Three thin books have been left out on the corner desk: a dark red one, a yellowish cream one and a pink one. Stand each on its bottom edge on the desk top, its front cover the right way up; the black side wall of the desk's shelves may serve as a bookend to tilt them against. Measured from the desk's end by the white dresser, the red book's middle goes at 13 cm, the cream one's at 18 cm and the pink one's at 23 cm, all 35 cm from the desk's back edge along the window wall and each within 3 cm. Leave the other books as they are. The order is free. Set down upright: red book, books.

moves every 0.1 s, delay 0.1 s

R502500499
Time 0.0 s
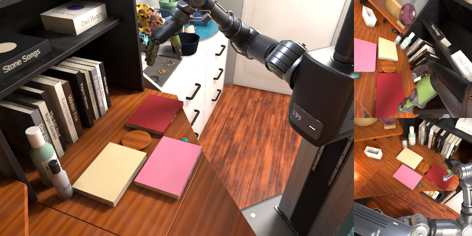C538 R490606459500600500407500462083t516498613i525600610m507602614r489602610l471598591e571608492

R502500499
Re500496500
Re503493500
R502501499e505491500
Re506489500
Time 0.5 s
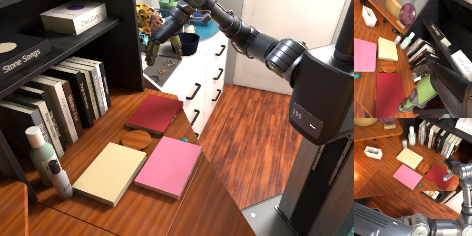C538 R490606459500600500407500462083t516498613i525600610m507602614r489602610l471598591e572606492

Re506487500
Re507485500
Re507485500
Re506485500
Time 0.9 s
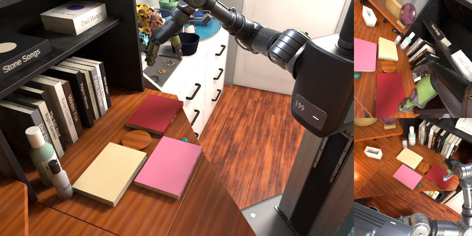C538 R490606459500600500407500462083t516498613i525600610m507602614r489602610l471598591e576601492

Re505485499
R501499499e503486499
Re501489500
R502499499
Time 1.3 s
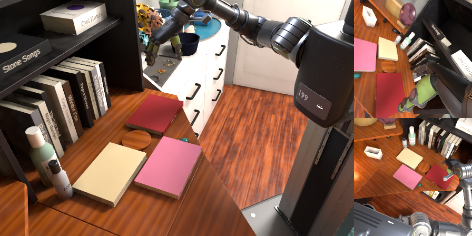C538 R490606459500600500407500462083t516498613i525600610m507602614r489602610l471598591e579596492

Re498495500
hold
hold
hold
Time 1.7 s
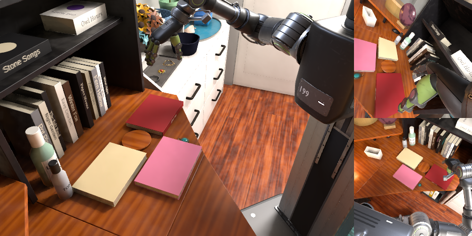C538 R490606459500600500407500462083t516498613i525600610m507602614r489602610l471598591e580595492

hold
R494509499501496502500
R486519498503491503500
R478529498504486503500
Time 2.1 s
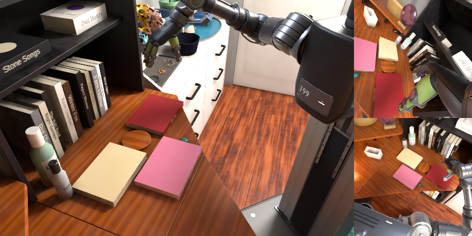C538 R485612459498600503411499454083t516498613i525600610m507602614r489602610l471598591e579595492

R473534498505483504500
R471537498505482505500
R471538497505481506500
R472538497505481506500
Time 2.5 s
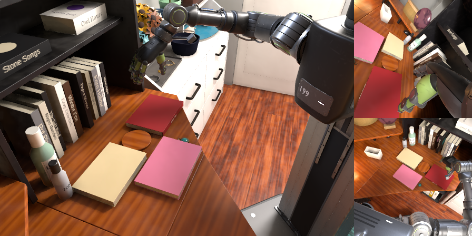C538 R472627458490599508427498432083t516498613i525600610m507602614r489602610l471598591e571590492

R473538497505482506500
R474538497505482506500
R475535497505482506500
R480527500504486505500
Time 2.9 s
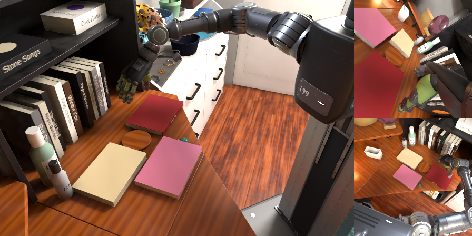C538 R461642457482598511446499416083t516498613i525600610m507602614r489602610l471598591e556581489

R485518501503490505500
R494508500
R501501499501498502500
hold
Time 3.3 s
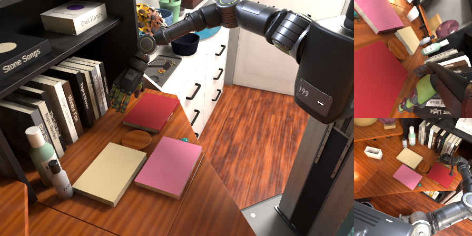C538 R455648458477597511454500411083t516498613i525600610m507602614r489602610l471598591e549575484

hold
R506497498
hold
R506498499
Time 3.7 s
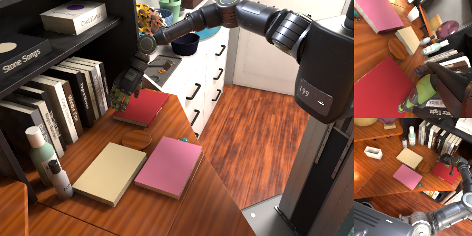C538 R455647457477597512454500411083t516498613i525600610m507602614r489602610l471598591e549575484

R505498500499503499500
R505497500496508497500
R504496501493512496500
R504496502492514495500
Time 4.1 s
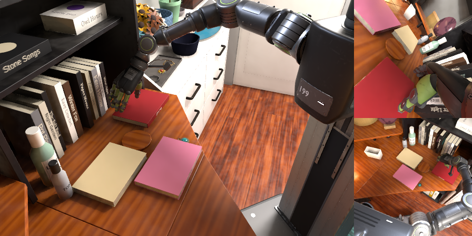C538 R455647458482598507443496418083t516498613i525600610m507602614r489602610l471598591e549575485

R505496502491515494500
R505496501491516494500
R505496501492516494500
R505495502492516494500
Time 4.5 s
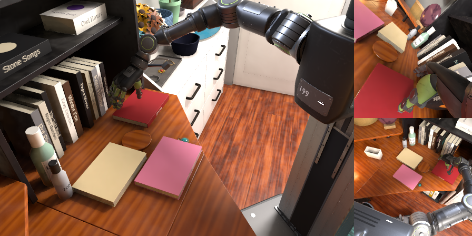C538 R455646459492600497425492434083t516498613i525600610m507602614r489602610l471598591e550576485

R505495502491516495500
R505496502491516495500
R505496501491515495500
R506496501491516494500
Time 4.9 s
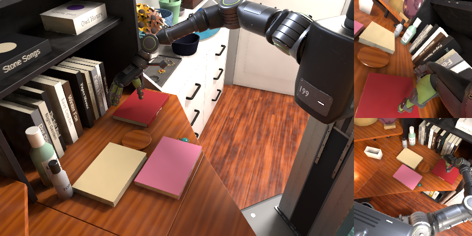C538 R454646460497599486413491452083t516498613i525600610m507602614r489602610l471598591e552577486

R506496501492516494500
R506496502492516494500
R506496501491515494500
R506496501491515495500
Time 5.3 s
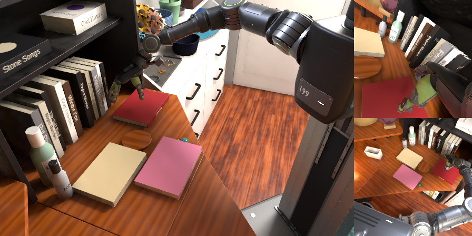C538 R454645461501596473403494475083t516498613i525600610m507602614r489602610l471598591e553578487

R506496501491516495500
R507496501491516494500
R507496501491516494500
R507496500491516494500
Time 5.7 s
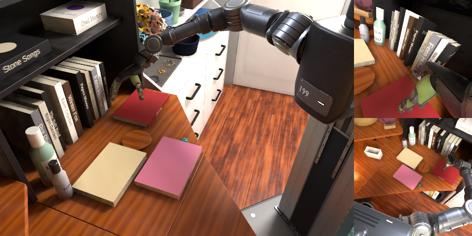C538 R454644462501591459400502502083t516498613i525600610m507602614r489602610l471598591e555581488

R507497500491516494500
R506497500492515495500
R506497500492514495500
R506497500493513495500
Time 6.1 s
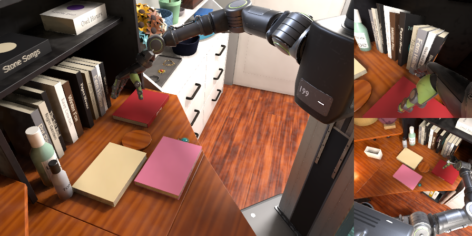C538 R453644463497585448403511523083t516498613i525600610m507602614r489602610l471598591e557582489

R506498499495509497500
R506498498497504499500
hold
hold
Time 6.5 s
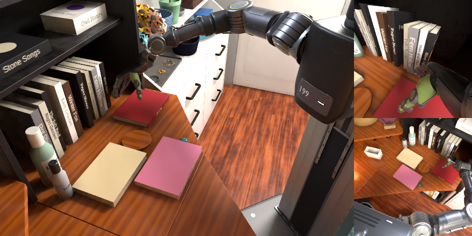C538 R453644463496584445405514529083t516498613i525600610m507602614r489602610l471598591e558583489

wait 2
R507498497
hold
R507498496
hold
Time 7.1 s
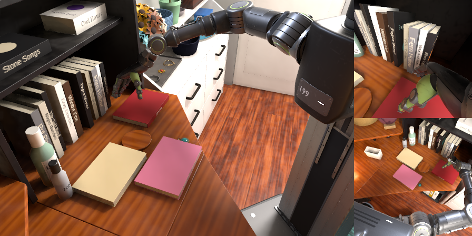C538 R454644463496584445405514529083t516498613i525600610m507602614r489602610l471598591e558583489

hold
hold
R506500498
R506503498
R506504498
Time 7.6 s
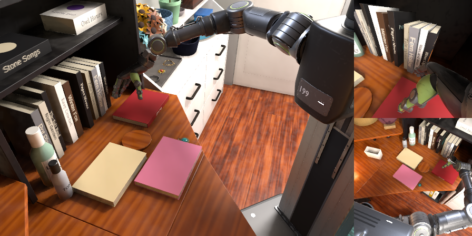C538 R454645463496584445405514529083t516498613i525600610m507602614r489602610l471598591e558583489

R506503498
R506503498
R506504498
R506504497
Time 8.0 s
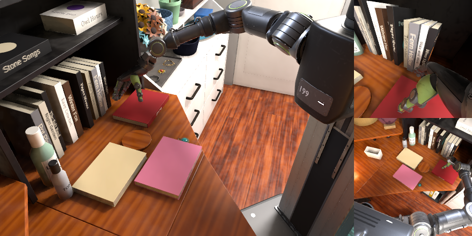C538 R453647463496584445405514529083t516498613i525600610m507602614r489602610l471598591e557582489

R507503497
R507503498
R507503498
R507502498
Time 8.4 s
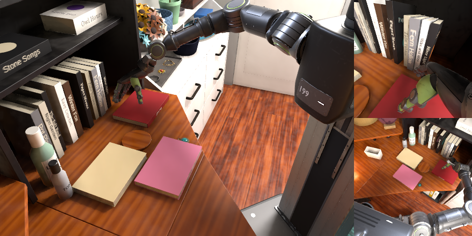C538 R453650463496584445405514529083t516498613i525600610m507602614r489602610l471598591e555581488

R507502497
R508502497
R507502498
R507502498
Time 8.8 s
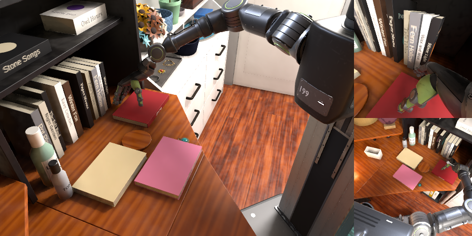C538 R453653463496584445405514528083t516498613i525600610m507602614r489602610l471598591e554579487

R508502498
R508501498
R507501498
R507501498
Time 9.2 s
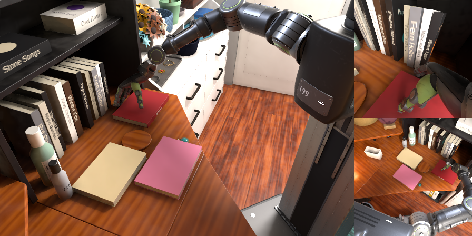C538 R453655463496584445405514528083t516498613i525600610m507602614r489602610l471598591e552578486

R507501497
R507501498
R507495498
hold
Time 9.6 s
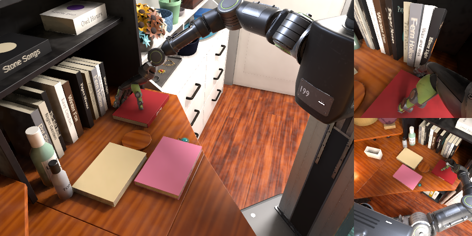C538 R453656463495584445405513529083t516498613i525600610m507602614r489602610l471598591e551577486

Rr499500500
R508496498
hold
hold
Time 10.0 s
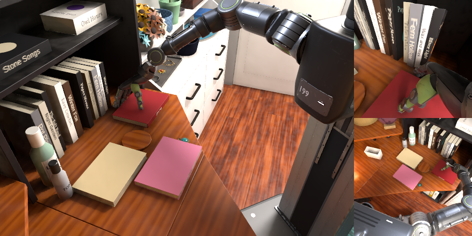C538 R453656463496584445405514528083t516498613i525600610m507602614r489603610l471598591e551578486

R512494496501500499500
R518494493
R525495488500499499500
R531497485500498499500
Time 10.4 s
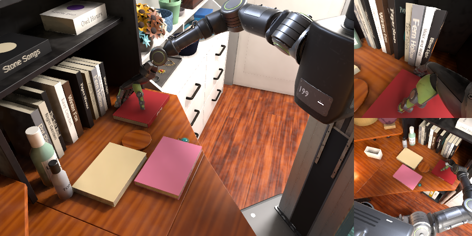C538 R457655461497584446405515528083t516498613i525600610m507602614r488603610l471598590e557583489

R534498484500497500500e527522507
R533499485500496500500e523518504
R526499488500496500500
R518499492r500499501
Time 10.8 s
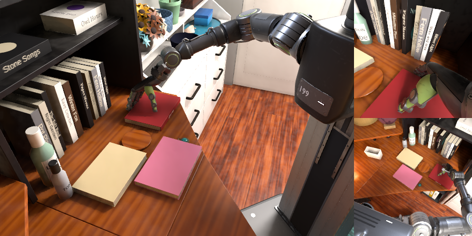C538 R469655457499585447404514524083t516498613i525600610m507602614r488603610l471598591e570592491

R510500501
R506500510r500498501
R507499515
R511499515
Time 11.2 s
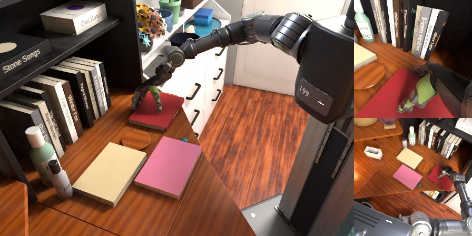C538 R471655461499585447404514524083t516498613i525600610m507602614r488601610l471598591e573593492

R516499509500503500500r500501500
R519500502500507500500
R519500498500508500500
R516500497500507500500
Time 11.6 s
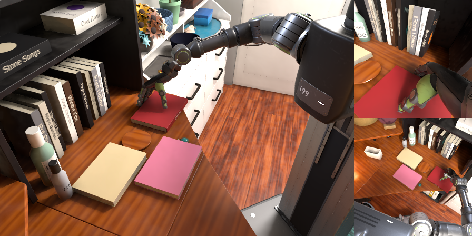C538 R477655463495585447406514531083t516498613i525600610m507602614r489602610l471598591e582595492

R509500497500504500500
R504500498
Rr500501500
hold
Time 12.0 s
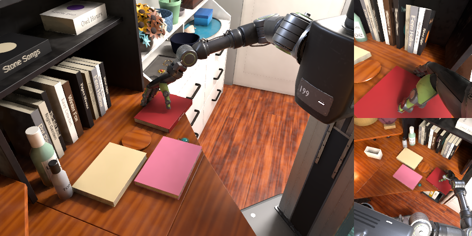C538 R479655463493585447407514534083t516498613i525600610m507602614r488602610l471598591e584595492

hold
hold
R512500497500505500500
R521500495500511500500
R525500494500512500500
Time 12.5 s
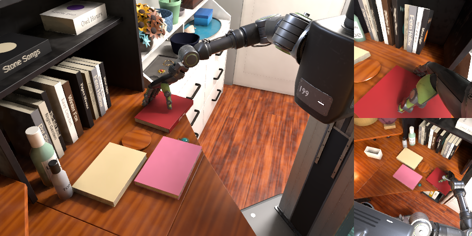C538 R484655462488585448411514544083t516498613i525600610m507602614r489603609l471598591e589595491

R522500493500511500500r500498501
R517499494499508500500
R512497495499506500500
R506490498r500498501
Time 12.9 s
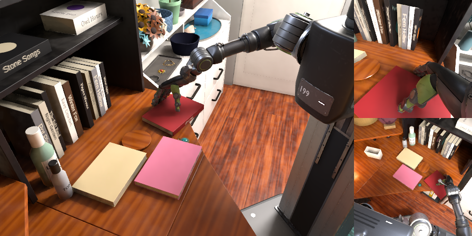C538 R490654461482584450416514553083t516498613i525600610m506602614r489603610l471598591e597598489

R503483500500500501500
R506479503501495503500
R511478505501491506500r500501500e508481504
R515482506501487509500e511471505
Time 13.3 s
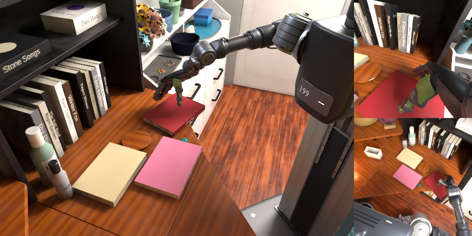C538 R492646462481584449413510548083t516498613i525600610m507602614r489601610l471598591e601594489

R518488507502485511500e510464505
R519491508502484512500e507467503
R519492508502485512500e509486498
R518493509503486513500e516512491
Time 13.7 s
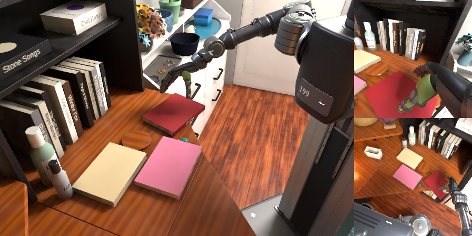C538 R499641466479583448404493528083t516498613i525600610m506602614r489601610l471598591e609581489

R517495506503486513500e513515492
R516496503503487514500e503500498
R515499504504488514500e497489503
R513501504505490514500e494491504
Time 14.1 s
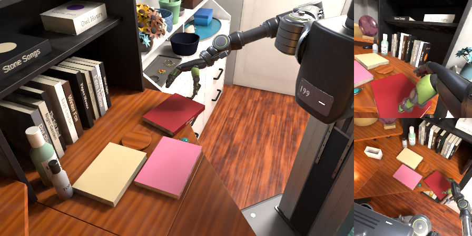C538 R505640468473581447404473509083t516498613i525600610m506602614r489601610l471598591e615581486

R512503504506490516500e492494505
R512504504506491517500e493501504
R512504504506492518500e492505504
R511504504506492517500e492508504
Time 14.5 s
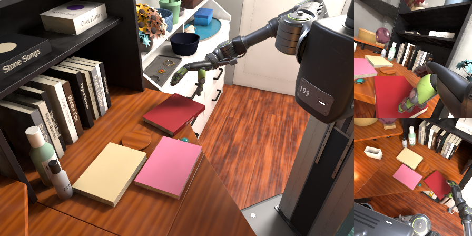C538 R509641470460577450413451494083t516498613i525600610m506602614r489601610l471598591e615580486

R511505504506491517500e491513504
R511506503506491517500e491514504
R511506503506492517500e489512505
R511505503506492516500e485509507
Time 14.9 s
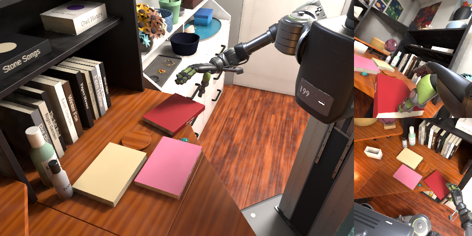C538 R513643472448570451430432478083t516498613i525600610m506602614r489601610l471598591e614584486

R511505503506491516500e482509508
R511506503506492516500e480507509
R511507503506492517500e476508510
R510512504506492515500e476515508
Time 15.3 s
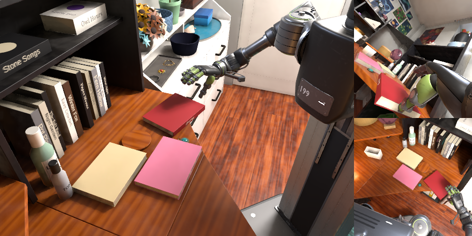C538 R518646474437559449455419463083t516498613i525600610m506602614r489601610l471598591e609586488

R509520503505493513500e477524504
R506525501503496508500
R503524499501498503500
R502517499
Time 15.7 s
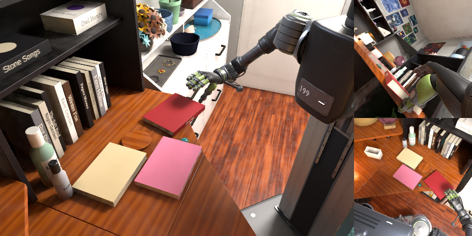C538 R519655475434554448465416458083t516498613i525600610m506602614r489601610l471598591e603594489

hold
hold
hold
hold
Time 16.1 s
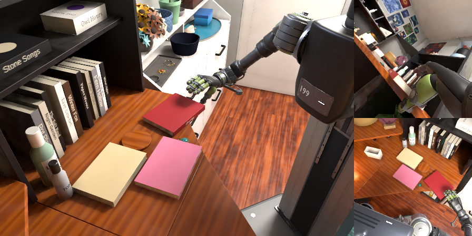C538 R519656475434554448465416458083t516498613i525600610m506602614r489601610l471598591e602595489

Re499509497
Re502514494
R501500498t500504500i500497501m500496500r500496501l500497501
R498502496t500505500i500496501m500495500r500495501l501497502
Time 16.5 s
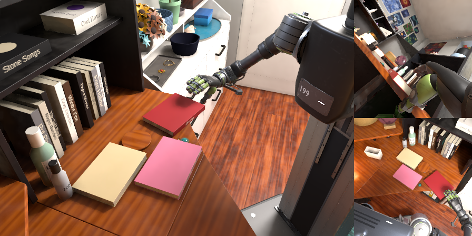C538 R519656475434554448465416458083t516499613i525600610m506602614r489600611l471597591e604598487

R495504494500499500500t500505500m500495500
R493504493t500504500i500497501m500495500r500498499l500499501
R494503493t500505500i500500501m500495500
R495503493500499500500m500495500l500498501
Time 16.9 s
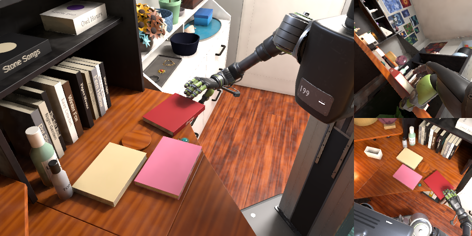C538 R516658473435554447465416458075t516505613i525596611m506595614r489593612l471595592e602600487

R495503493t500504500i500497501m500495500r500498499l500497502
R495503492t500504500i500495501m500495500r500495500
R495504492t500504500i500495501m500495500r500494500l500497501
R495504492t500504500m500495500r500495500l500496502
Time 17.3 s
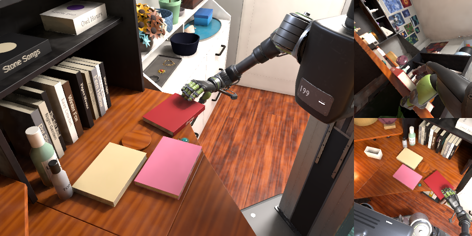C538 R513660470435554447466416457064t516510613i525591612m506589614r489588611l472590595e600601487

R496503492t500504500i500499500m500495500r500495500l500495502
R497503492t500504500m500495500r500494500l500495502
R497501493t500504500m500495500r500495500
R498495495t500504500i500501500m500495500r500495500l500496501
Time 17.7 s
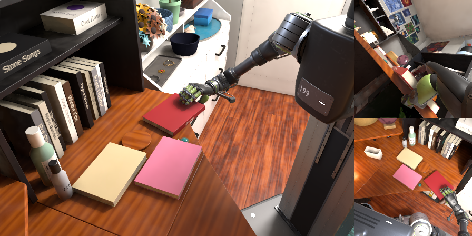C538 R511661467435554447465416457056t517514613i525590612m506583614r489582611l472584597e599603486

R500489497t500504500i500504499m500495500r500495500l500496501
R501483498t500504500i500505499m500495500r500495500l500496501
R500478497501500500500t500499500m500495500r500495500l500499500
R499472495i500505499m500495500r500495500l500499500
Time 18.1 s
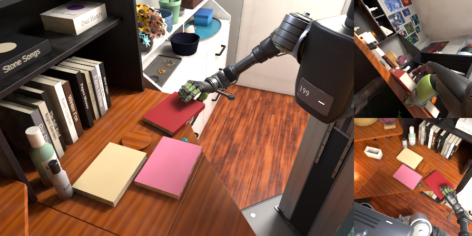C538 R510653466435555447465417456055t517515613i525595611m506577614r489576611l472580598e601599488

R498468494m500495500r500495500l500499500
R496467492500500500500m500495500r500495500l500501500
R494467489502500499500m500495500r500495500
R492469486504500497500m500495500r500495500
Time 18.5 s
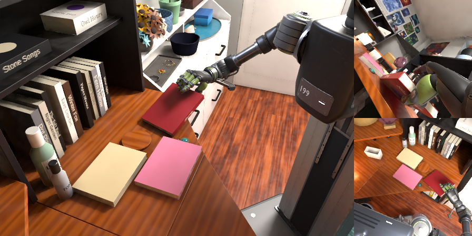C538 R507639463436557449464419455055t517513613i525598610m506571614r489570611l472581598e606591488

R490471485507500494500m500495500r500495500l500498500
R489473484510500492500m500495500r500495500l500497501
R488476482512500491500m500495500r500495500
R487479481513500490500m500495500r500495500l500500501
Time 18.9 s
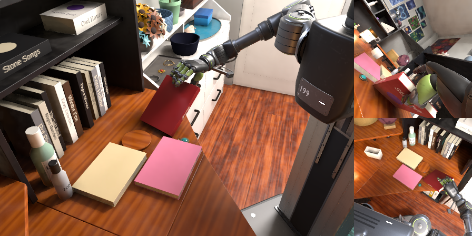C538 R503630457443570457456430445053t517512613i525598610m506566614r489565611l472579598e607579490

R487481480514500489500m500495500r500495500l500497501
R487484480514500489500m500495500r500495500l500495501
R486486480513500490500m500495500r500495500l500495501
R486488480513500491500m500495500r500495500l500496501
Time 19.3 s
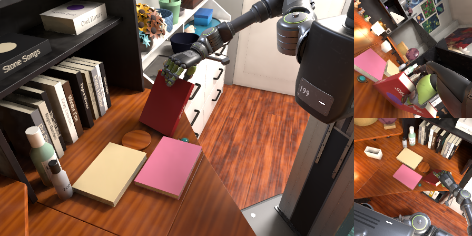C538 R497624449456586473446451432050t517512613i525598610m506560615r489560611l472575599e599563491

R486490480513500491500m500494500r500495500l500495500
R487491481512500491500t500509499i500497501m500499499r500510500l500501500
R487492481511500491500t501521497i500492502m500497498r500517500
R488494482510500492500t502533492i499486503m500495496
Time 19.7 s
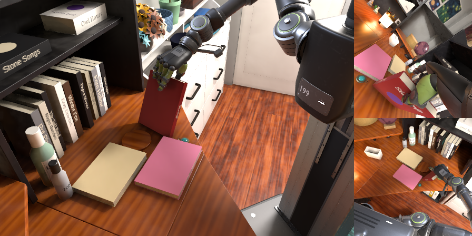C538 R491621442470595489440472425040t517519613i525595611m506556614r489564612l472574599e584547487

R488496482510500493500t503535488i499484502m500493496
R490497484509500494500t503527490i499488501m499490495
R493498483507500494500t503527489i500486500m498478492r500495500l500495501e468485481
R496500484506499494500t503524490i500490500m497474490r500492500l500492501e475503495
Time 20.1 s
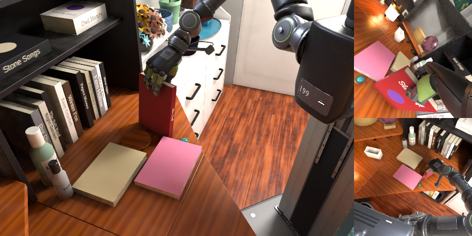C538 R485620434481598503438490422019t518533611i524576613m506562617r489571612l472573599e571535478

R496500489506499494500t502524490i500491500r500491500l500492500e482521511
R498501493505499494500t501525490i500493500m498474488r500492500l500492500e487544528
R496502495505501496500e487563535
R495502496504502499500t499527488i500496499m497474486e488551524
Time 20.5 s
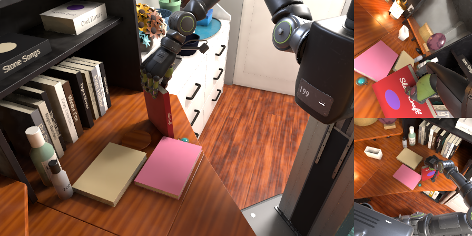C538 R484619432487599509439499421016t521533612i524570614m507559617r489563612l472562599e568548486

Re489527509
R501502499
Rt498528487i500499500m496473485
R503501501
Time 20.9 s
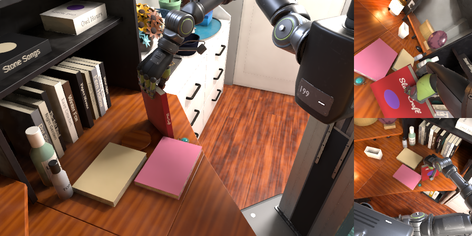C538 R482619431487599511438500422015t520533612i524568613m507560618r489562612l472561599e567553488

R503493500500500501500e498510503
R502483501499500502500t497527487i500499500e501513505
R501473503498498502500e504515507
R502469509499496502500e503518507
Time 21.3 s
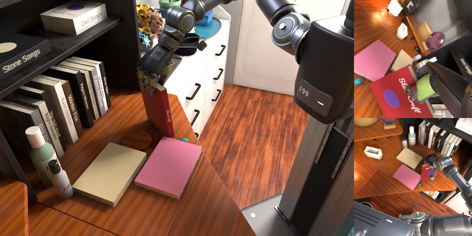C538 R482613432485598510438498421015t520533612i524568613m507560618r489562612l472562599e569555489

R500478521499490502500e502523508
R498490534500484501500e498526507
R497498541500481500500t496527488m496472484
R497500541500480500500
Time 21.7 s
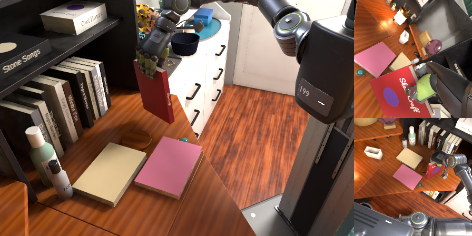C538 R481608445482598505455496411015t520533612i524568613m507560618r489562612l472562599e572563492

R497500540501481500500
R497499540501481500500t498526489i500499500m496473486
R496502539501482500500
R493506537501484500500
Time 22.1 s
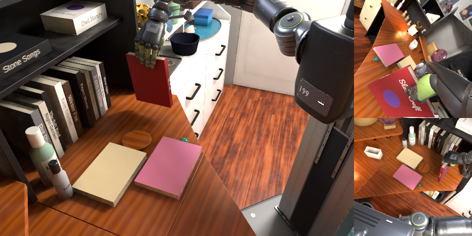C538 R478608462481598500482496402015t518533612i524568613m508561618r489562612l472562599e566568492

R491510526501489500500t499527488m496470484
R490513513
R495509504
hold
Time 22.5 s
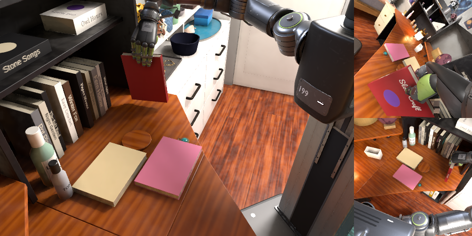C538 R474613470482598498492496400015t518533612i524568613m507561618r489562612l472562599e559572490

hold
Rm496470483
hold
R503501499498504504500
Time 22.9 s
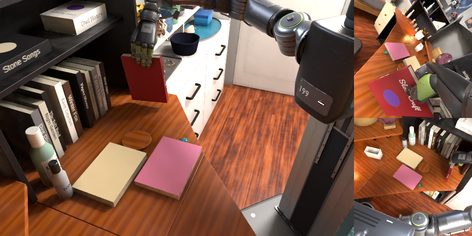C538 R474613470482598499491497400015t518533612i524568613m507561618r489562612l472562599e559572490

R505504499496508507500
R506508500496508507500t499526488m495469482
R506510500497506506500
R504511499
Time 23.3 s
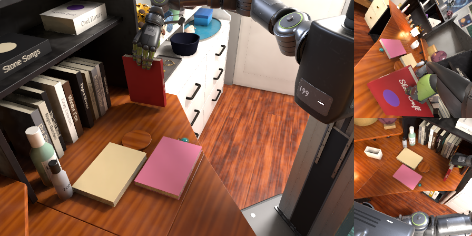C538 R475617470473596496482490402015t518532612i524568613m508561618r489562612l472562599e566569492

R502509499
R502505499
hold
Rt499526489m495471484
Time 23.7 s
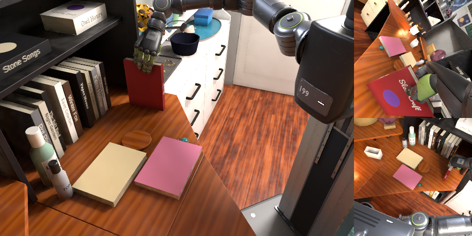C538 R475619470472596495481490402015t517532612i524567613m508561618r489562612l472562599e567569492

hold
R502501498500500500500t499520493m497479491l500501500
R502502498t499508498m499490497
Rt500499500i500501500m499500500
R502502499500500500500m500501500r500502500l500502500
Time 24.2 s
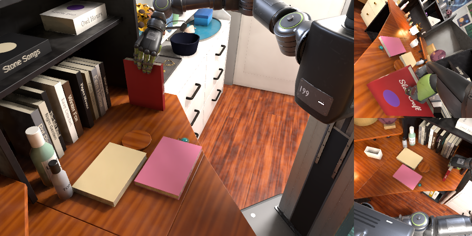C538 R475619470472596495481490402017t518531613i524567613m508562618r489562612l473562599e567569492

Rt500498499i500503500m500502499r500503500l500503500
Ri500503500m500502499r500504500l500504500
Rt500495500i500506501m499504499r500506500l500507500
Rt499489501i500512501m500512497r500509500l499516499
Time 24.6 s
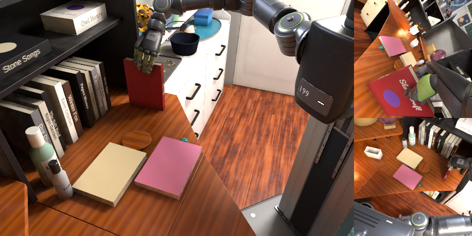C538 R474620470472596495481490402021t518529612i524570613m508564618r489565612l473562599e566569492

Rt499488501i500513500m499515497r500513500
Rt499493501i501508500m499512498r500511500
Rt499499500i501503500m499508499
Rt500503500i501499500m500503499l499506499
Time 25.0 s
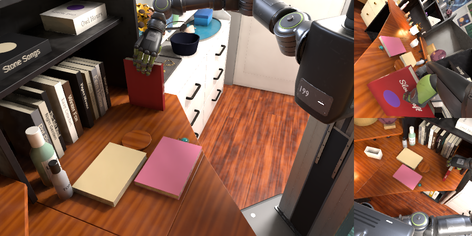C538 R475620470472596495481490402045t516518613i525582614m507577615r489578612l473574599e567569492

Ri500497500
R503499500i500497500
hold
hold
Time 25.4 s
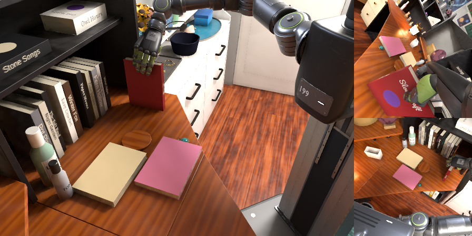C538 R475619470472596495481490402041t517522613i525579614m507579614r489579612l472578598e567569492

R502499499m500499500
R502498499
R503497499
R504494499
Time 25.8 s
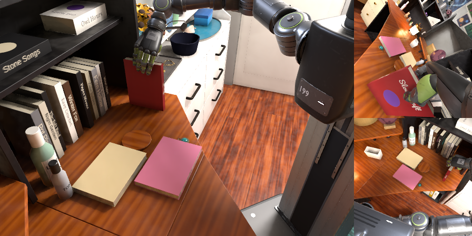C538 R475619470472596495481490402041t517522613i525579614m507579614r489579612l472578598e567568492

R504491499
R505487498
R505483498
R506478498
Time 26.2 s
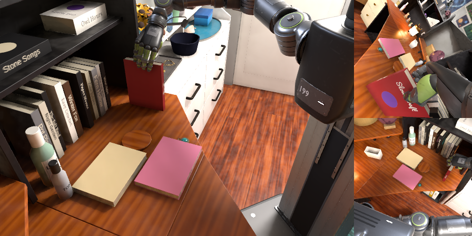C538 R476612470472596495481490402041t517522613i525579614m507578614r489579612l472578598e568568492

R507476497
R505484497
R503494498
hold
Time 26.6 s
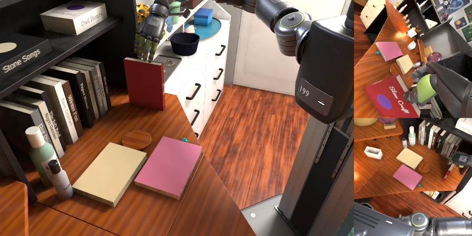C538 R477607469472596495481490402041t517522613i525579614m507578614r489579612l472578598e570567493

hold
R509499492499501500500t500496500i500503500m500504500r500504500l500505499
R518498484499501499500t500491500i500509499m500509500r500509500l500509498e507493500
R528496475498501499500t500485500i500513498m500515500r500514500l499512496
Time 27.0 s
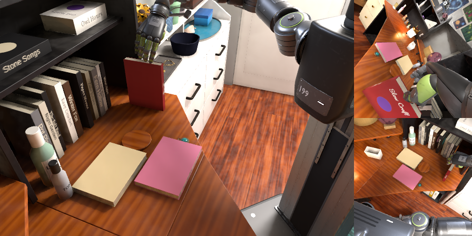C538 R481606465473596494480489403050t516517613i525584613m507584614r489585612l472583597e573565493

R534496468497501498500t500482500i500516497m500517500r500516499l499513495
R536497464497502498500t500483500i500514496m500513500r500513499
R535499463497502498500m500510500
R531506460495502497500l499505497
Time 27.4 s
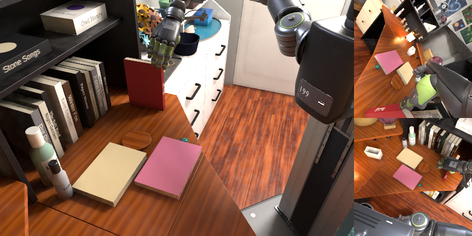C538 R494606452475597492477486404082t516499613i525597611m507599614r489600611l471594593e586560492

R524514459494502496500r500502499
R514525460495502496500e489500501
R505532462495503496500e479502502
R497537466494503496500r500501500e469510503
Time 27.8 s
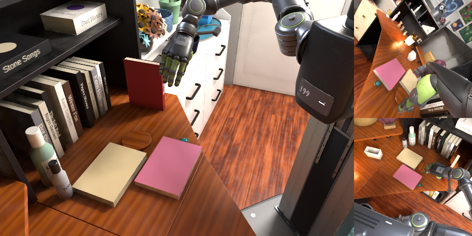C538 R500617433481597484472479406083t516497613i525597611m507602614r489601610l471595592e585559492

R492540469494503496500r500500501e461516502
R489541471495503496500r500500501
R489540471495503497500
R489540471495503497500
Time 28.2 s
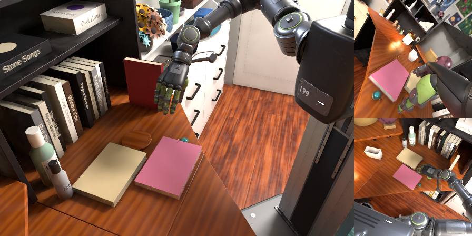C538 R496632422486597478467474409083t516497613i525597611m507602614r489601610l471595592e571566493

R490538473496503497500
R492531478497502498500r500502499
R495520485498502499500
R498510492
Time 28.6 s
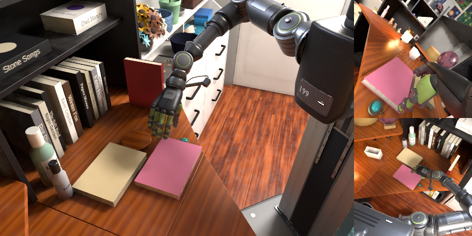C538 R492645412489596473463471412083t516497613i525597611m507602614r489599611l471595592e560574490

hold
Rr500503499
hold
hold
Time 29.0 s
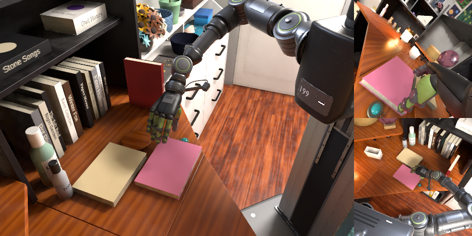C538 R492646412489596473463471412083t516497613i525597611m507602614r489601610l471596592e559575490

hold
hold
R501499499
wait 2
R501500499
hold
R502505498
R502513499
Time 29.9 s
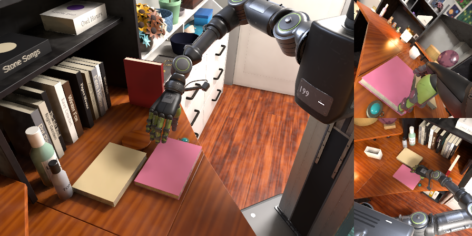C538 R492646412489596473463471412083t516497613i525598610m507602614r489602610l471596592e559575490

R501520498
R500523497
R499519493500499501500
R497509487500498501500
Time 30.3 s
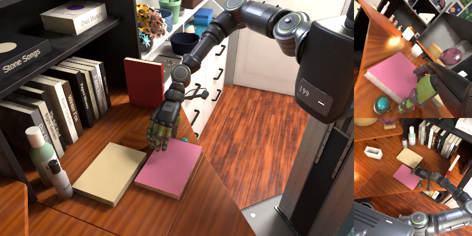C538 R491655411489596473463471412083t516497613i525598610m507602614r489602610l471596592e555579488

R496501478500497500500
R494500469500496500500
R493500463500495500500t500504501
R493499462500495500500t500505501
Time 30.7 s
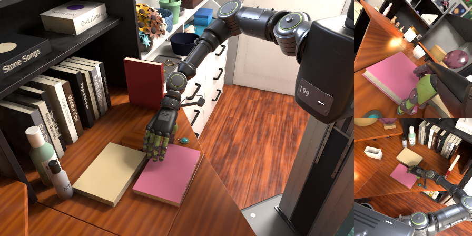C538 R488656398491596472469471409083t516493612i525599610m507602614r489602610l471596592e548584484

R492499461500494501500
R492499460500493501500t501507501e476518475
R490499461500492500500t501507501e477519472
R489499462499490500500t501507501
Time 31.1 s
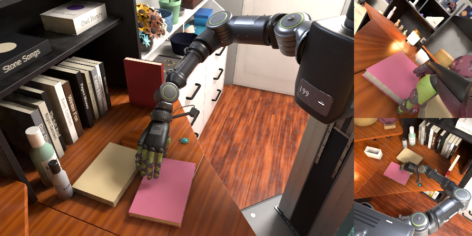C538 R483656382495596472480472406083t516497613i525599610m507602614r489602610l471596592e538590474

R489499466499489501500
R493499470500490501500
R495499476500492501500t500505501
R497499482499494501500t500504501
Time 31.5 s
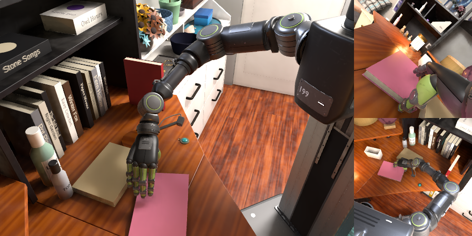C538 R480656371498596471492471405083t516499613i525599610m507602614r489602610l471596592e531594462

R499497489t500503501
R501492496500499500500
R500485497502500501500t500502501
R497478492504501503500t500501501
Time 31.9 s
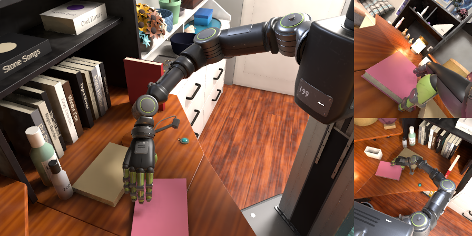C538 R478651368498596472495472404083t516501614i525599610m507602614r489602610l471596592e529594459

R491480482507503506500
R485492469512505508500t500498499e485491468
R482502461514506510500
R481504459515506511500t500497499
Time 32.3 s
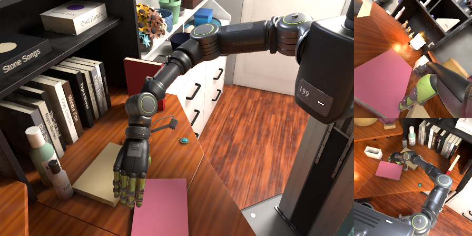C538 R472649357487598486492485401083t516500614i525599610m507602614r489602610l471596592e524588448

R482502464513505511500
R487501471510504509500
R493501482507503506500
R499501492
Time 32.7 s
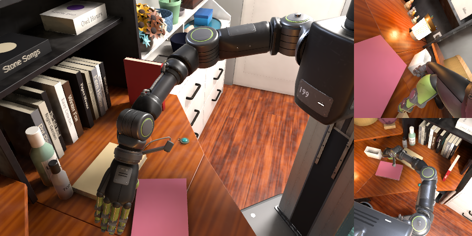C538 R465649345475597503487499401083t516498613i525599610m507602614r489602610l471596592e521584430

hold
hold
hold
R504509499500499501500
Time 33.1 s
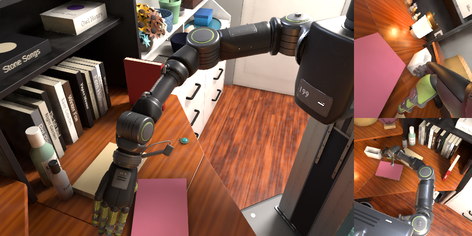C538 R464649345475597503487500401083t516498613i525599610m507602614r489602610l471596592e521583429

R504517497500498501500
R505522496500497500500
R507522496500497500500
R513515497500496500500
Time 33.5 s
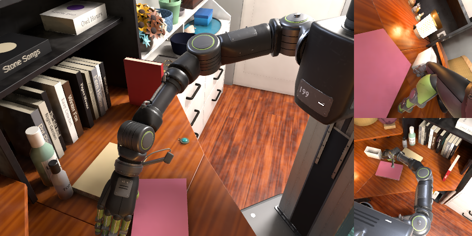C538 R465658344475597502491500400083t516498613i525599610m507602614r489602610l471596592e522588426

R519505496500494501500
R525500494500490501500e502508506
R531499493500486500500
R535500493500483500500i501502499
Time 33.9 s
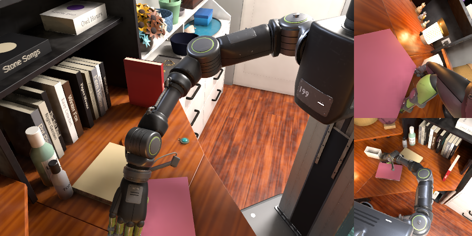C538 R476659341474597497508499400083t516498613i524599610m507602614r489602610l471596592e522590429

R537500494500481500500
R537500497501481500500i501503499
R537500500501481500500
R537501502500481500500
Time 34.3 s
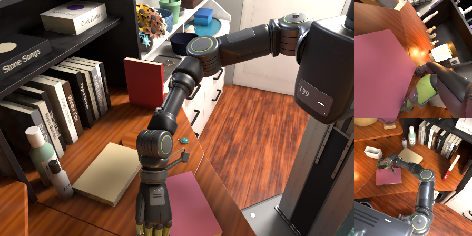C538 R489659340475596492532500405083t516498613i524600610m507602614r489602610l471596592e522590432

R537500504500481500500i501502499e503511510
R536500506501481500500
R534501508501482500500t501500500i501501500
R528501508500485499500
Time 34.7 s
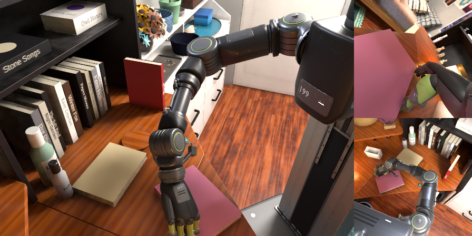C538 R505659342478596484559500419083t516498613i525600610m507602614r489602610l471596592e523592436

R523501508500488499500i502502499
R517500506500491500500
R513500505501493500500
R508501503
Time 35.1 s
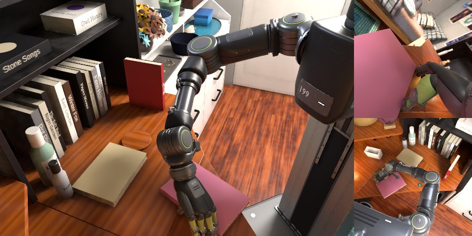C538 R511659345481597482569500427083t516498613i526601609m507602614r489602610l471596592e523593438

R504500501500499500500
R502500500
hold
Ri500499500
hold
R502501500
Ri499498501
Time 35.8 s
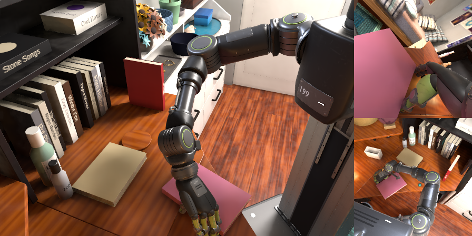C538 R511659345481596482569500428083t516498613i525600609m507602614r489602610l471596592e523593439

hold
Ri499497501
hold
Ri500498500
R507501503500497500500i500501500
R514501507500493500500t501499500i500503500
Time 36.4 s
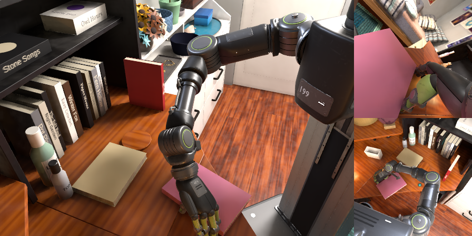C538 R511660345481596482569500428083t516498613i524597610m507602614r489602610l471596592e523593439

R520500511500489500500i501503500
R523500514500486500500e503506510
R521501514500487500500t501500500
R516501511500490500500
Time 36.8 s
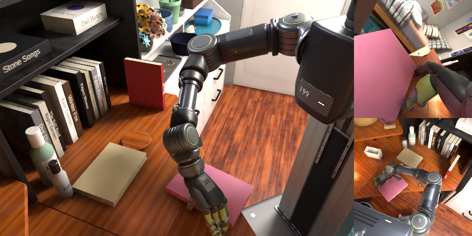C538 R519659350484596479581500441083t516497613i525600610m507602614r489602610l471596592e524593443

R512500509501493500500t501501500
R510498506501494500500i501501500
R506493503500496500500
R503484500
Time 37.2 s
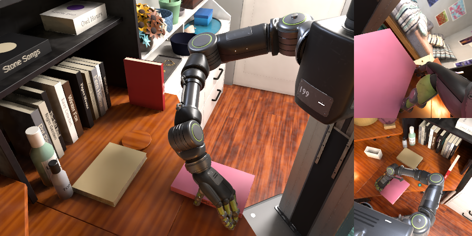C538 R524659353487597478586500450083t517498613i525601610m507602614r489602610l471596592e524593444

R505478499502500503500t499500500
R511476501505500508500i499500500
R517480504508499513500e497482501
R520485506510499516500e497482498
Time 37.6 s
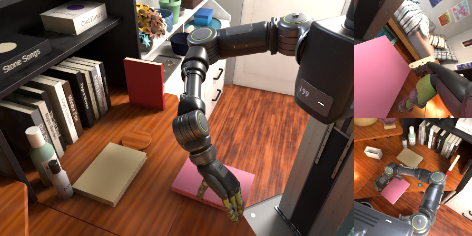C538 R526650354479596482586509450083t516498613i525600610m507602614r489602610l471596592e523586445

R521489507511500517500e497483495
R521490507511500517500
R521492506510499516500
R521495506510499516500
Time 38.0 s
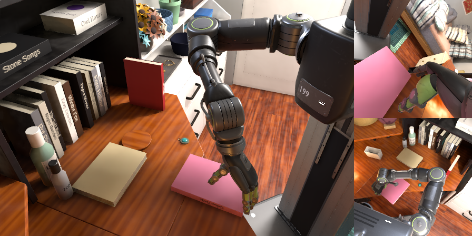C538 R535644358453588497580541456083t516498613i525600610m507602614r489602610l471596592e521578440

R522498507510499517500
R522500507511499517500e499492476
R521503507511500517500
R521507507510500516500
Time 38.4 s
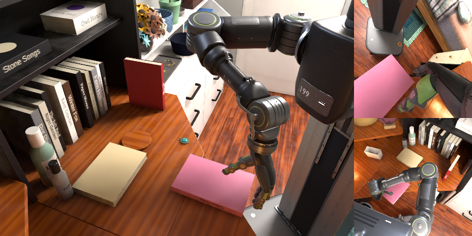C538 R542643361435576508569563463083t516498613i525600610m507602614r489602610l471596592e521573426

R521508507510499517500
R521509508511499517500
R520514507510499515500e511506465
R517522506508500513500e512515469
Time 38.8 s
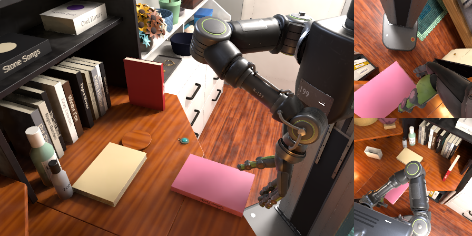C538 R550647365417553518549584477083t516498613i525600610m507602614r489602610l471596592e526573408

R512527504506500509500
R506526501503500504500
R503520500
R501510500
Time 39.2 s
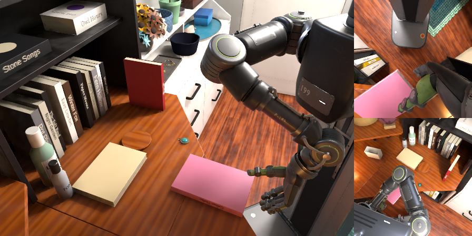C538 R553656367413544521541589481083t516498613i525600610m507602614r489602610l471596592e530579399

hold
hold
hold
hold
hold
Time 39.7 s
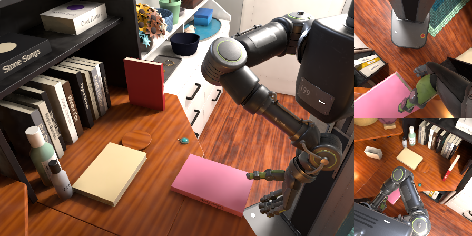C538 R553658367413545521541589481083t516498613i525600610m507602614r489602610l471596592e530579400

R501501499
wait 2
R498502500t500503500i500498501m500497500r500497501l501498501
R494503501t500505500i500496501m500495500r500495501l501496502
R492503502500501501500t500505500m500495500r500496501
R492504502t500505500m500495500r500494500l500496502
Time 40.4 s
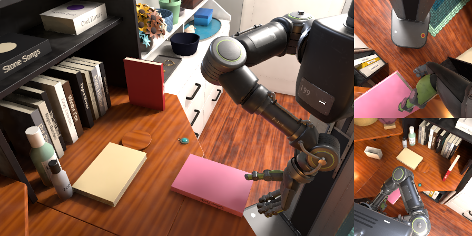C538 R551658367413545521541589481080t516502613i525597611m507598614r489598611l472594593e529578401

R493504502500501500500t500505500m500495500r500494500l500496502
R493504502t500505500m500495500l500496502
R493503503t500505500m500495500r500495500l500496502e493499513
R492503503t500505500m500495500r500494500l500496502e493500514
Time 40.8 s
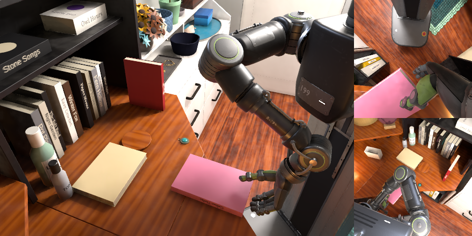C538 R547660369413545522541589481070t516508613i525596611m507592614r489591611l472588595e528578403

R493503503t500504500i500504499m500495500l500496501
R493504503t500504500m500495500r500495500l500496501
R493504503t500504500m500495500r500494500l500495501
R493503504t500504500m500495500r500494500l500494501
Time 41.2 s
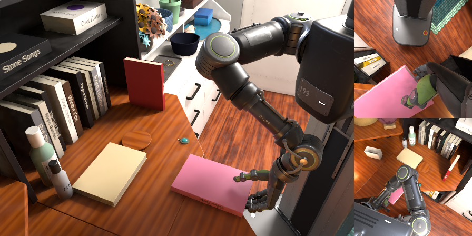C538 R543661370413545522541589480065t516512613i525600610m507586614r489584611l472581598e526578406

R496498502t500504500m500495500r500495500l500494501
R499491500t500504500m500495500r500495500l500494501
R500483500t500504500m500495500r500495500l499500500
R500479501500501499500t500504500m500495500r500495500e494487516
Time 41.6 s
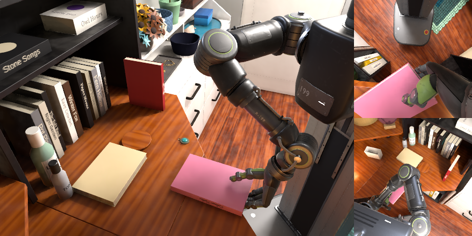C538 R542659371413545522541589481058t516516613i525600610m507581614r489579611l473573599e525575408

R498473501499500499500t500504500m500495500r500495500e494486520
R495469502499500499500t500504500m500495500r500495500e494484524
R492468503499500498500t500504500m500495500r500495500
R490468504498501495500t500504500m500495500r500495500l500501500
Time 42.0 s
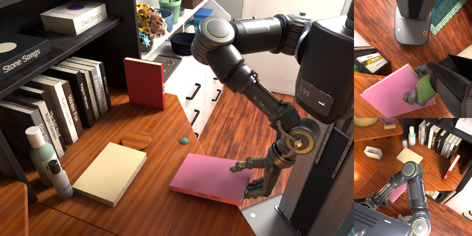C538 R539645372415547521544588479050t517521613i525600610m507574614r489572611l472574599e523568416

R487469506496501491500t500504500m500495500r500495500
R485471507494500488500t500504500m500495500r500501500e496491559
R483473508492500486500t500504500m500495500r500501500
R481477509492500485500t500504500m500499500
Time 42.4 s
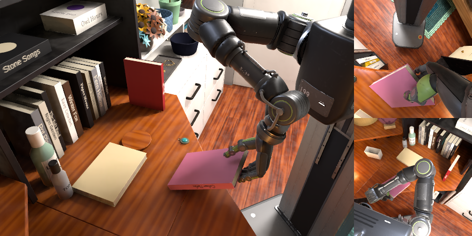C538 R533633375424563516558577472044t517525613i525600610m507570615r489571611l472575599e522563436

R480479509493501484500t500504500m500500499
R479480509493501483500t500504500
R478482510492500484500t500504500
R478485510493500484500t500504500m500499500
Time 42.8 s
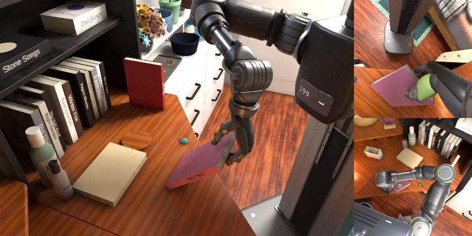C538 R524625379442581508574557464040t517530613i525600610m507572614r489572612l472575599e526564456

R478488510493500485500t500504500m499500500
R478490510493500486500t499504500m500501500
R479492510494500487500t499504500m499500500
R480493510494500487500t500504500m501500500
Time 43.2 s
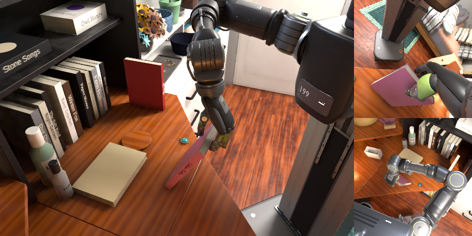C538 R515620384461592499585535460036t516534614i525600610m506572614r489572612l472575599e530567464

R481495509494501487500t500504500
R482497508495501488500t500505500
R484498508496500490500t500506500
R485498507496500491500t500506500m499500500
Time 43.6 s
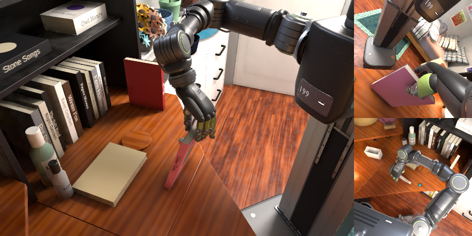C538 R507618388478597491589516457031t516538614i525600610m507572614r489572612l472575599e530569465

R487500506496500492500t501506498i500497501m499498500r500509500l500507499
R489501505496500493500t503519491i500491503m499494499e496509495
R490501504497500493500t505529483i500484504m500489497
R492501504498500495500t505531481i500484503m500487496
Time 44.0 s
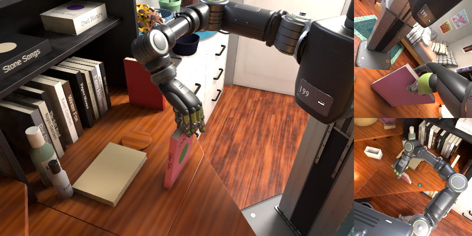C538 R502618390490598485590502457022t516545612i525592612m506575615r489580612l473580598e529572464

R497500502499500498500t505527484i499487502m499482495r500496499l499500500
Rt503525486i499490501m499479494l499498501
Rr500495500
Rt504527485i500493501l500501500
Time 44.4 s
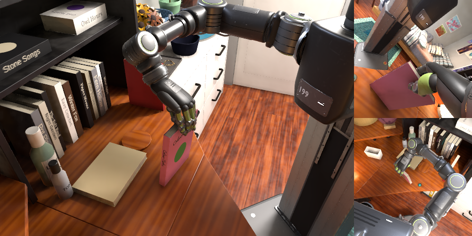C538 R500618391492598484590500457017t516546611i524585613m506574615r489577611l472578598e529572464

Rt505528484i500496500r500501500l500501500
Rr500503500
R502500499500500499500
hold
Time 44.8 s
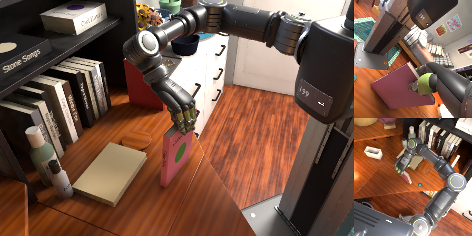C538 R500618391492598484590501457017t516545612i524584613m505574615r489578611l472579598e529572463

Rt505529483r500497500l500499500
R503501499
hold
Ri500498500r500502500l500501500
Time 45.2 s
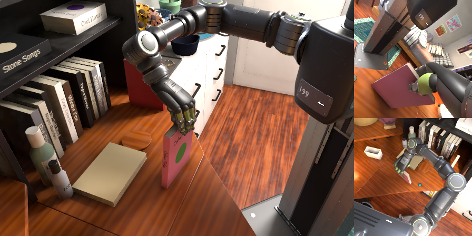C538 R501618391492598484590500457017t515545612i524583613m505574615r489576611l472578598e529572463

R502495500
R502485500500500498500
R502480503499504498500
R503483509499511499500t505528484i501501500m501480493r500498500l500499500
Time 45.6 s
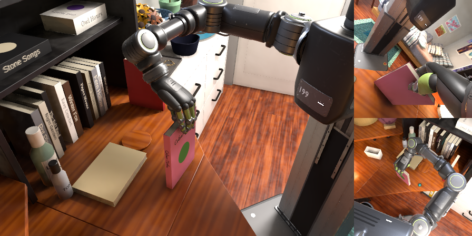C538 R501614391494599484590499456016t515545612i524581614m505574615r489578611l472579598e529571464

R504490515499516499500
R504494518500519499500
R504498518500520500500m499480493r500501500l500501500
R504499517500520500500
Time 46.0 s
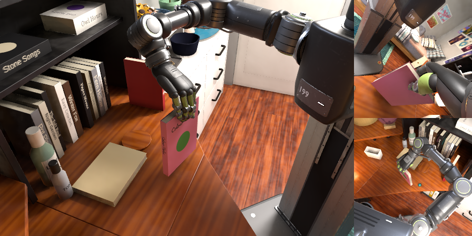C538 R501611397491599486577497436016t516546612i525583614m507575615r489577611l472578598e537571474

R503499517500519500500
R502499517500519500500
R500499519500519500500t505526485i499499500r500499500l500499500
R496499521500519500500
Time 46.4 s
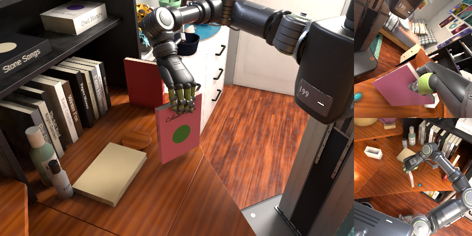C538 R501611405487599489555498417016t516546612i525583614m506575615r489578611l472579598e547574483

R491499523500519500500
R485499524500520500500t505530484i500496500m499476492r500495500l500501500
R480499527500520500500
R475499529500519500500
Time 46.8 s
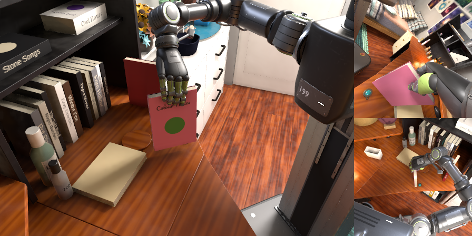C538 R496611416485599493528497404016t516545612i524581614m505574615r489575611l472579598e555576488

R472499530500519500500
R470499530500519501500t505532482r500502500l500498500
R469499532500520501500
R470498531500520501500
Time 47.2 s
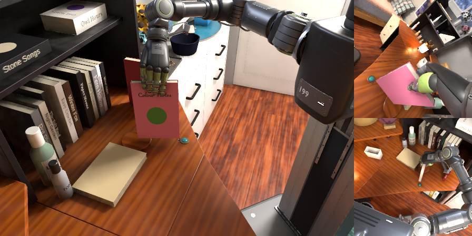C538 R481611431484599497496497400015t516545613i524580614m505573615r489574611l473578598e556577489

R470499530501519501500t505532483i500501500r500499500l499503500
R469499529501518501500r500497500
R471500524500514500500
R477502517500507501500t504530483i500498500r500501500
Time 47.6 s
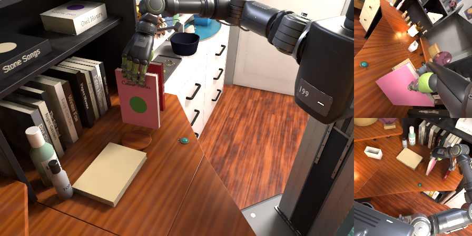C538 R468611443484599502473497404015t516546613i524582614m504573616r489573611l472580598e554576487

R486503508500502501500r500502500l500498500
hold
Rr500499500l500499500
R503498498501500501500t504530484r500498500l500503500
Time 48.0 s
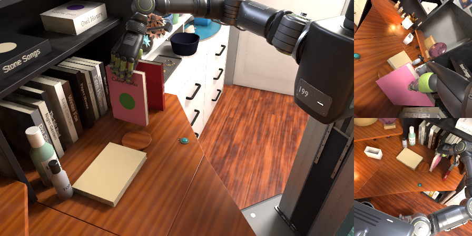C538 R463613446484599502469497405015t515546613i523581614m504573616r489575611l472578598e551575486

hold
Rr500501500
R502500499501499500500r500502500l500498500
R501503499502496499500l500497501
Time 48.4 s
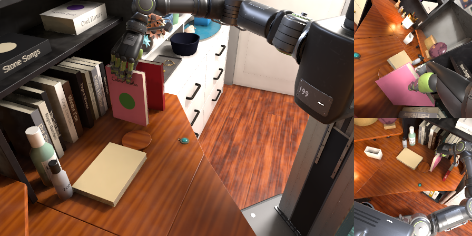C538 R462613446483599503469498405015t515545613i523581614m504573616r489574611l472580598e551575486

R501506499503496499500r500499500
R502510499r500497499l500497501
R503510499
R503508500m501476491r500499500
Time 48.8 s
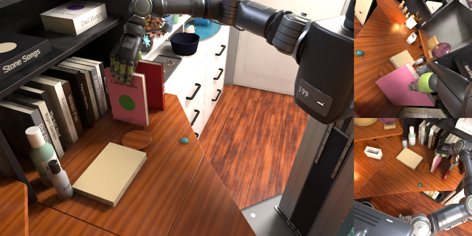C538 R462617447485599506473501404015t515545613i523580614m504573616r489573611l472575599e550575485

R503504499r500499500l500501500
hold
hold
hold
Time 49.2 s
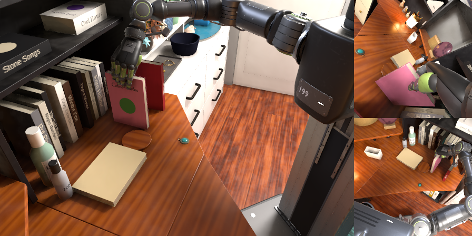C538 R462618447484599505473501404015t515545613i523580614m504573616r488573611l472576599e550575485

R503502499t503523489m502484495r500499500
Rt501508497i501500500m501493498r500499500
Rt500499500i500501500m499500500r500501500
R503502499500499499500t500499500i500502500m499501500r500502500l500501500
Rt500499500i500503500m499502500r500503500l500502500
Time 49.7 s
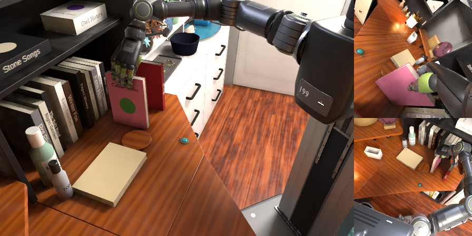C538 R462618446484599505473501404018t515543613i524580614m504574616r488574611l472576599e549575485

Rt500499500i500503500m500502500r500503500l500503499
Rt500493499i500506499m500505499r500506500l500506499
Rt502484499i501512498m501508499r500510500l500507498
Rt501479500m501505499
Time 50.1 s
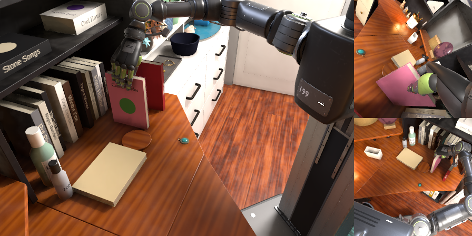C538 R462619446485599505474501404029t515538613i524586613m504580615r488580611l473580598e549575485

Rt501484500i501507498m502501499r500504500l499505499
Ri501501500m502497500r500499500l499503499
R502499498i500497501r500497500l499501500
Ri500497501r500496500l500498501
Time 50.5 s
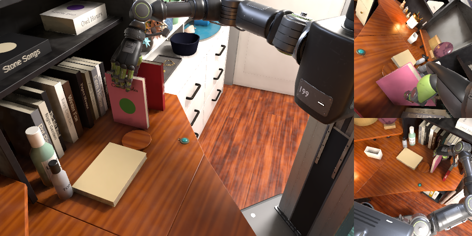C538 R462618446485599505473501404048t516523613i525593612m506580614r488584611l472583597e549575485

R502499497i500495501r500496500l500497501
R502499497i500495501
R502498496i500495501
R502497496i500496501
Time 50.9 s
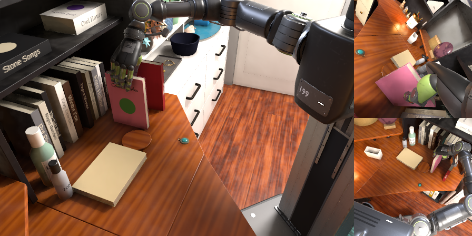C538 R462618446485599505474501404045t516522613i525587613m506579615r488580611l472581598e549575484

R503494497i500496501
R504490498i500496501
R505486498i500495501
R506482498i500496500
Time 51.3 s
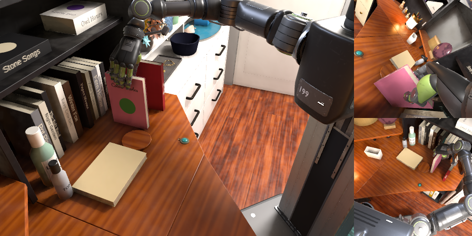C538 R462614445485599505473501404042t516522613i525582614m506579615r488579611l472580598e549574484

R507478497
R507477497
R505485498
hold
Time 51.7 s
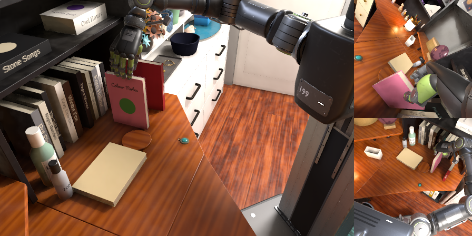C538 R464606444485599505474501404039t516522613i524575614m506579615r488579611l472580598e549573485

hold
hold
R502497490500501501500t500497501i501505500m500502500r500502500l500502500
R500494479501503501500t500492500i501511499m500507499r500507500l500506498
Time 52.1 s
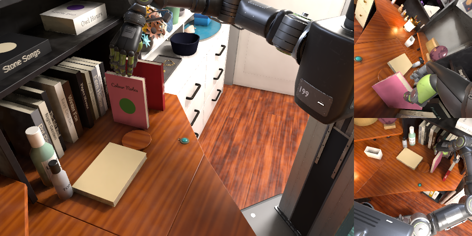C538 R463606444485599505473501404039t516522613i524575614m506579615r488579611l472580598e549573484

R497490466501504502500t500487500i501516498m500513499r500510500l500509497
R495489457501505502500t500483500i500518497m500517500r500516500l499512495e480496486
R492494452501505503500t500482500i500518496m500514500r500517499l498514494
R488505454500505503500m500511500
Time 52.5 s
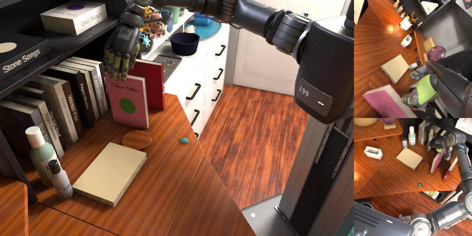C538 R461602429483598508467502406068t516508613i525590612m507594614r488593612l472589595e543571480

R483517461500505503500m500506500
R481529469500504502500m500504500
R480538476501503502500l500502499
R480541482501503502500
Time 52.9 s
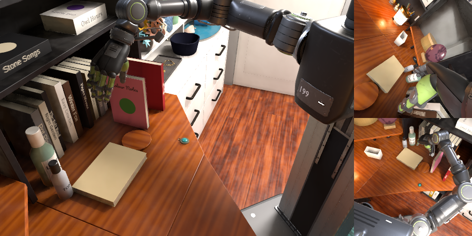C538 R453610413481598509461501408083t516498613i525599610m507602614r488602610l471596592e535571472

R480543485500503502500
R480543487500503502500
R480543487500502502500
R481542487501502503500
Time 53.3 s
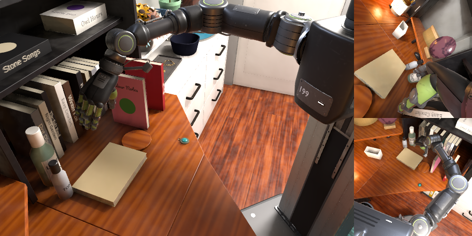C538 R442631406480597510457501410083t516498613i525599610m507602614r488602610l471598591e528575462

R482541487501503503500e484526464
R483538488e487529460
R488532491500502502500e491524464
R493520494
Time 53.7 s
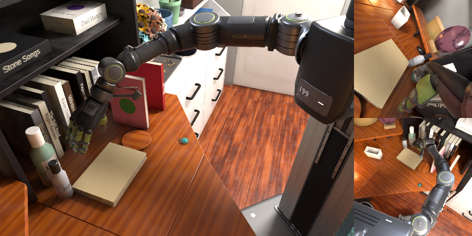C538 R434645401479597511455501411083t516498613i525599610m507602614r488602610l471598591e523583449

R499509498
hold
hold
hold
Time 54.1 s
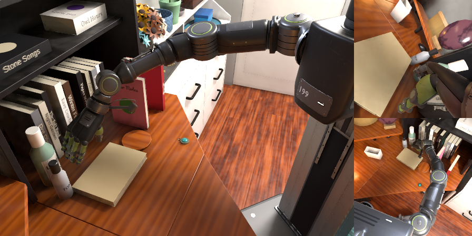C538 R432649400477597512454500411083t516498613i525599610m507602614r488602610l471598591e523585446

hold
hold
R504498501
hold
hold
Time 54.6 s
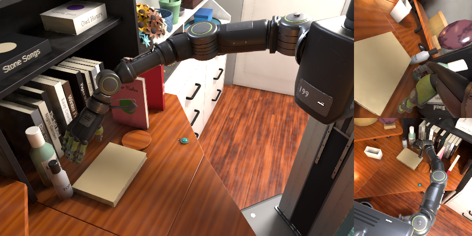C538 R431649400477597512454500411083t516498613i525599610m507602614r488602610l471598591e523585446

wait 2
Re498497490
Re497492488
R504496499e497491487
Re497495487
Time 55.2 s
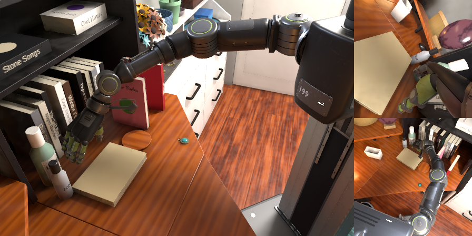C538 R432650401478597512454500411083t516498613i525599610m507602614r488602610l471598591e522580444

Re497498487
Re498497486
hold
hold
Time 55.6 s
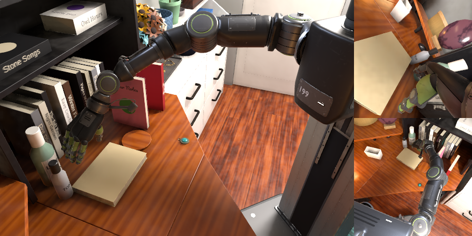C538 R431649400477597512454500411083t516498613i525599610m507602614r488602610l471598591e521576442

hold
hold
hold
R505499500
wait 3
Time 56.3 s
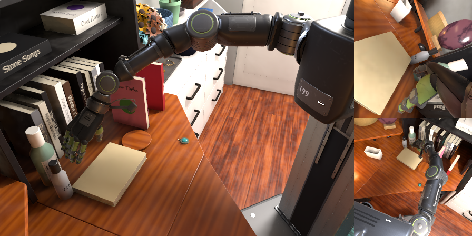C538 R431650401477597512454500411083t516498613i525599610m507602614r488602610l471598591e521576442

Re498486452
hold
R496488504501502504500e498489456
hold
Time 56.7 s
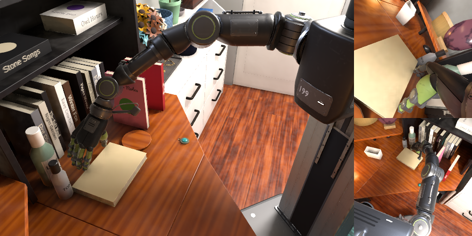C538 R434653399481597512456502410083t516498613i525599610m507602614r488602610l471598591e521571432

hold
hold
hold
R505510501
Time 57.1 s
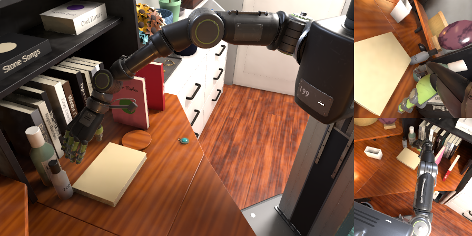C538 R431649400477597512454500411083t516498613i525599610m507602614r488602610l471598591e521569428

R506518501
R507523500500501500500
R508520499
R513513496500501501500
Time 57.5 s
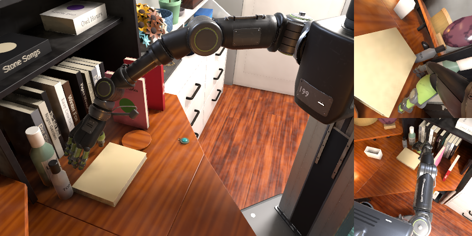C538 R433659400478597512453501412083t516498613i525599610m507602614r488602610l471598591e521575428

R520504492500502501500
R527499487500504500500
R532500483500505500500
R534500481500506500500t502501500
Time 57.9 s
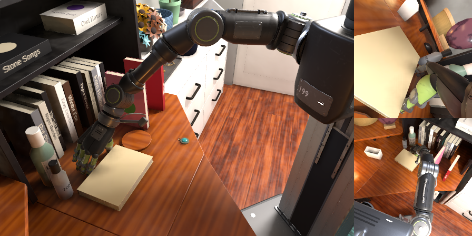C538 R443659394478597514448500414083t515497613i525599610m507602614r488602610l471598591e522565430

R535500479500506500500i501502499
R532500480500506500500
R529501482500505500500
R521501486500504500500
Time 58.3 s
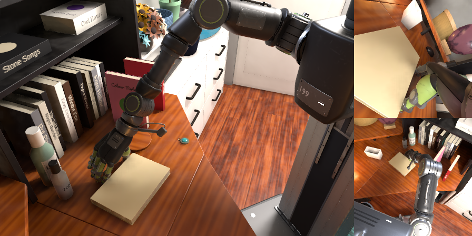C538 R454659387479596515442500419083t516498613i525598610m507602614r488602610l471598591e523558431

R513500490
R502501490500501500500i500504499
R493501487
R486501480i500503499
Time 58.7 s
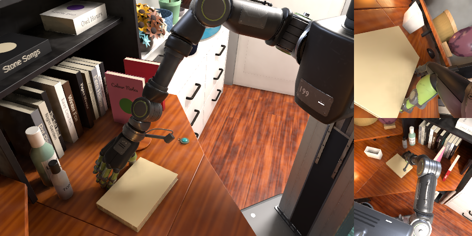C538 R455660382479597516440500420083t516498613i525601610m507602614r488602610l471598591e523558427

R485499475t501500501i499500500
R493499476500499500500i500499501
R503499480500497500500t500501501
R510499480500491500500t500501500
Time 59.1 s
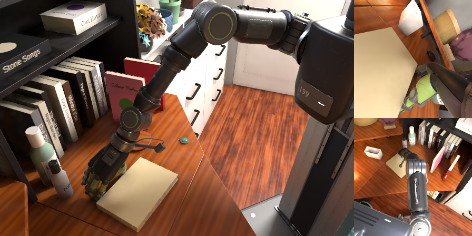C538 R451660373480597516442501419083t516497613i525600610m507602614r488602610l471598591e525561414

R515499475500485501500
R519500472500482501500t500501500
R522501472500481500500
R524500474500481500500e499510497
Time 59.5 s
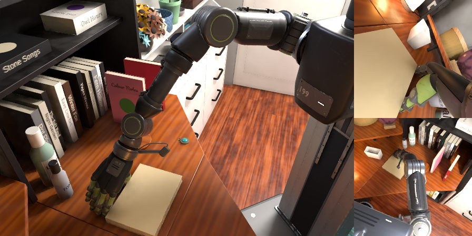C538 R458659361476597510464501407083t516499614i525600610m507602614r488602610l471598591e525562413

R526500475499481500500e499509497
R528500476499481500500t500499500
R529500479500481500500i501501500
R531501481500481500500
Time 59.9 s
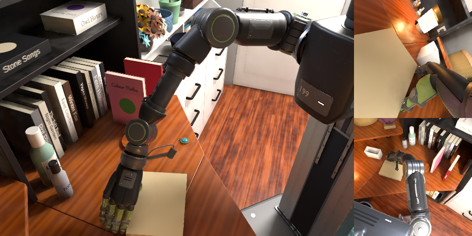C538 R468659351474597503491500400083t516497613i525600610m507602614r488602610l471598591e525563412

R532500483500481500500
R532500486500481500500t501501500
R533500487500481500500t501501499
R534500489500481500500i501499500
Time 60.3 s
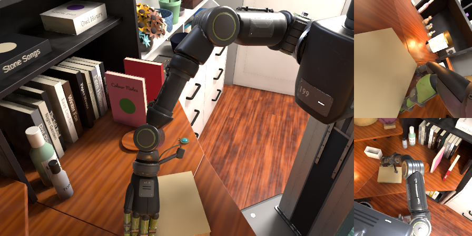C538 R483659344474596494523500403083t516499613i525601609m507602614r488602610l471598591e526562412

R535501492500481499500
R535500494500481499500t500499500
R535500497500481500500
R535500499500481500500
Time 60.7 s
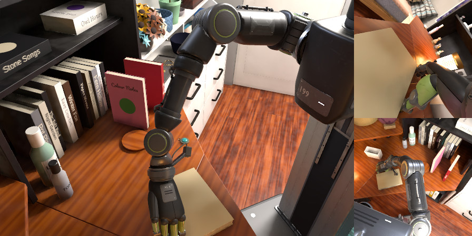C538 R496659341477597488547500412083t516498613i525600609m507602614r488602610l471598591e526561412

R534501501500482500500
R529500502500485500500i500499500
R522500503500488500500i500498500
R517500503500491499500i500497501
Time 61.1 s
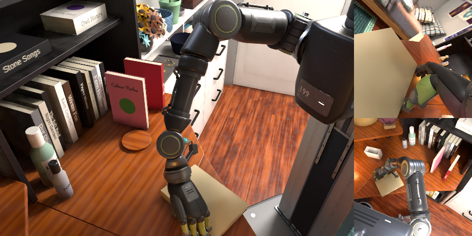C538 R508659342480596483565501424083t516498613i525599609m507602614r488602610l471598591e526559413

R513500502500493499500i500495502e500502499
R509500501i500495502
Ri500495501
Ri500497500
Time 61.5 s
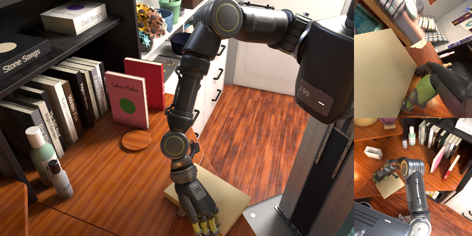C538 R511659343482597482570500429083t516498613i525593611m507602614r488602610l471598591e527558412

hold
Rt501501501i500498501
Re494510509
R502501500i500497501e491515516
Ri500499500e490518519
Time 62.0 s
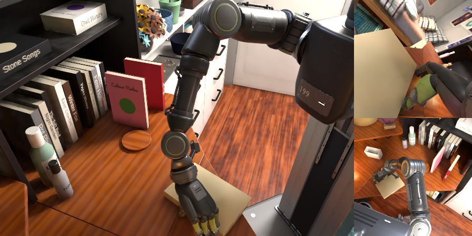C538 R511659343482597482570500429083t516498614i524592612m507602614r488602610l471598591e525560415

Ri500501499e491518519
Rt501501500e492519518
Ri501500500e493520518
Re494521519
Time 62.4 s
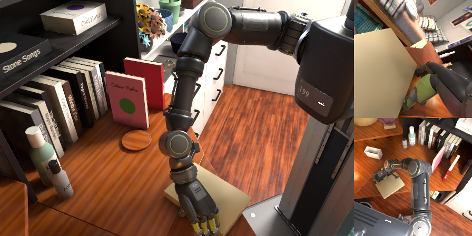C538 R511660343482597482570500429082t516499614i524592611m507602614r488602610l471598591e522566422

Re495522518
Rt501500499e496524518
Rt501499499e497525517
R501500500
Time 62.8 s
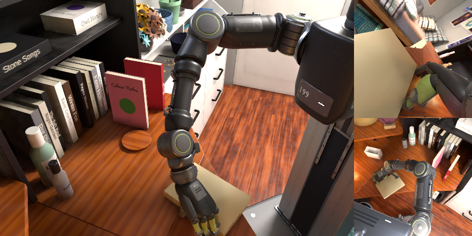C538 R511660343482597482570500428081t516500613i525592611m507602614r488602610l471598591e521574428

Ri500499500
Rt501498500
R502500499
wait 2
R508500501500496501500i500503500
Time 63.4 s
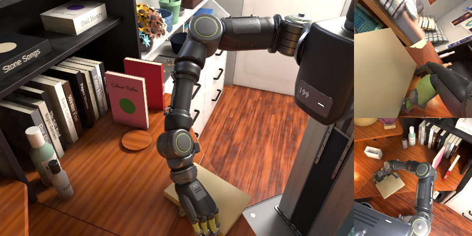C538 R511660343482597482570500428083t517497613i525591611m507602614r488602610l471598591e521574428

R516500504500491501500i500507499
R522500507500488500500i500507499
R524500508500487500500i501508498
R522500507500489500500t500501501i501506498
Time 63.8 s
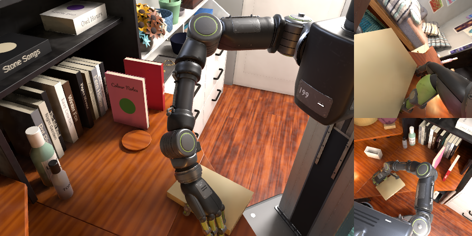C538 R517659345484597480579500438083t516497613i524597611m507602614r488602610l471598591e521574430

R517500506500491500500i501505498
R512499504500493500500
R508496502501496500500
R504487500
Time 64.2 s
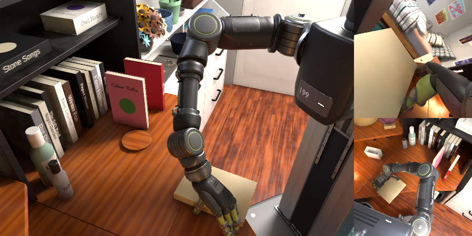C538 R523659347487597478586500449083t516498614i525601609m507602614r488602610l471598591e521574430

R503477499501499501500
R508473500503500505500i500501500e499513520
R515476504507500511500i499500500
R517482508509501516500i500499500
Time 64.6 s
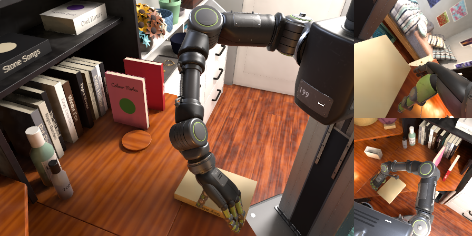C538 R526650347482597481586506450083t516498614i525601609m507602614r488602610l471598591e521572435

R522485507510500517500i500499500e500511508
R523490507511500516500e498537509
R518495509511501516500e499517498
R521499508511500516500
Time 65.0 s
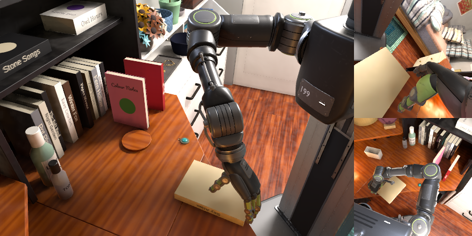C538 R533644352459591495581534453083t516498614i525600609m507602614r488602610l471598591e521575434

R522502507510500517500
R522504507510499516500
R522505508511499516500
R522506508511500516500e506493470
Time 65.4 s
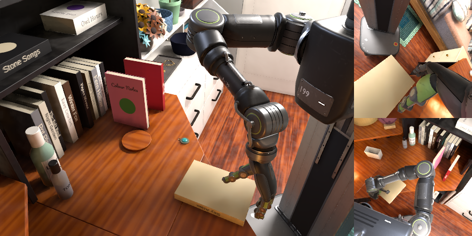C538 R542644356436576509569562462083t516498614i525600609m507602614r488602610l471598591e522568422

R522507508511500516500e508498468
R521506508510500516500
R521507509510499516500
R519513508510499515500
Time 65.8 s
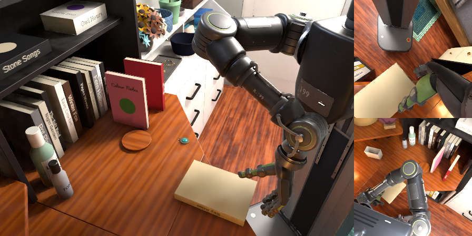C538 R549646359422559518553580471083t516498614i525600609m507602614r488602610l471598591e528567405

R516522506508500512500
R511526504505500508500e510517482
R505525501
R502517500
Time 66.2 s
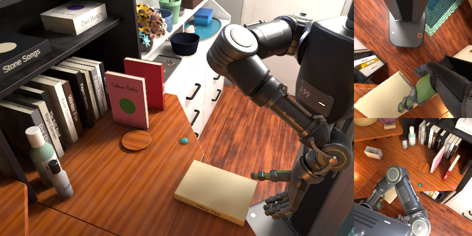C538 R555656362413544523540590480083t516498614i525600609m507602614r488602610l471598591e534573394

R501507500
hold
hold
hold
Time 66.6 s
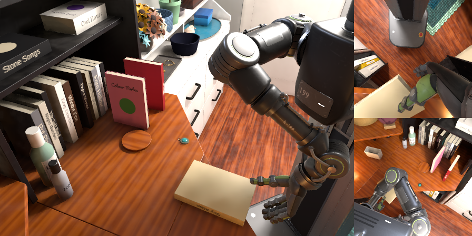C538 R555657362413544523540589480083t516498614i525600609m507602614r488602610l471598591e534574393

hold
R501501499
R501502498
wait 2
R498501501t500501500i500499501m500499500r500497501l500499500
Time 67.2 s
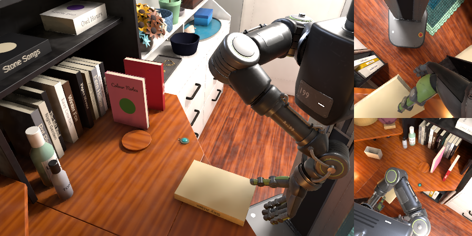C538 R554658362413544523540589480083t516498614i525600609m507602614r488602610l471598591e534574393

R494503502t500505500i500496502m500495500r500491501l500497502
R492504503
R492503503t500503499m500495500r500494500l500498501
R493503503t500502499i500497501m500495500r500495500l501498501
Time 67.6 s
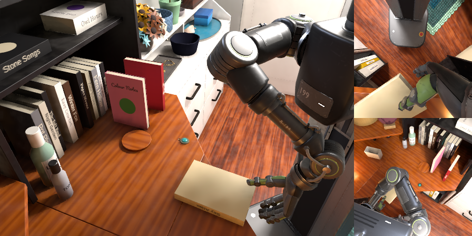C538 R552659363413544523540589480078t517503614i525597611m506598614r488593611l471595592e533573395

R493504503t500502500i500497501m500495500r500494500l501498501
R492504503t500505500i500496501m500495500r500494500l500499500
R492504503t499505500i500496501m500495500r500494500l500498501
R493504504500501500500i500496501m500495500r500494500l500496502
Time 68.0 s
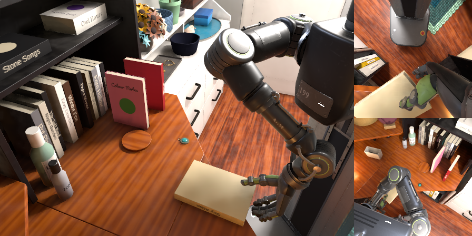C538 R548660365413544523540589480070t517506614i525593612m506592614r488587611l472593593e531572397

R493503504t500504500m500495500r500494500l500495502
R492503504t500504500i500496501m500495500r500494500
R493503503t500504500i500495501m500495500r500495500l500497501
R496498502t500504500i500495501m500495500r500495500e492498513
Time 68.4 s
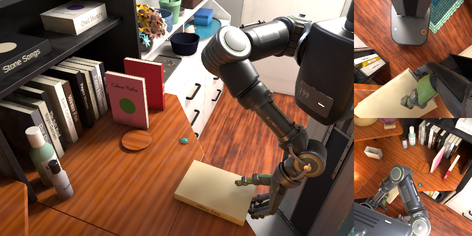C538 R544661367414545524540589480060t516511613i525589613m506587614r488580611l472587596e530572400

R499491500t500504500i500495501m500495500r500495500
R501485500500500499500t500504500i500495501m500495500r500495500
R500480500t500505500i500499500m500495500r500495500
R498475501t500505500i500501500m500495500r500495500
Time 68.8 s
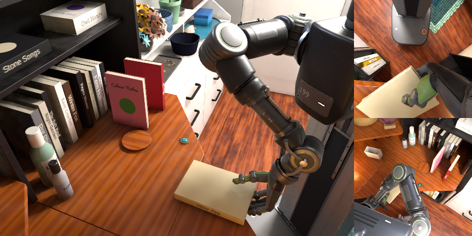C538 R543657367414546524541589479051t516515613i525584614m506581614r488574611l472587596e529568403

R495471502500500499500t500505500i500502500m500495500r500496500l500504499e492482523
R493469503499500497500t500505500m500495500r500501500e490482531
R491469504498500495500t500505500m500495500e490483537
R488471506496500492500t500505500m500495500l500502499e490485547
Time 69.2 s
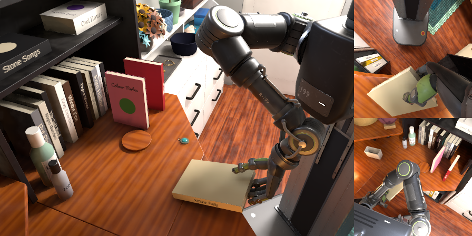C538 R540643369416550522546586478042t516521613i525585613m506575614r489575611l472590595e526561412

R485473507494501488500t500505500m500499500e491489557
R483475508493501486500t500504500l500502499e493497563
R482478508492500485500t500504500l499503499e498503562
R481480509492500484500t500504500l499503499
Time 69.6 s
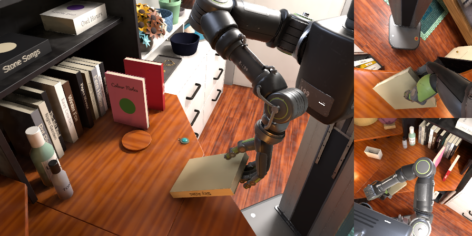C538 R533632372428568516562572470037t516526613i525585613m506575615r488575611l472592594e523558435

R481481509492500484500t500504500
R480484509492501484500t500504500l500501499
R479486510493501485500t500504500
R479489510493500485500t500504500
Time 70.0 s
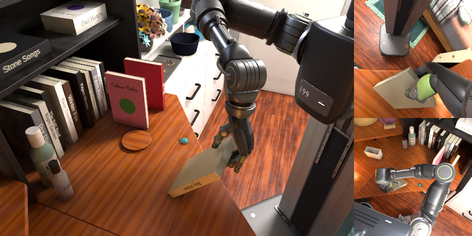C538 R526626376445583508575554462033t517530613i525585613m506575615r488575611l471593593e526561454

R479491510493500486500t500504500
R480492510493500487500t500504500
R481494510494500487500t500504500
R482496509494501487500t500504500
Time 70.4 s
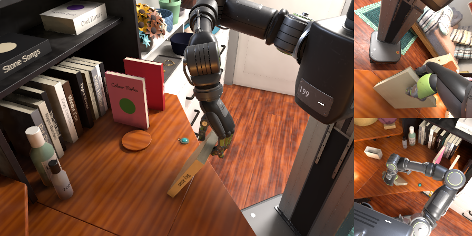C538 R517622380463593498585533458029t517535614i525585613m506574615r488575611l472592594e529566462

R483497508495501488500t500504500
R484497507495500490500t500506500
R486499507496500491500t500507497i500497500m500497499l500499501
R488500506496500492500t502520491i499490500m500493498r500497500l500498501
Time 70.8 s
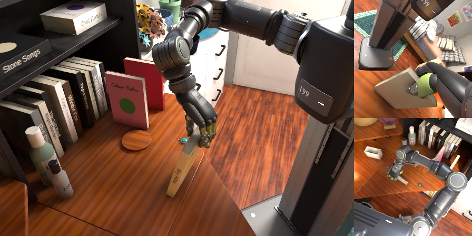C538 R509620384482598490589512456024t516539614i525584613m506575615r489575611l472592594e529568463

R489501505496500492500t505531483i499483500m500489497r500495499
R491500504497500494500t506532481i499484500m500488497r500494499
R493500504498500495500t505530482m500486496r500493499l500499501
R498500501499500497500t505532482i500487499
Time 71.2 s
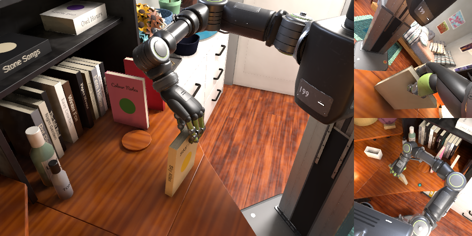C538 R504620386491598485590502456017t517541613i524576614m507574614r488574611l472590594e529570462

R501500499t505532481i500489499l500498501
R502500499l500498501
hold
R502499499
R502491499i499491499l500498501
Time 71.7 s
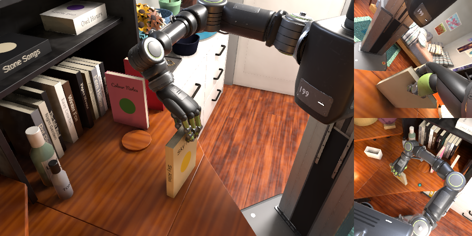C538 R504620387492599485590500455017t516541613i525575614m507573614r488573611l472587596e529570462

R502482501500501500500
R503480508500507500500
R504485516500513500500
R503491522500517500500l500498501
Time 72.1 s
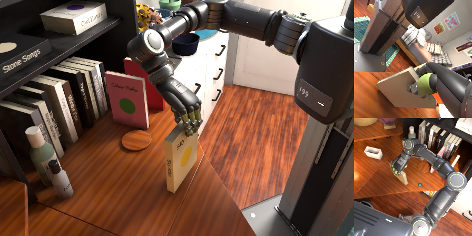C538 R504614390491599486585500447017t516541613i524575614m507573614r488573611l472586596e532568467

R502496524500518500500
R503499524500518500500
R503499524500518500500
R504499524500519500500
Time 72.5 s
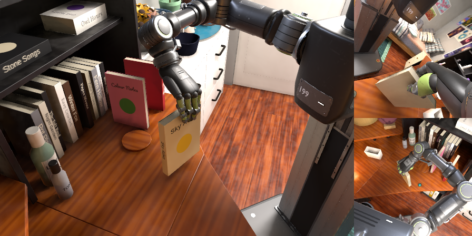C538 R504613399488599488570500429017t517541613i524575614m507573614r488573611l472584597e542571479

R503499523500518500500
R503499523500518500500
R503499524500518500500
R503498524500518500500
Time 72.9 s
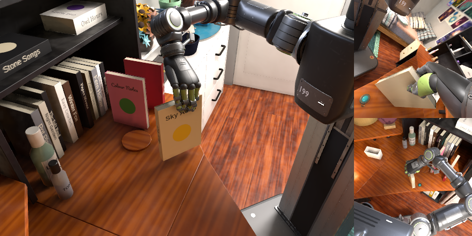C538 R505613411485599492545500411017t517541613i524575614m507573614r488573611l472584597e554576487

R503498523500518500500
R503499523500519500500e526507511
R503499523500519500500
R503499524500518500500
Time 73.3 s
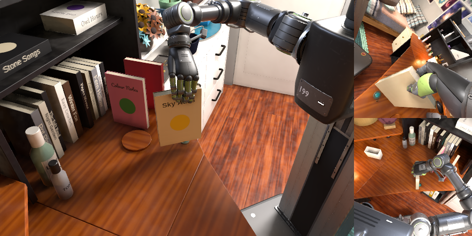C538 R505613422484599497518500402017t517541613i524575614m507573614r488573611l472584597e566580492

R503499524500518501500
R503499523500518501500
R503499523500519500500
R503499523500519500500
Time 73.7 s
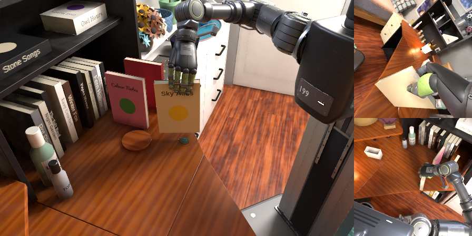C538 R506613431483599500494499400017t517541613i524575614m507573614r488573611l472584597e579584494

R503499523501518500500
R503498521501516500500
R502498516500513500500
R502499509500507501500
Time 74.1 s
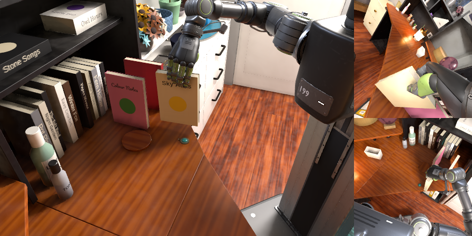C538 R506613441485599505467500406017t517541613i524575614m507573614r488573611l472584597e588585494

hold
hold
R502499498500500500500
Rt505531482i500490499r500494499l500499500
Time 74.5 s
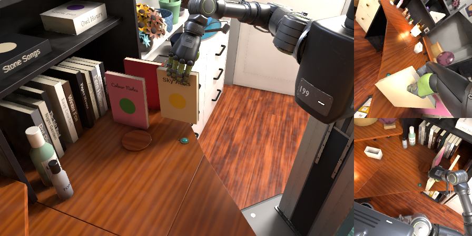C538 R506613442484599506465500406017t517541613i524575614m507573614r488573611l472584597e589586494

hold
R502498499
Rm499488497l500502500
hold
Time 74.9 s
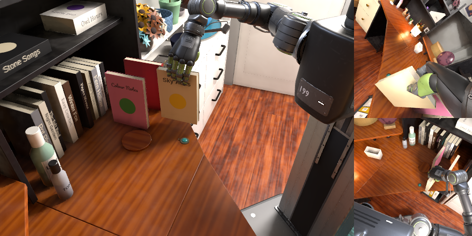C538 R506613442484599506465500406017t517541613i524575614m506573614r488573611l472584597e589586494

R502498499
hold
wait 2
R495500503500499502500
R486502507501499503500
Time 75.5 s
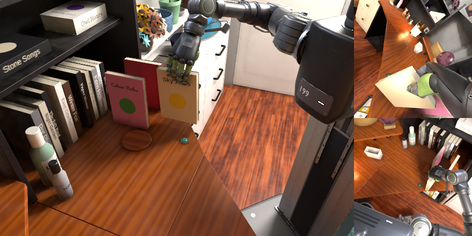C538 R506613442484599506465500406017t517541613i524575614m506573614r488573611l472585597e589585494

R477502510501499503500
R472502512500499502500
R469501513
R469501513
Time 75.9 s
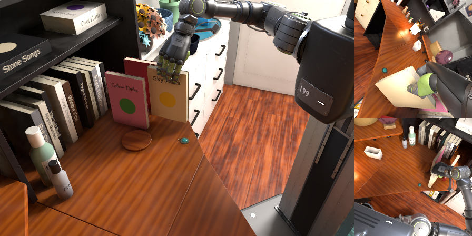C538 R495614447482598506467499406017t517541613i524575614m506573614r488573611l472585597e580584494

R468501513
R468500513
R468500513
R470501513
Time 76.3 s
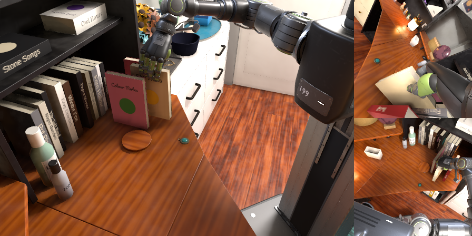C538 R478615454482598505467499406017t517541613i524575614m506573614r488573611l472585597e568580493

R477504510
R485508506
R494509502
R500508501
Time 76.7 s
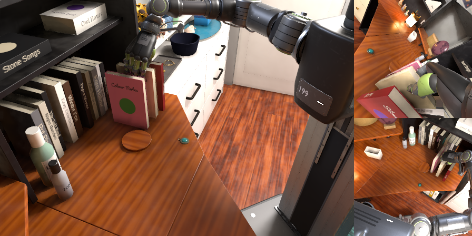C538 R470618457482598505467499406017t517541613i524575614m506573614r488573611l472585597e561579491

R503504499
hold
hold
hold
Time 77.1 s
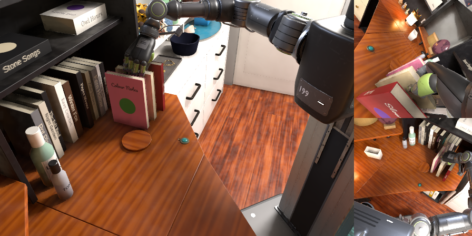C538 R470620458481598506467499406017t517541613i524575614m506573614r488573611l472585597e562579491

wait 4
R503500498t502516493i500495500m500494499r500497500
Rt500499500i500499500m500499500r500499500
Ri500501500m500501500r500501500l500501500
Rt500499500i500501500m500502500r500502500l500502499
Rt500500499i500503500m500503500r500504500l500502499
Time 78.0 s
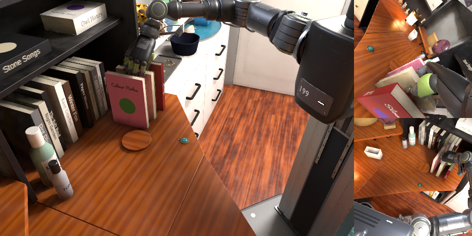C538 R470620457481598506467499406021t517537614i524576614m506574614r488573611l472586596e562579491

Rt500499499i500504500m500504500r500504500l500503499
Rt500487499i500511499m500508500r500508500l500505498
Rt500484500i501512499m500505500r500506500
Ri501509499m500502500r500503500l499505498
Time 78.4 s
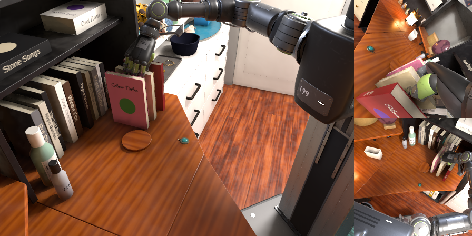C538 R470620457481598506467499406037t517529613i524584613m506581615r488580611l473587596e562579491

Ri501503500m500498500r500499500l499503499
Ri500498501l499501500
Ri500496501
R502499498i500495501l500498501
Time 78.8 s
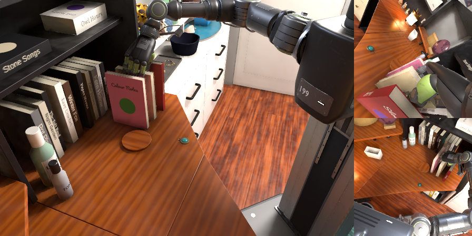C538 R470621458481598506467499406044t517522613i525586613m506579615r488579611l472589595e562579491

R502499497i500496501l500497501
R502498497i500496501l500496501
R502498497i500496500l500496501
R503495497i500497500l500496501
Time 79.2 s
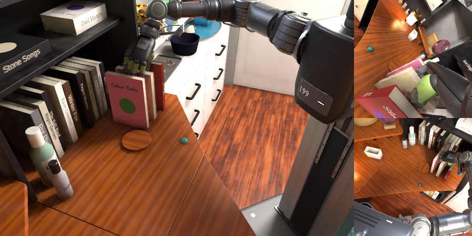C538 R470620457481598506467499406042t517521613i525580614m506579615r488579611l472585596e561579491

R504492497l500496501
R505488498l500496501
R505484498l500499501
R506480497l500500501
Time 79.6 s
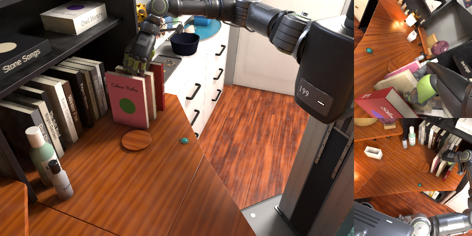C538 R471615456481598506467499406040t517521613i525576614m506579615r488579611l472581597e562579491

R506477497l500499501
R507474497
R509471498
R509469492
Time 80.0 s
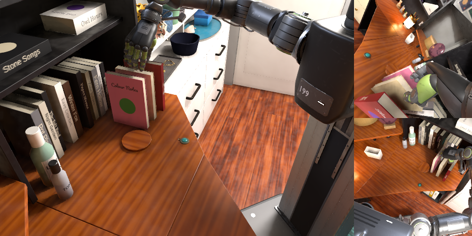C538 R473603455481598506467499406040t517521613i525576614m506579615r488579611l472580598e562578491

R507470481
R505476469
R503484462
R501489461
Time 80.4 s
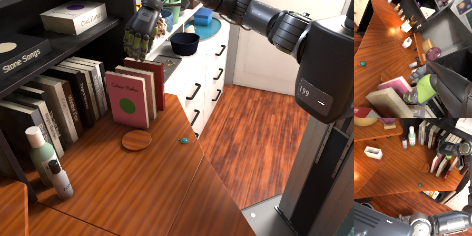C538 R474594444481598506467499406040t517521613i525576614m506579615r488579611l472580598e558576489

R501492466
R502495475
R502498488
hold
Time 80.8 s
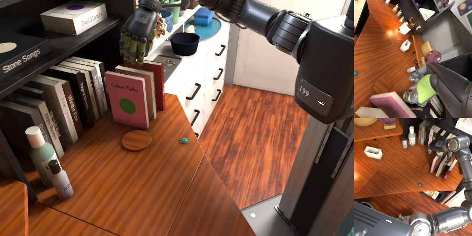C538 R474592434481598506467499406040t517521613i525576614m506579615r488579611l472580598e554574487

hold
hold
hold
hold
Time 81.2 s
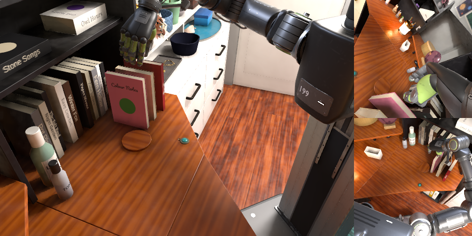C538 R474592434481598506467499406040t517521613i525576614m506579615r488579611l472580598e554574488

hold
hold
hold
hold
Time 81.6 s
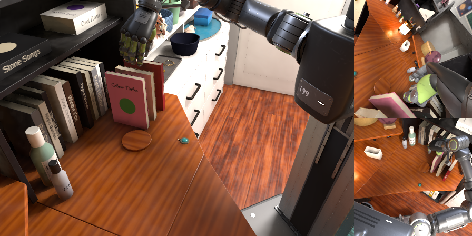C538 R474592434481598506467499406040t517521613i525576614m506579615r488579611l472580598e554574488

hold
hold
hold
hold
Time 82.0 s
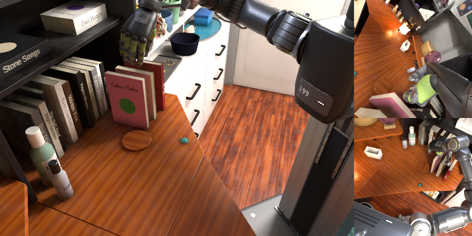C538 R474592434481598506467499406040t517521613i525576614m506579615r488579611l472580598e554574488

done
